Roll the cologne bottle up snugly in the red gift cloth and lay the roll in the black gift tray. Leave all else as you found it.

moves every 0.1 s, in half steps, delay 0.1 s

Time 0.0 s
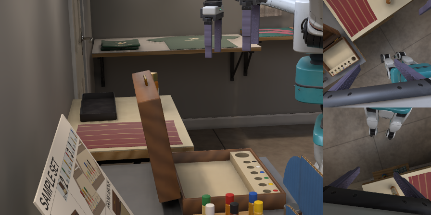C516 R541585742500600500469500405128e586535801 L563566659500600500531500595128e595508591

hold
B504500503
B514500510
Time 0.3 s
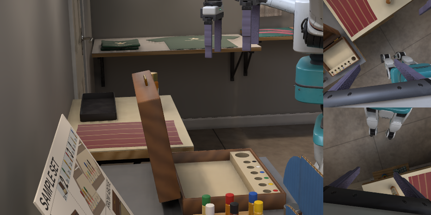C516 R541585742500600500469500405128e586535801 L563566659500600500531500595128e595508591

B527500519
B539501527
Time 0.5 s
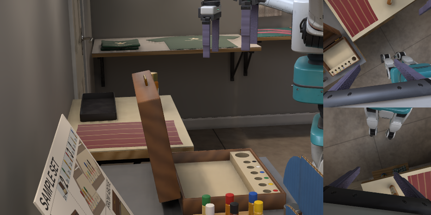C516 R538585741500600500471500404128e582535801 L561566658499600500530500596128e594508591

L496502500 B549502534
B556502539
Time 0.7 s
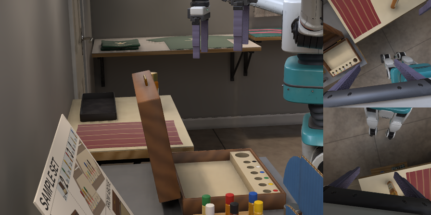C516 R526585739500600500475500403128e571535801 L553566657500600500525500597128e591508592

R499500497 B560502542
B561502543
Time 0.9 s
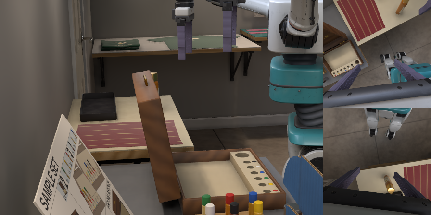C516 R512585736500600500481500402128e553535799 L544566655500600500519500598128e586509592

B559502542
L501500498 B553502538
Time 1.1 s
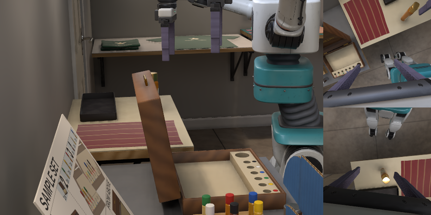C516 R497585730500600500488500401128e534535797 L534566653500600500512500599128e580509593

B545502532
B535501525
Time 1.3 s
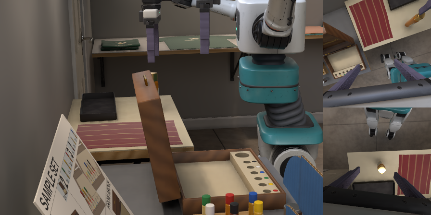C516 R484585725500600500493500400128e516535794 L526566650500600500507500600128e575509592

R502500501 B522501516
B509500507
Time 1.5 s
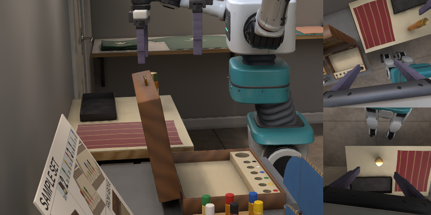C516 R477585722500600500497500400128e505535791 L521566647500600500503500600128e572509592

R504498501 L504498501
hold
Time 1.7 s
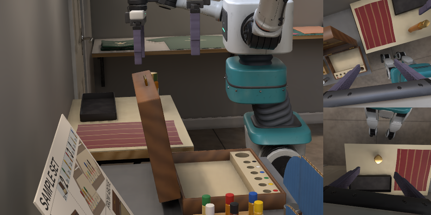C516 R476586721500600500497500400128e501535789 L521566647500600500503500600128e571509592

hold
hold
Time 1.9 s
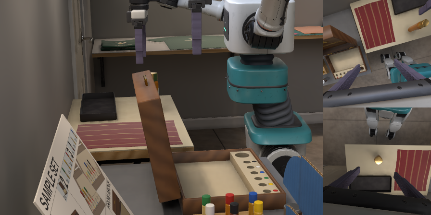C516 R477585721500600500497500400128e502535790 L521566647500600500503500600128e571508592

hold
hold
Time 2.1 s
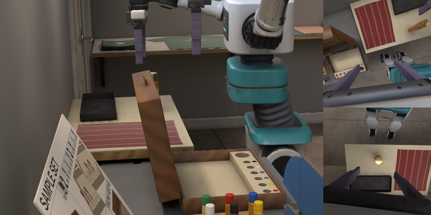C516 R476585721500600500497500400128e502535790 L521566647500600500503500600128e571508592

R505502498500504504500 L496510499500492500494
R508504495504510508491 L489522494500484500481
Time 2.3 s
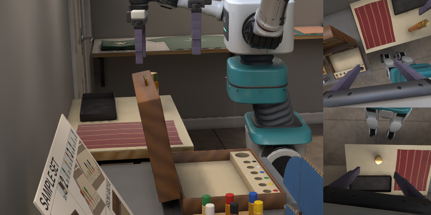C516 R476585721500600500497500400128e502535790 L521566647500600500502500600128e571508592

R514508492506516513500 L484534490500476500500
R517508489506520517485 L481542489500468500468
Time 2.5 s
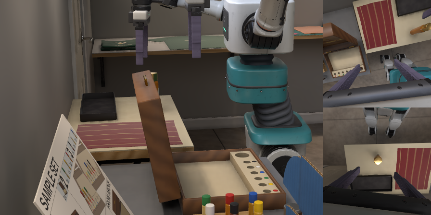C516 R477586721496600502492501400128e502535790 L519569646500600500494500600128e571509592

R519508488508522520500 L478546490500464500500
R521510489508524520494 L478548490500464500471
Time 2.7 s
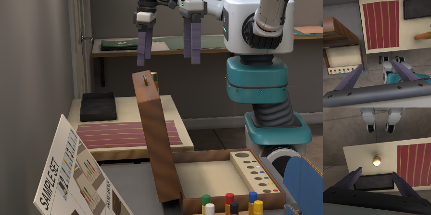C516 R479587719489599505484503401113e502533789 L517574645500600500481500598100e570509592

R521510489508524520500 L478550490500464500500
R521510489509524521493 L478552490499462502487
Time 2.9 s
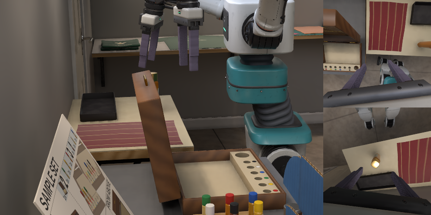C516 R482588718482598509474504404107e502531787 L515580644501600500468500595082e569509592

R523510489510526519500e509464459 L481556489499462502500
R523508489508526520494e517452455 L481558489500464500487
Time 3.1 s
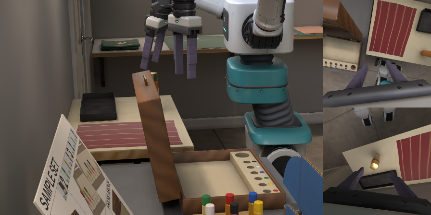C516 R484589717475596515465506407100e502529783 L512586643500600500454500589069e567509592

R523508489508524520500e514464452 L482562491500464500500
R523508489508524518494e511476447 L482564491499464502486
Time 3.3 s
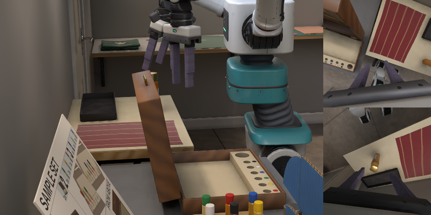C516 R487590716469593521455505411094e504524778 L510593642501600500442501582056e565509592

R523508489508524520500e517470442 L482566491499464502500
R523508489508524520492e525464439 L484568492502464501488
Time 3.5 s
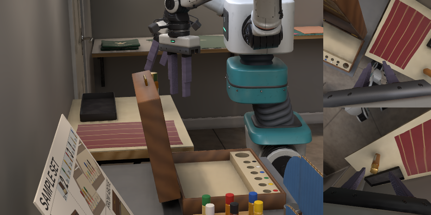C516 R490591714464589529445504417088e507519769 L508602641500600500429501570042e560508594

R523508489508522518500e524474441 L486566493502464501500
R521506491507520515500e518488445 L488562493499468502495
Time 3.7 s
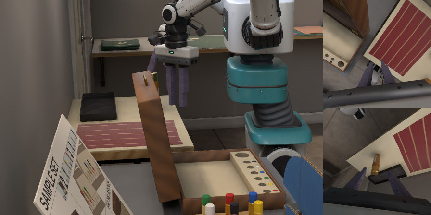C516 R492592713461586533439503421080e508517765 L507608640501600500422500562030e557508594

R515504493504516512500e515490459 L489548496499476502500
R510502497503510510500e515488471 L492532497500482500500
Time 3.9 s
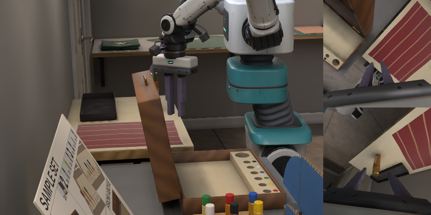C516 R494593712458582538433501425080e510516759 L505614639501600500415501553025e553508595

R505502498e510492484 L496516499
R501500498500502500500
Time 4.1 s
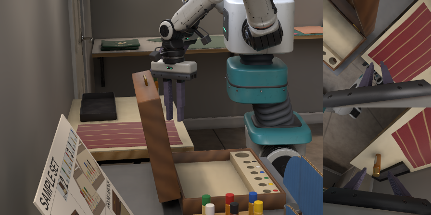C516 R495593712457581541431500428080e512514755 L505617639501600500412501548025e550508596

R500500500
hold
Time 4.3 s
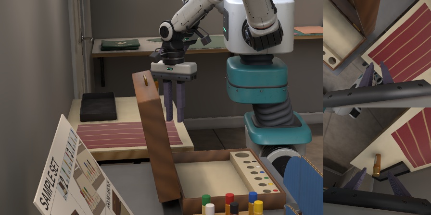C516 R495593712458581541430500428080e512514755 L504617639501600500412501548025e550508596

R499504502500500500494
R493520506
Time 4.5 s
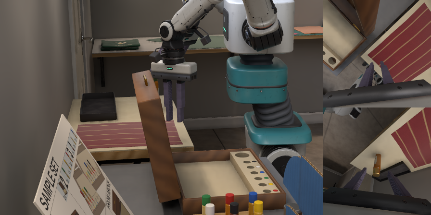C516 R495593712458581541430500428080e512514755 L504617639500600500412500548025e550508596

R484540513
R475558521
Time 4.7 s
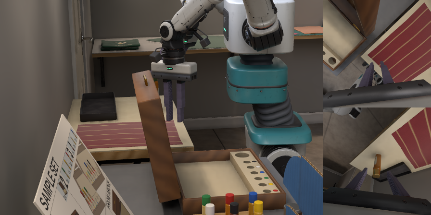C516 R494596713458581541430500428074e512515755 L505617639500600500412500548025e550508596

R471568526500500500492
R471568528
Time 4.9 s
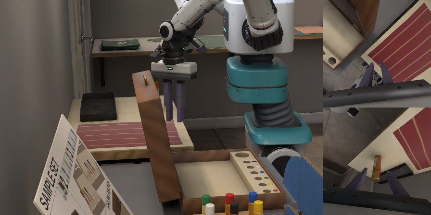C516 R491603716458581541430500428066e510518756 L504617639500600500412500548025e550508596

R473562526
R479550522
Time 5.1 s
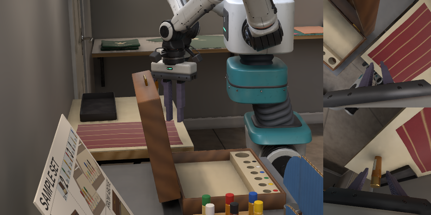C516 R488610719458581541430500428066e507522757 L504617639500600500412500548025e550508596

R483536517
R490518509
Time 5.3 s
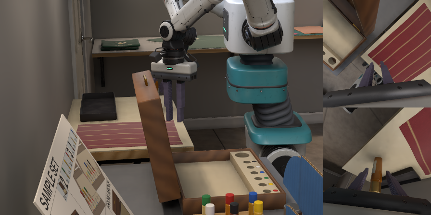C516 R485616721458581541430500428066e506525758 L504617639500600500412500548025e550508596

hold
R501500498
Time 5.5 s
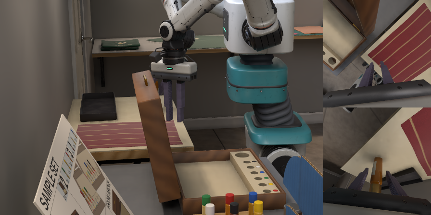C516 R484617722458581541430500428066e505526759 L504617639500600500412500548025e550508596

R501500498500500500460
R500500500500500500460
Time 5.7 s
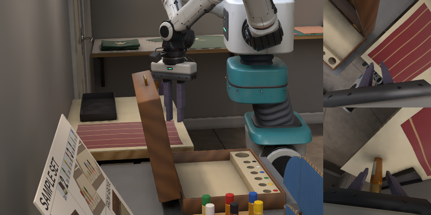C516 R485617722458581541430500428066e505526759 L504617639500600500412500548025e550508596

R500500500500500500460
hold
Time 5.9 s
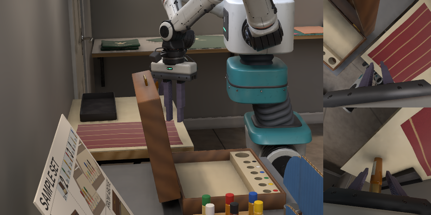C516 R485617722458581541430500428066e505526759 L504617639500600500412500548025e550508596

R500500500500500500465
hold
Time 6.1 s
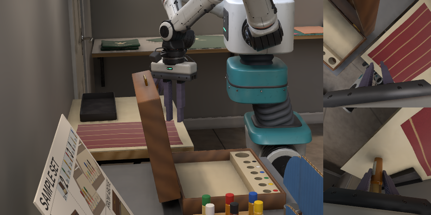C516 R485617722458581541430500428038e505526759 L504617639500600500412500548025e550508596

hold
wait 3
R500478500496500499500e507480509 L500502500500492500500
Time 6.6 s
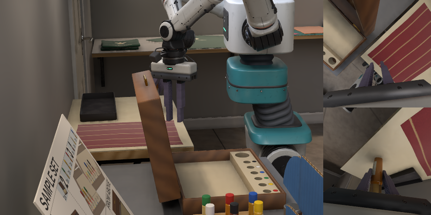C516 R485617722458581541430500428038e505526759 L504617639500600500412500548025e550508596

R501452498495502496500 L500506500500486500500
R501426498493502495500 L500510500499478502500
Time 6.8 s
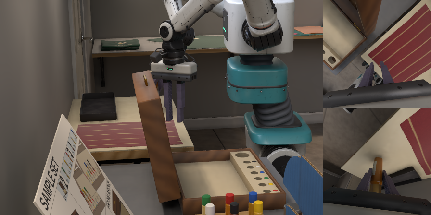C516 R484614721458582540430499428038e506524760 L504618639500600500410500544025e550508597

R501410496491504497500 L500512500499472502500
R500410487485506494500 L502514501500468500500e491502501
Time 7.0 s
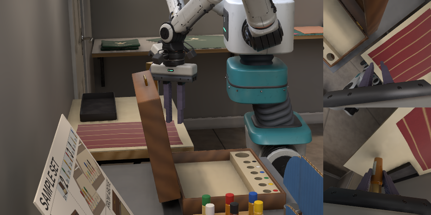C516 R485605721460584537430498429038e507520764 L504619639500600500407500536025e549507597

R498424471478508490500 L502514501501468498500e492512493
R491460454473512486500 L500516500500466500500e491510497
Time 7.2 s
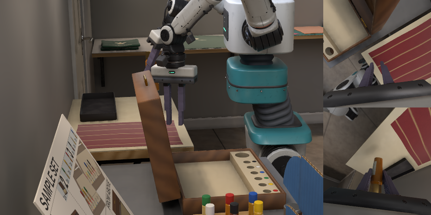C516 R485595719464587532428495431038e508516768 L505620639500600500403500524025e548507598

R490494441471512485500 L498516499500466500500e490500505
R489514436469512486500 L500514500500470500500e489498507
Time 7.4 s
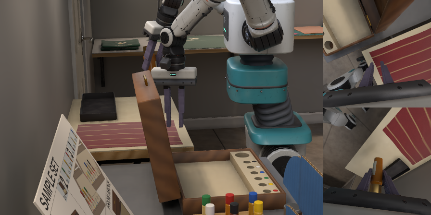C516 R484592714470592524424493435038e508516771 L505622639500600500401500511025e547509597

R488518434467512486500 L500512500500472500500e492506497
R489518432467512486500 L500508500500478500500e497512490
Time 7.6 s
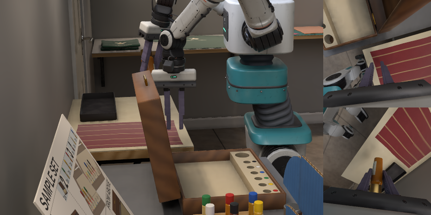C516 R483594706477596514421490440038e507519771 L504624639500600500400500500025e546508598

R490518430467512486500 L500506500500486500500e500514489
R489516432467512486500
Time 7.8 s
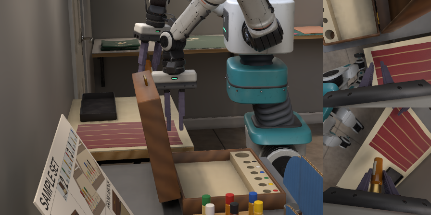C516 R481596699483598503417487445038e505523771 L504624639500600500400500492025e545510597

R488514434467512486500 L500500500500498500500
R488514434468512484500 L500500500
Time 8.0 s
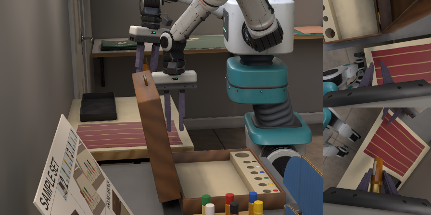C516 R480598691489599491414486451038e503528771 L504625639500600500400500491025e545511596

R489514432468512484500e487540500
R489514432467514486500e489538500
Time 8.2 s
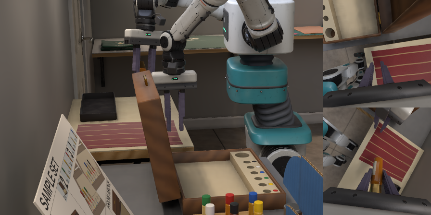C516 R479600684495598480411486457038e501533771 L504625639500600500400500490025e545511596

R488514434467514486500e490542503
R489518438467512486500
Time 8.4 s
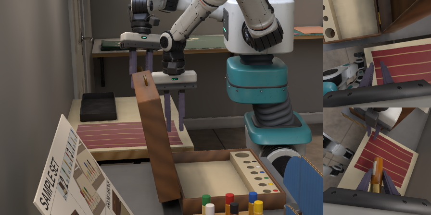C516 R478602676498595468408486464038e500537770 L504625639500600500400500490025e545511596

R490520441467512486500
R491526448467512486500
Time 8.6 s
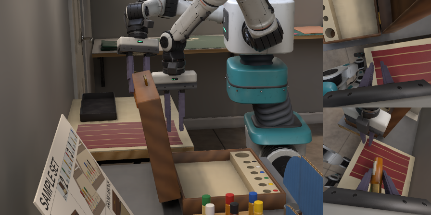C516 R476604669502590456406487469038e499542770 L504625639500600500400500491025e545511596

R491532454467512486500
R492538459467512486500
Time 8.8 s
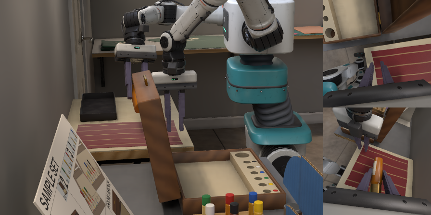C516 R475607664505584445404490475038e498549771 L504625639500600500400500491025e545511596

R493540461468512484500
R494538464468512484500
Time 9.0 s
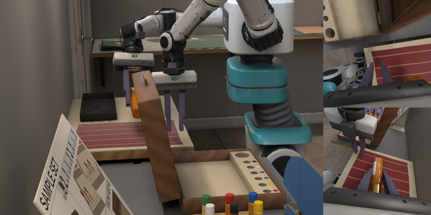C516 R474612659507576435402493481038e498557772 L504625639500600500400500491025e545511596

R493534466471512487500
R494528475478510490500
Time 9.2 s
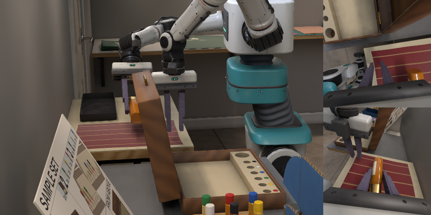C516 R474616655508567426401497486038e498566774 L504625639500600500400500491025e545511596

R497518484484506492500
R499508491
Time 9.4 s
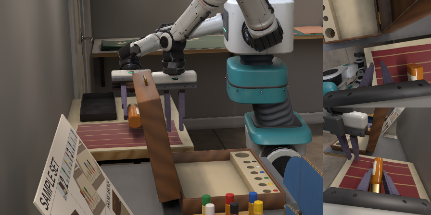C516 R473619653508561421401499490038e500573774 L504625639500600500400500491025e545511596

hold
hold
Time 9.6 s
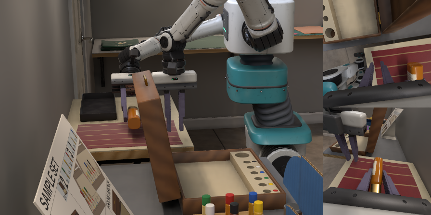C516 R473619652508559420400500490038e500576774 L504625639500600500400500491025e545511596

hold
hold
hold
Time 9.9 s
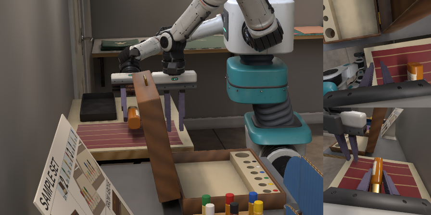C516 R473619652508559420400500490038e500576774 L504625639500600500400500491025e545511596

R502498501
hold
hold
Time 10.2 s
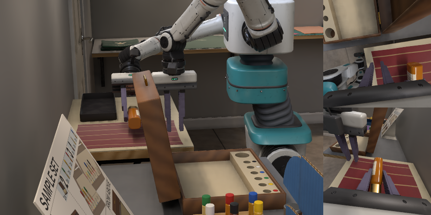C516 R473619652508559420400500490038e500575774 L504625639500600500400500491025e545511596

R499514502
R499528502
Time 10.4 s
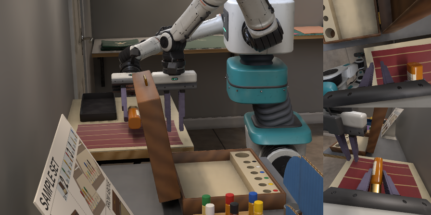C516 R473619652508559420400500490038e500575774 L504625639500600500400500491025e545511596

R500536500498502499500
R500534500e504514500
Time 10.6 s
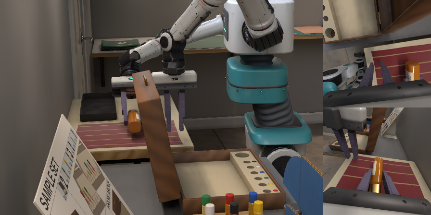C516 R473623652508559420400500490038e501577774 L504625639500600500400500491025e545511596

R499526502
R497518501500500500520
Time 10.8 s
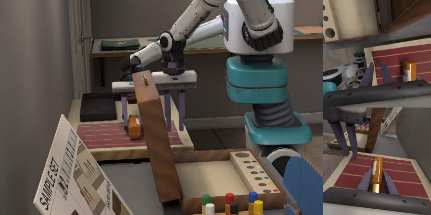C516 R473627652507559419400500491038e501579774 L504625639500600500400500491025e545511596

hold
hold
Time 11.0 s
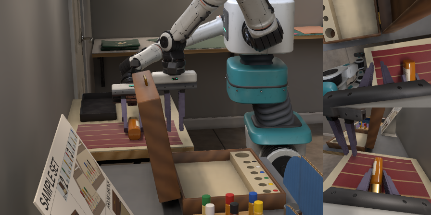C516 R473628652507558419400500491038e502580773 L504625639500600500400500491025e545511596

R500506500
hold
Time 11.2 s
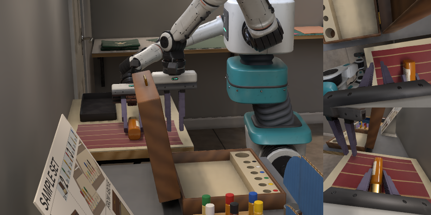C516 R473628652507559419400500491046e502580773 L504625639500600500400500491025e545511596

hold
hold
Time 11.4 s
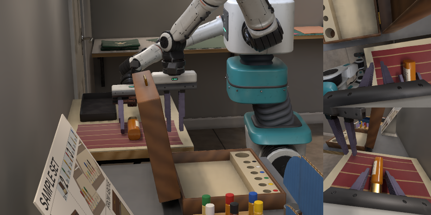C516 R473629652507559419400500491058e502580773 L504625639500600500400500491025e545511596

hold
R498484510
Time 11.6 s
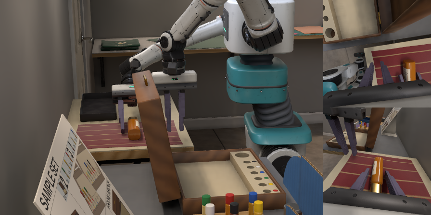C516 R473629652507559419400500491058e502580773 L504625639500600500400500491025e545511596

R499466521
R500450530
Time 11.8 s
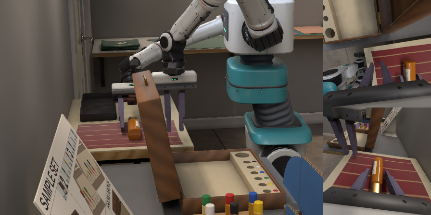C516 R472626654507559419400500491058e502580774 L504625639500600500400500491025e545511596

R506446536502500501490
R532464541508498501500
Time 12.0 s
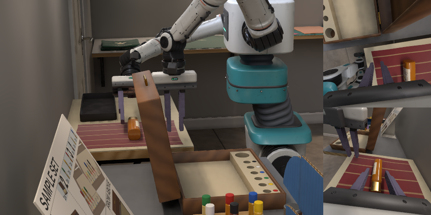C516 R473621657507559419400500491058e501577778 L504625639500600500400500491025e545511596

R561492544513498500479
R576510543516500502500e498452546
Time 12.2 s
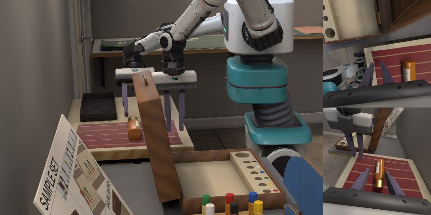C516 R477618662507562422400500491048e500573783 L504625639500600500400500491025e545511596

R582518543516500502487e498446535
R579520540517498500500e499454525
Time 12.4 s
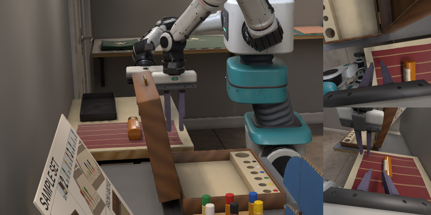C516 R486619667506567426400499491027e500568788 L504625639500600500400500491025e545511596

R570518534515498499500e501468515
R550512525511500500500e501482509
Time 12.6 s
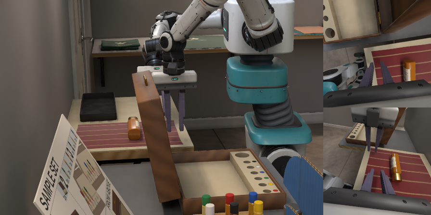C516 R494621671506571430400499491025e500562791 L504625639500600500400500491025e545511596

R538508514507498498500e507548509
R521506508504498500500e516598508
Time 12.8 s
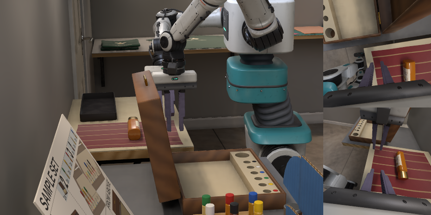C516 R499622673506573432400499491025e500560793 L504625639500600500400500491025e545510596

R504504506e513566505
Re506520502
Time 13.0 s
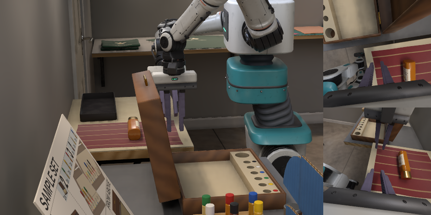C516 R501623674506574433400500490025e502570794 L504625639500600500400500491025e545511596

hold
hold
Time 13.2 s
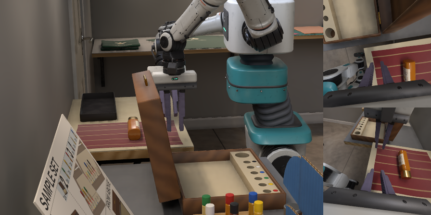C516 R501623674506574433400500490025e502573794 L504625639500600500400500491025e545511596

hold
R500512500 L500512500
R500526500 L498526499
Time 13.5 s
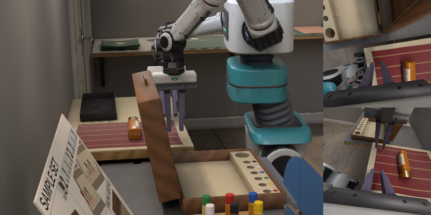C516 R501623674506574433400500490025e502573794 L504625639500600500400500491025e545510596

R500530500 L497530501
R500526500 L497526501
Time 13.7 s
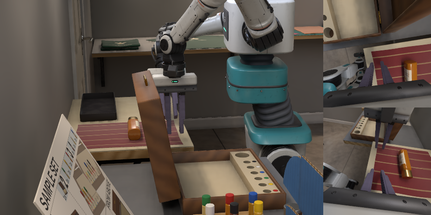C516 R501626674506574433400500490025e503575794 L504628639500600500400500491025e543511597

R500520500 L497520501
R500514500500500500492 L498516499500500500492
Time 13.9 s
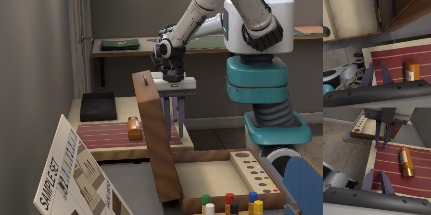C516 R501629674506574433400500490025e503576794 L504631639501600500400501491025e540512597

R496510500 L494508498
R491510501503500499490 L492508499502500501490
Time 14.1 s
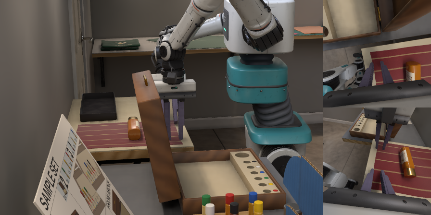C516 R501630674506574433400499490024e503577794 L504632639500600500400500491025e539513598

R487510500 L488508498
R485510499 L488508498500500500490
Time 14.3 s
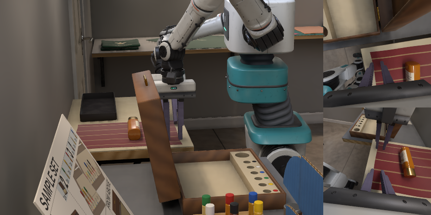C516 R501630674507574433401500490025e503577794 L503632639500600500400500491021e539513598

R491510501502502501493 L492508497500500500492
R495510502502502501493 L497508497500498500494
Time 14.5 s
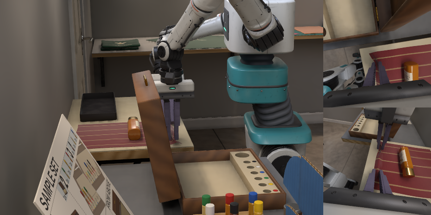C516 R499630674507574433401500490015e503577794 L502632639500600500400500491012e538513598

R497510501502500501495
hold
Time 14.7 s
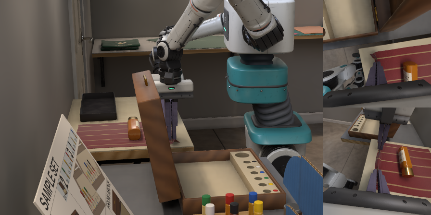C516 R499630674506573432400500491006e503577794 L502632639500600500400500490003e538513598

hold
R499510502
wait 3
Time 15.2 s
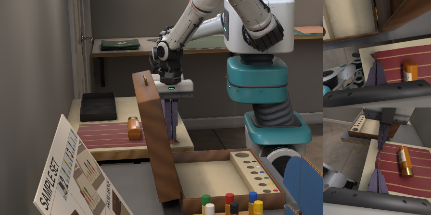C516 R499630674506573432400499490001e503577794 L502632639500600500400500490003e538513598

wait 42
R514494503504500495500 L517494500500500496500
R532482505503500491500 L533480502501500492500
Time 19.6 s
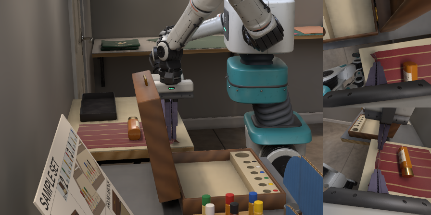C516 R499630674506574433400500490001e503577794 L502631639500600500400500490002e539513598

R554478505502500484500e504512501 L554480505502500484495
R568486506503500475500e530584494 L568488506503500475500
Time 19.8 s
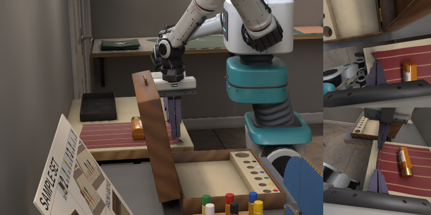C516 R503627674510574433401504491001e503576794 L506629639504600501401504490002e541512597

R573492505504498472500e563650472 L574492506503500469500
R568492506502500471500e587662449 L572490507503500469500
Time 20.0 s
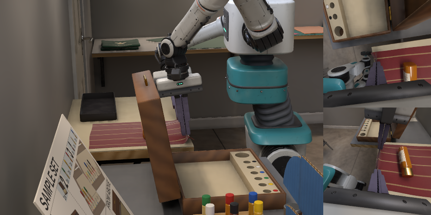C516 R511626675517574434402515491001e506584794 L514628640514599502402514490002e543513596

R543476505502500477500e573614440 L545474504502502477500
R508458503502500488500e540558438 L510456502500502487500
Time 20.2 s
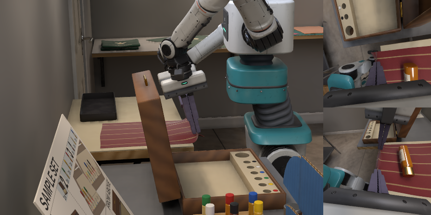C516 R518624676525572435404525491001e515602789 L522626641525597503404525490002e543514595

R473446499502500501500e499506451 L474446497500500500500
R448442496501500509500e471472468 L447442493499500508500
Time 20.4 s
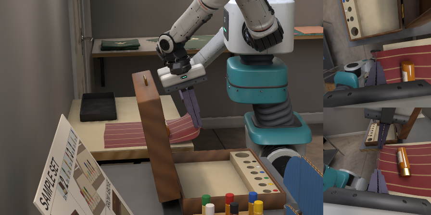C516 R518619676527571435404528490001e520609782 L521621641527596503404528491002e545513595

R430448493500500517500 L428448493498500516500
R418462491498500523500 L415464492496500522500
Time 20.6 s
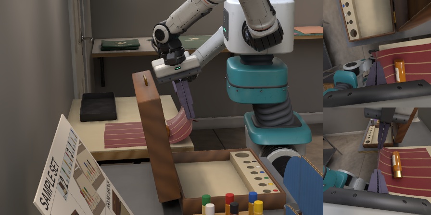C516 R511612675524572435403523490001e517607778 L514614640523597503403523491002e547511595

R412484491497500526500 L412486491497500525500
R410506490497502526500 L410506490497500525500
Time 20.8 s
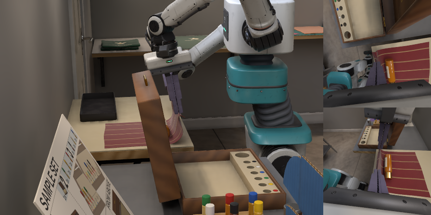C516 R502609674517574435401514490001e513602777 L505611639514599501401514491002e547509596

R418530491497502520500 L416530490498500523500
R432548494497500514500 L430550493498500516500
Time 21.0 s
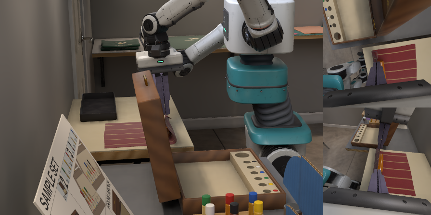C516 R492610673510574434401505490001e512600776 L495612638506600500401506491002e545509598

R452552497499500508500 L451552495
R471544498500502504514 L471542498500500504514
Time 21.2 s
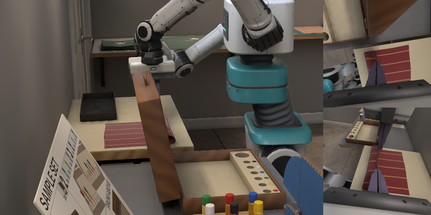C516 R485616673508574433401501490001e512600776 L488618637501600500400501491002e540511599

R487526500 L487524500
hold
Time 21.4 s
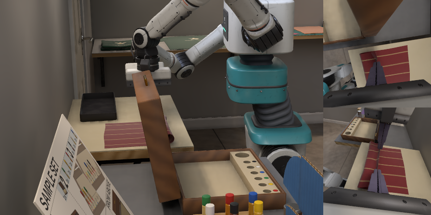C516 R483620672507574433400500490001e513601776 L486622637501600500400501491002e536512600

R500502500500500500500 L500502500
R500500500
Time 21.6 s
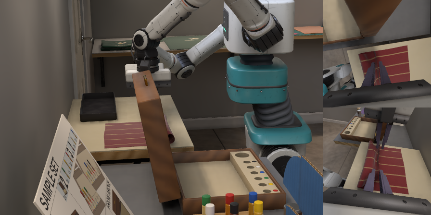C516 R482621673506574433400500490015e513602776 L486623637500600500400500491016e535513600

hold
hold
hold
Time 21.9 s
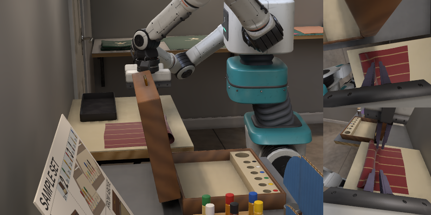C516 R482621672506574433400500490015e513602776 L486623637500600500400500491016e535513600

R485484499 L485482499
R467472496 L465470498e494506500
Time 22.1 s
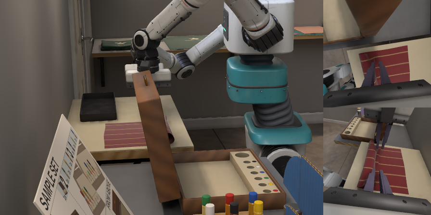C516 R482620673506574433400500490015e513602776 L486622637500600500400500491016e535513600

R439484492 L434484493e471522504
R412506491500500500509 L412508489500500500509e446530519
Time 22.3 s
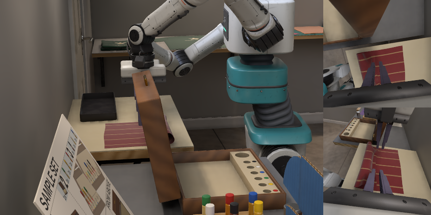C516 R477617672506574433400500490015e511599775 L480619637500600500400500491016e535513600

R401518491 L403522490
R405522491 L407522491
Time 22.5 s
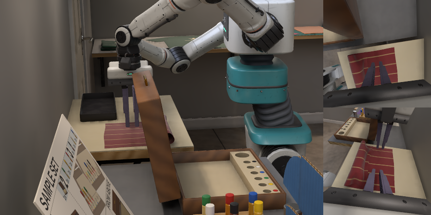C516 R467618671507574433401500490015e508595771 L470620636500600500400501491016e529516602

R428518493 L426518494
R451512495 L449512494
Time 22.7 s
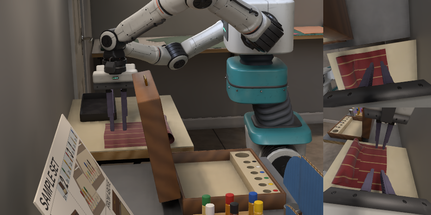C516 R457621670507574433401501490024e506590766 L460623635501600500400501491025e522520606

R474506497 L475506497
R492502499
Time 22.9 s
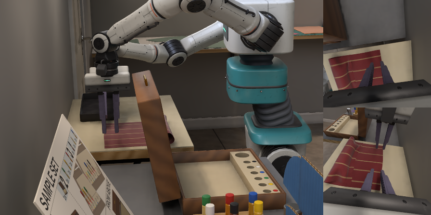C516 R453622670507574433401500490024e505586762 L456624634501600500400501491025e518522609

hold
hold
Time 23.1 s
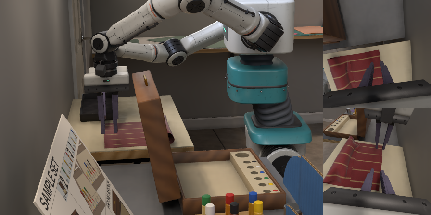C516 R452622670507574433401500490024e505586761 L456624634500600500400500491025e518523609

R498516499 L499514497
R499530497 L499530497
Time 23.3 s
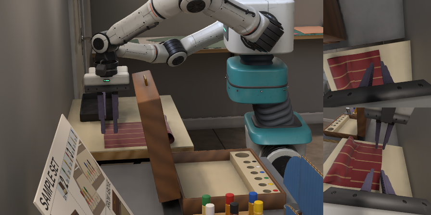C516 R452622670506574433400500490024e505586761 L456624634500600500400500491025e518523609

R501534496 L499534497
R501530496 L501528498
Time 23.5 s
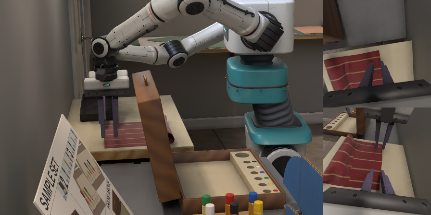C516 R452626669507574433400500490024e506587761 L455628634500600500400500491025e517524609

R501522498 L501522498
R500516500500500500492 L503516499500500500492
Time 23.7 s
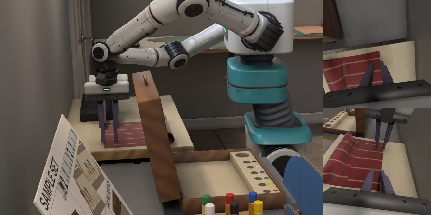C516 R452629669507574433400500490024e506588760 L456631634500600500400500491025e516525609

R504508501 L504508500
R508508501502500501490 L508508501500500500490
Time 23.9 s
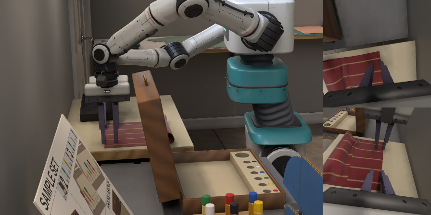C516 R452630669506574433400500490024e507589760 L456632634500600500400500491025e516526609

R510508502 L513508500
R510508502501500498494 L513508500501500498494
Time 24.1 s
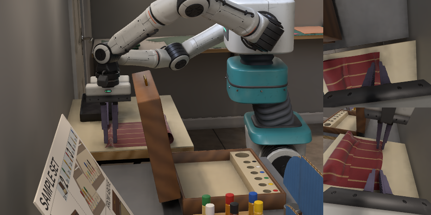C516 R453630669506574433400499490014e507590761 L456632634499600500400499491015e516525609

R508508503
hold
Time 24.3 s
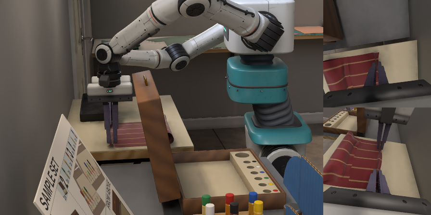C516 R454630669506574433400499490007e507591762 L457632634499600500400499491007e517525609

R501508503503500499500
R501508503503500499495 L504508500501498498495
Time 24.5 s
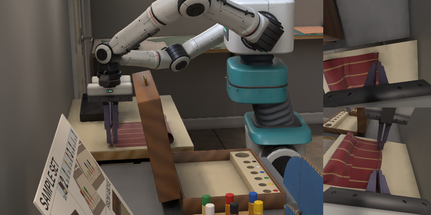C516 R454630669506574433400499490007e507591762 L457632634499600500400499491007e517525609

hold
hold
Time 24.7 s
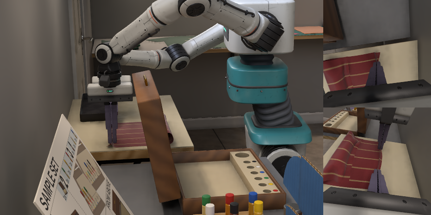C516 R455630669506574433400499490002e507591762 L457632634499600500400499490002e517525609

hold
R509488503 L511488500
R519466505e492494521 L521464501
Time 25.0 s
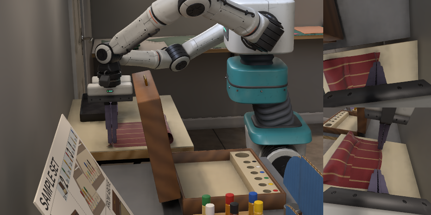C516 R455630669506574433400499490002e507591762 L457632634499600500400499490002e517525609

R533438504 L533438504
R545424506 L545426504
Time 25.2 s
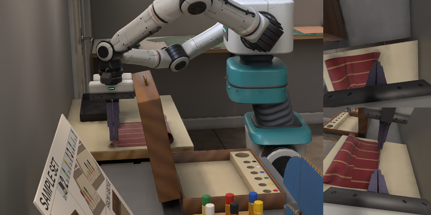C516 R456626669506574433400500490002e507591764 L459628634500600501400500490002e519523607

R555424507 L555424507
R565428509 L565428509
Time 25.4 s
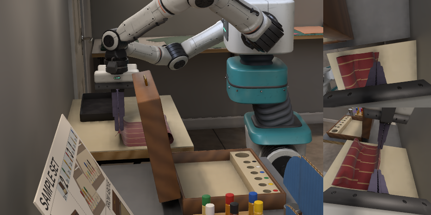C516 R461618670506574433400499491002e506590767 L464620635499600501401499490002e525518605

R577440511 L579442510
R588458511 L590458510
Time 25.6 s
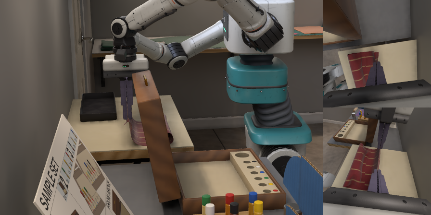C516 R468610671505574433400499491002e506591770 L471612636499600501401499490002e532513602

R596476512500498496500 L597476510500500496500e566494467
R600492511500498494500 L600492511498500493500
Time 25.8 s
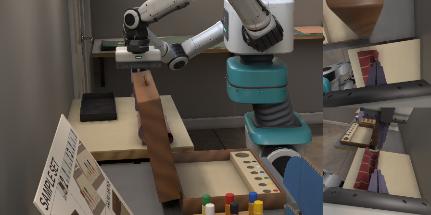C516 R478605672505574433400499491002e507592773 L481607637499600501401499490002e540511599

R600510511502498490500 L600510511500500489500
R597528510502500484500 L597528510502500484500
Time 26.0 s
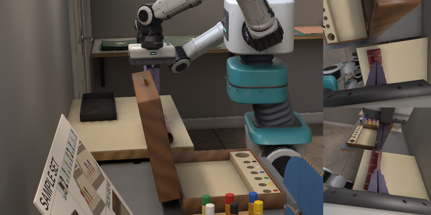C516 R489604673507574433400501491002e509596776 L492606638501600500400501490002e547511595

R583548507503500480500 L583548507501500479500
R564564506503498480500e532540518 L564562505501500479500
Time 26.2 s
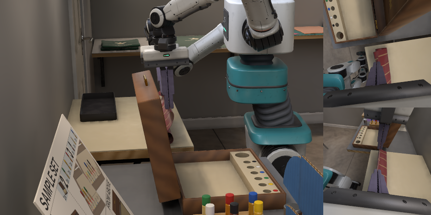C516 R500606675510574434401506491002e512600777 L503608640506600501401506490002e551513593

R537572505502498484500 L539570504502500484500
R516570502500500489500 L518570502502500490500
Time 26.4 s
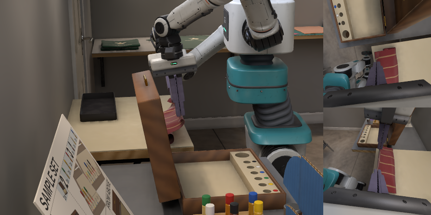C516 R507613675516574434401514491002e516605779 L510615640514599501401514490002e549514592

R502560501 L500558500
R494544500501500498514 L494544500501500498514
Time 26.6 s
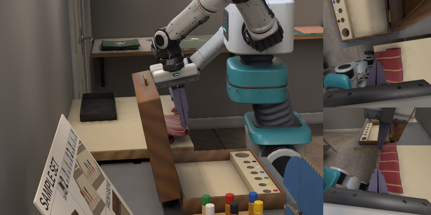C516 R509621675520573434402518491002e519609781 L512623640518598502402518490002e544517593

R494524500 L494522500
L496506499
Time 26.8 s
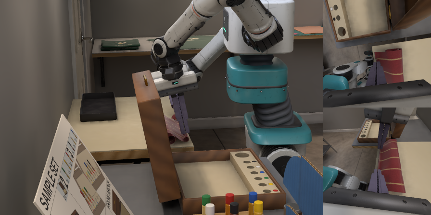C516 R508626675520573434402519491002e521611782 L512628640519598502402519490002e540518594

R500500500
hold
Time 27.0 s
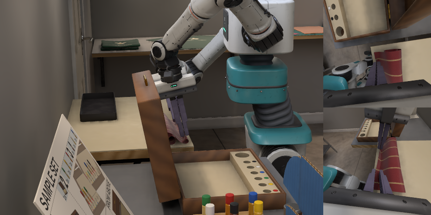C516 R508627675520573435402519491016e521611782 L511629640519598502402519490012e539518594

hold
hold
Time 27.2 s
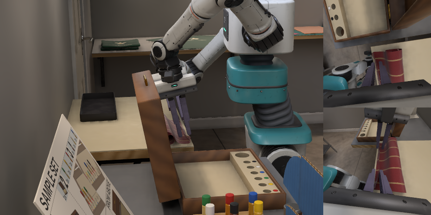C516 R508627675520573435402519491016e521611782 L512629640519598502402519490016e539518594

hold
hold
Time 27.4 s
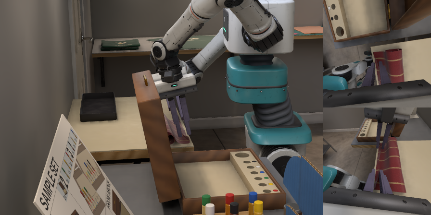C516 R508627675520573435402519491016e521611782 L512629640519598502402519490016e539518594

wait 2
R498500499
hold
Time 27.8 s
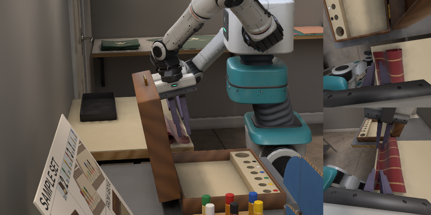C516 R508627675520573435402519491016e521611782 L512629640519598502402519490016e539518594

hold
hold
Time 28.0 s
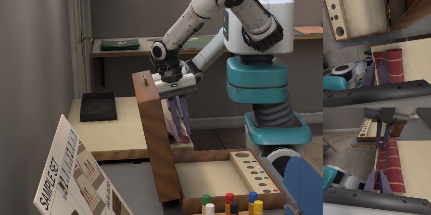C516 R508627675520573435402519491016e521611782 L512629640519598502402519490016e539518594

R506482500499500502500 L506486500
R509460499500500504532 L515468499500500500540
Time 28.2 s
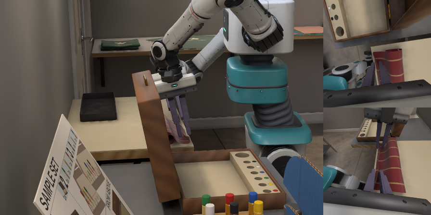C516 R508627675520573435402519491016e521611782 L512629640519598502402519490016e539518594

R491444490500500513500 L522448491500500500540
R469442480499500521540 L530436483500500500540
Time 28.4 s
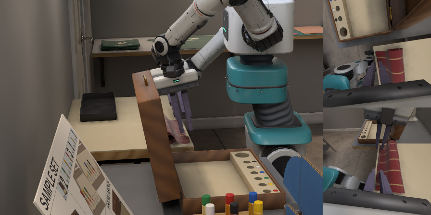C516 R508620675517574434401514491017e518608780 L514622639519598502402519490016e546517592

R447462465499500521540 L530434481500500500540
R436488455498500516537 L530438481500500500540
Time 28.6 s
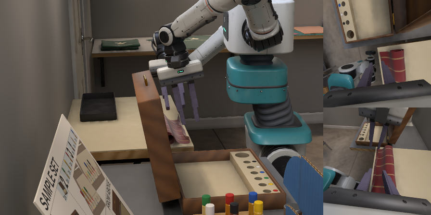C516 R504615672512574434401507491050e516606778 L517617638518598502402518490041e551517590

R444500460498500510500 L523452485499500497540
R463502474499500508500 L515468488499500497540
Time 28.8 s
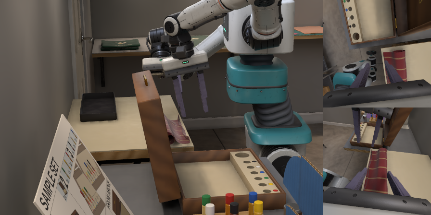C516 R497615667508575434400502490076e514603774 L520610636518598503402518490056e559518587

R481502487 L507484494499500497540
L503496499500500500540
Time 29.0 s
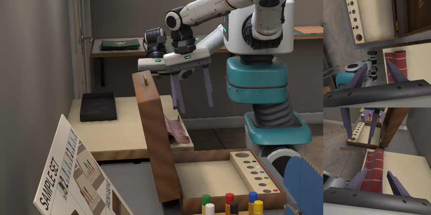C516 R494615665506575434400500490076e513601771 L521607635518598502402519490083e562518587

R498500499 L500500500500500500534
hold
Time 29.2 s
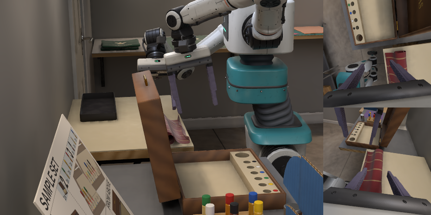C516 R494615664506575434400500490076e512601771 L521607635518598502402518490099e563518586

hold
hold
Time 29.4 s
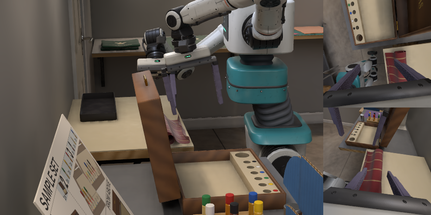C516 R493615664506575434400500490076e512601771 L521607635519598502402519490128e563518586

R501512492
R502526482
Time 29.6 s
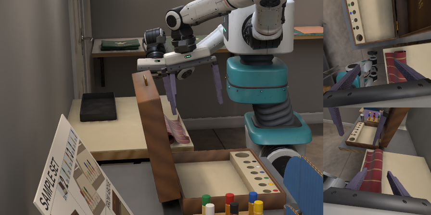C516 R493615664506575434400500491076e512601771 L521607635519598502402519490128e563518586

R503532475
R501532473
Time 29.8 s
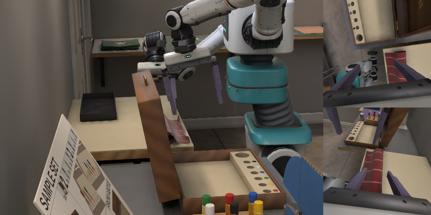C516 R494618662506575434400500490076e513602770 L521607635519598502402519490128e563518586

R501536473
R501534473
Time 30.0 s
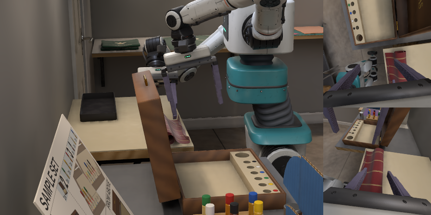C516 R494622659506575434400500490076e514603768 L521607635519598502402519490128e563518586

R503528475
R502524482
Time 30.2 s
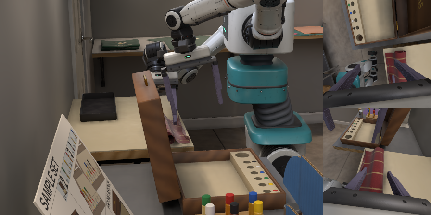C516 R494626656506575434400500490076e515604766 L521607635519598502402519490128e563518586

R499514491
R499504497
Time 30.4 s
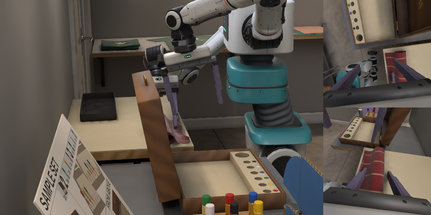C516 R494628654506575434400500490076e516605764 L521607635519598502402519490128e563518586

Re496496505
R502498501500500500460
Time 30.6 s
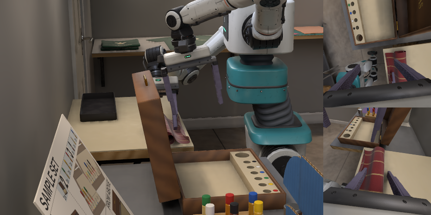C516 R494628654506575434400500491076e516605764 L521607635519598502402519490128e563518586

R500498500500500500460
R500500500500500500460
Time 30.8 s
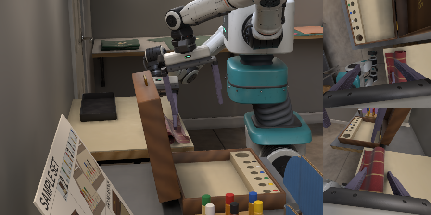C516 R494628654506575434400500491076e516604765 L521607635519598502402519490128e563518586

hold
R500500500500500500470
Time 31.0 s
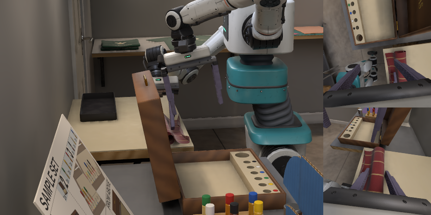C516 R494628654506575434400500491042e516604764 L521607635519598502402519490128e563518586

hold
hold
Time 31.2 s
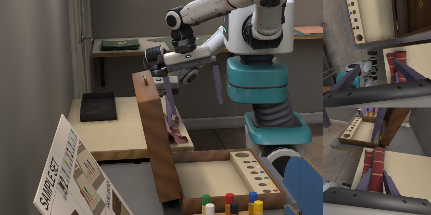C516 R494628654506575434400500491041e516604764 L521607635519598502402519490128e563518586

hold
R499480504
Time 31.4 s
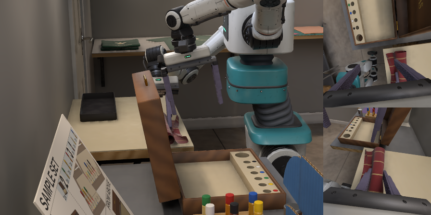C516 R494628654506575434400500491041e516604764 L521607635519598502402519490128e563518586

R495458509
R487438512
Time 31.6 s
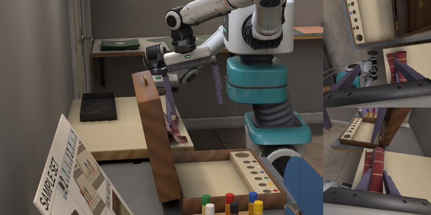C516 R494625655506575434400500491041e515604764 L521607635519598502402519490128e563518586

R480428520
R465436538499498504500
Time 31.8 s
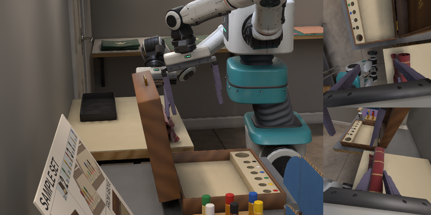C516 R492618656506575434400500491041e513601764 L521607635519598502402519490128e563518586

R450450554497498508500
R437466566497500509500
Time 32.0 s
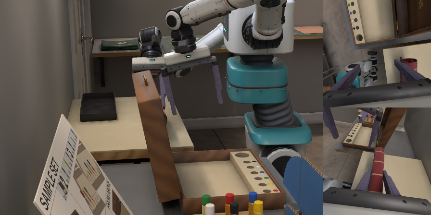C516 R488612661505574433401498490041e511598766 L521607635519598502402519490128e563518586

R429478572498500510500
R427484576500498511500e489482553
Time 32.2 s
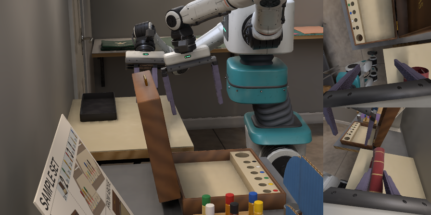C516 R480609669502574433401494490041e509596771 L521607635519598502402519490128e563518586

R427486576500498513500e491480552
R427486576498500512500
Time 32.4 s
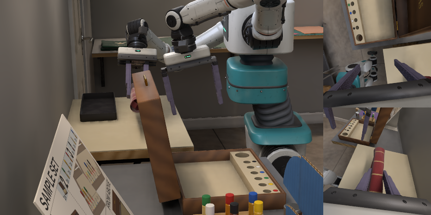C516 R472607677500574433401490489041e508594777 L521607635519598502402519490128e563518586

R427490576498500510500
R427492576500500511500
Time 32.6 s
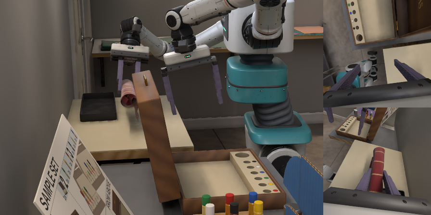C516 R464606686497573432402485489041e508593782 L521607635519598502402519490128e563518586

R426494575500500513500
R427498576500500513500
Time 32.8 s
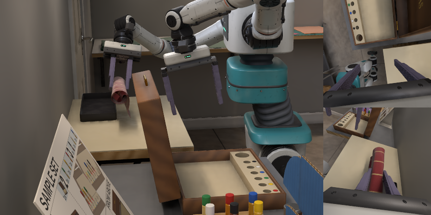C516 R456605694494573432402481489041e507591786 L521607635519598502402519490128e563518586

R427500576498500512500
R427502576498500510500
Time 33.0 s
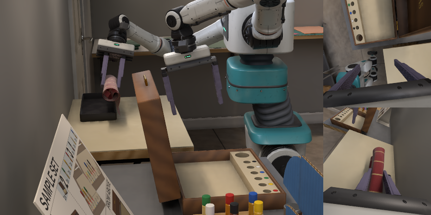C516 R448605702491572431403477489041e507590790 L521607635519598502402519490128e563518586

R428506574500500511500
R431506571500500513500
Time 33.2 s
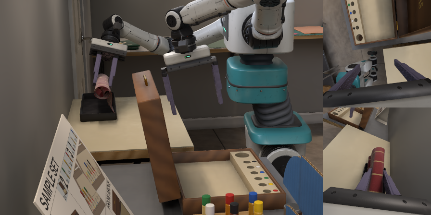C516 R440605711488571431404473488041e507588793 L521607635519598502402519490128e563518586

R435506566500500511500
R451504552499500508500
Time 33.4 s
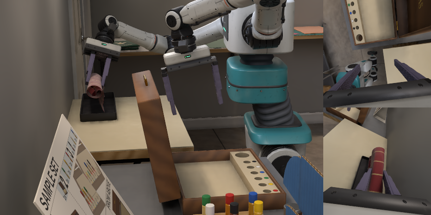C516 R433606718485571431406469488041e507586794 L521607635519598502402519490128e563518586

R469504533500500506500
R483502517
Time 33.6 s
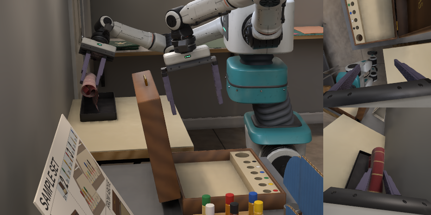C516 R428607724484570430407466488041e506584794 L521607635519598502402519490128e563518586

hold
hold
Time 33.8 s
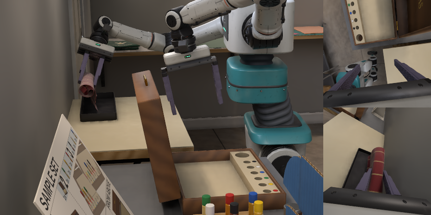C516 R426607725483570430407466488041e506583795 L521607635519598502402519490128e563518586

hold
hold
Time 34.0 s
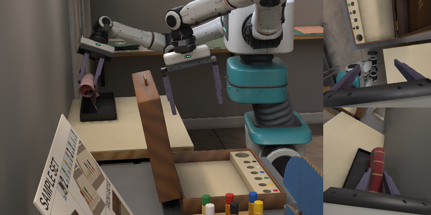C516 R426607725483570431407465488041e506583795 L521607635519598502402519490128e563518586

hold
hold
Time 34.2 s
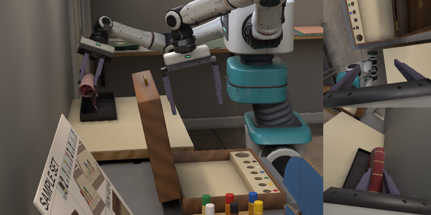C516 R426607725483570431407466488041e506583795 L521607635519598502402519490128e563518586

hold
hold
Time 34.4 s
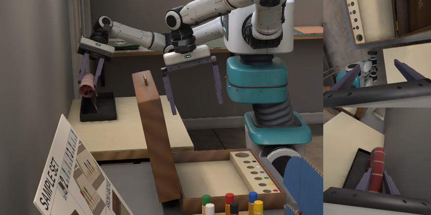C516 R426607725483570431407466488041e506583795 L521607635519598502402519490128e563518586

hold
hold
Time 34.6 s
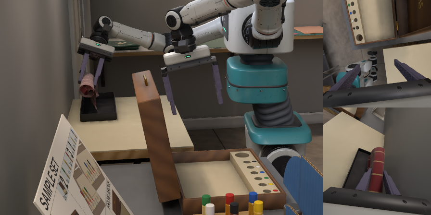C516 R426607725483570431407466488041e506583795 L521607635519598502402519490128e563518586

R500502500
R496518500
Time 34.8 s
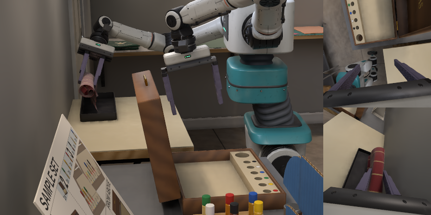C516 R426607725483570431407466488041e506583795 L521607635519598502402519490128e563518586

R496534500
R508542503500500496500
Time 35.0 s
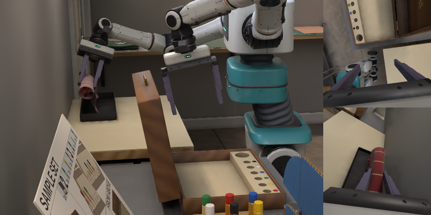C516 R426610725483570431407466488041e506584794 L521607635519598502402519490128e563518586

R519538505501500492500
R530534507502500490500
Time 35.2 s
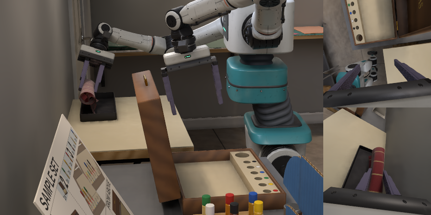C516 R427615725485570431406468488041e507586794 L521607635519598502402519490128e563518586

R530528505502500488500
R525522503501500485500
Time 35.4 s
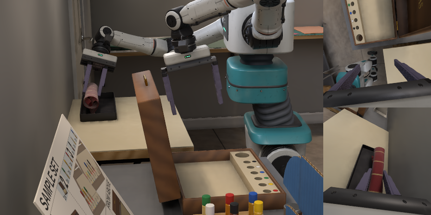C516 R431618726487571431405472488041e508588795 L521607635519598502402519490128e563518586

R516514502502500484500
R513510500502500484500
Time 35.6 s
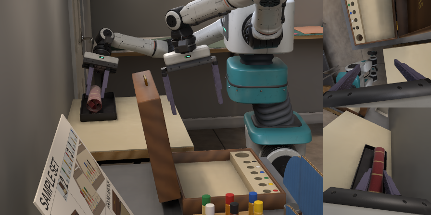C516 R433621726492572431403477488041e508589795 L521607635519598502402519490128e563518586

R513510500502500484500
R512512502502500484500
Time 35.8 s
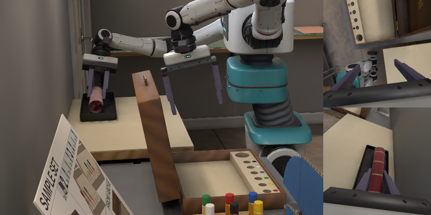C516 R434622726496573432402483488041e507588794 L521607635519598502402519490128e563518586

R510510502504500484500
R510508502504500484500
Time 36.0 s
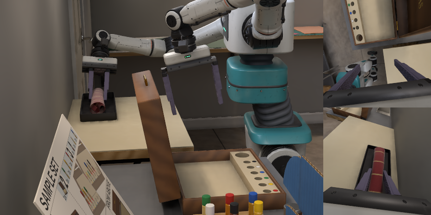C516 R435623726501574432401490488041e507587792 L521607635519598502402519490128e563518586

R512510502501500485500
R512516502500500489500
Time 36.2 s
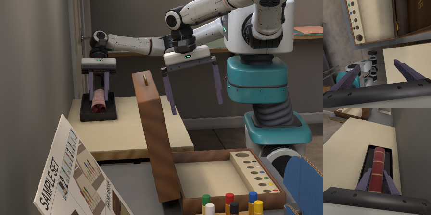C516 R437624726505574433401496488041e505585790 L521607635519598502402519490128e563518586

R510518502502500494514
R506512500501500498500
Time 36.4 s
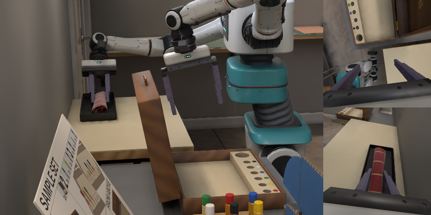C516 R438626727508574433401500488041e505585789 L521607635519598502402519490128e563518586

R502504501
hold
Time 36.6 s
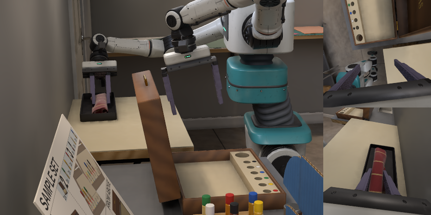C516 R438627726508574433401500488041e505585789 L521607635519598502402519490128e563518586

hold
hold
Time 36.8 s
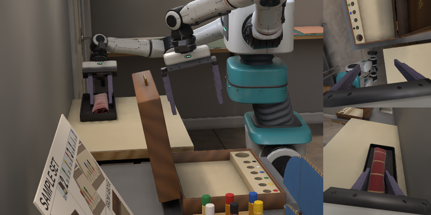C516 R438627727508574433401500488055e505586790 L521607635519598502402519490128e563518586

hold
hold
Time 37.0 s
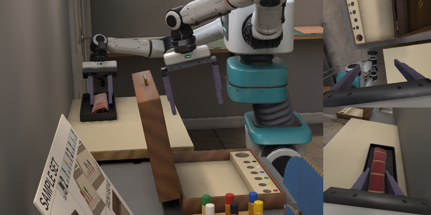C516 R438627727508574433401500488055e505586790 L521607635519598502402519490128e563518586

hold
R499484504
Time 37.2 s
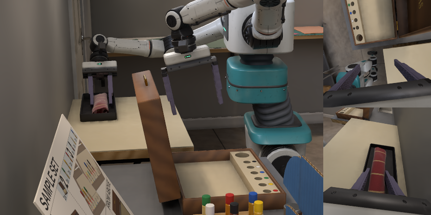C516 R438627727508574433401500488055e505586790 L521607635519598502402519490128e563518586

R498464510500500500504
R502446518e494478521
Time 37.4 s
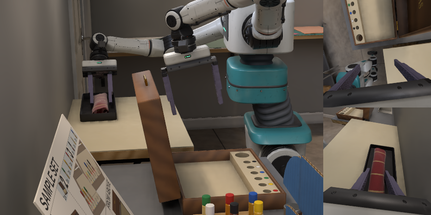C516 R438625727508574433401500488055e505585790 L521607635519598502402519490128e563518586

R506438524500500500532
R522436532
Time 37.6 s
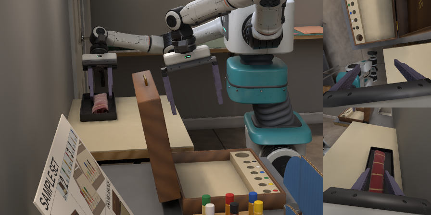C516 R439619729508574434401500488064e505583792 L521607635519598502402519490128e563518586

R540438536500500500540
R549446539500500500528
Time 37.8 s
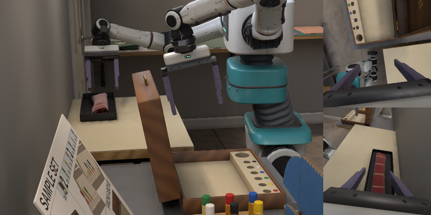C516 R442612733508574434401499488098e505582796 L521607635519598502402519490128e563518586

R548452537500498500519
R536464528499498497500
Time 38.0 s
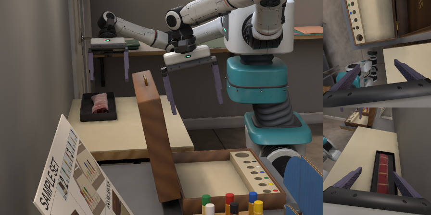C516 R447606738507575434401499488125e508583802 L521607635519598502402519490128e563518586

R524476517
R512488509
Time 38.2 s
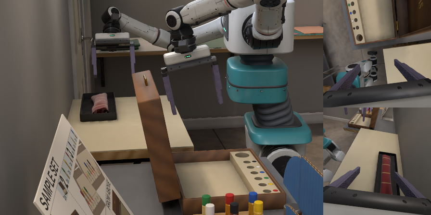C516 R451602740508574434401499488128e510583806 L521607635519598502402519490128e563518586

hold
hold
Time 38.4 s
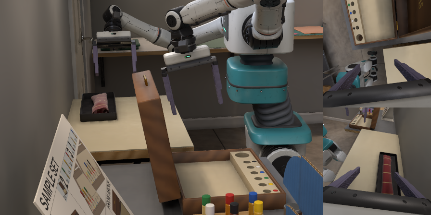C516 R452601741508574434401500488128e511583807 L521607635519598502402519490128e563518586

hold
hold
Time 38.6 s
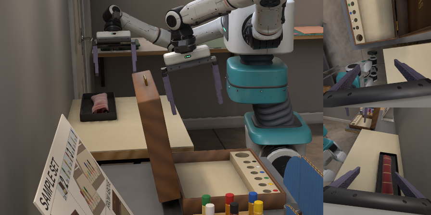C516 R452601741508574433401500487128e510583807 L521607635519598502402519490128e563518586

hold
hold
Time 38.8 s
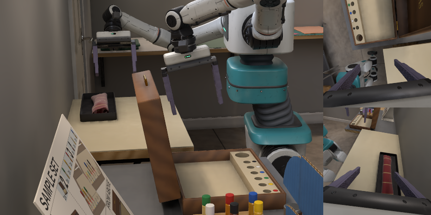C516 R452601741508574433401500487128e510583807 L521607635519598502402519490128e563518586

hold
hold
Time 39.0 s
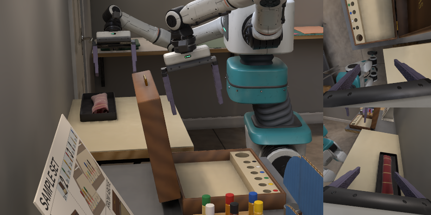C516 R452601741509574433401500487128e510583807 L521607635519598502402519490128e563518586

hold
hold
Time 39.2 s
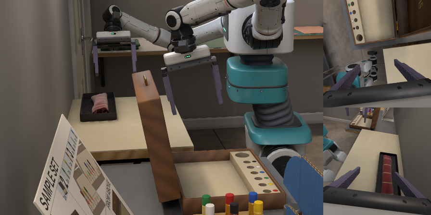C516 R452601741509574433401500487128e510583807 L521607635519598502402519490128e563518586

done
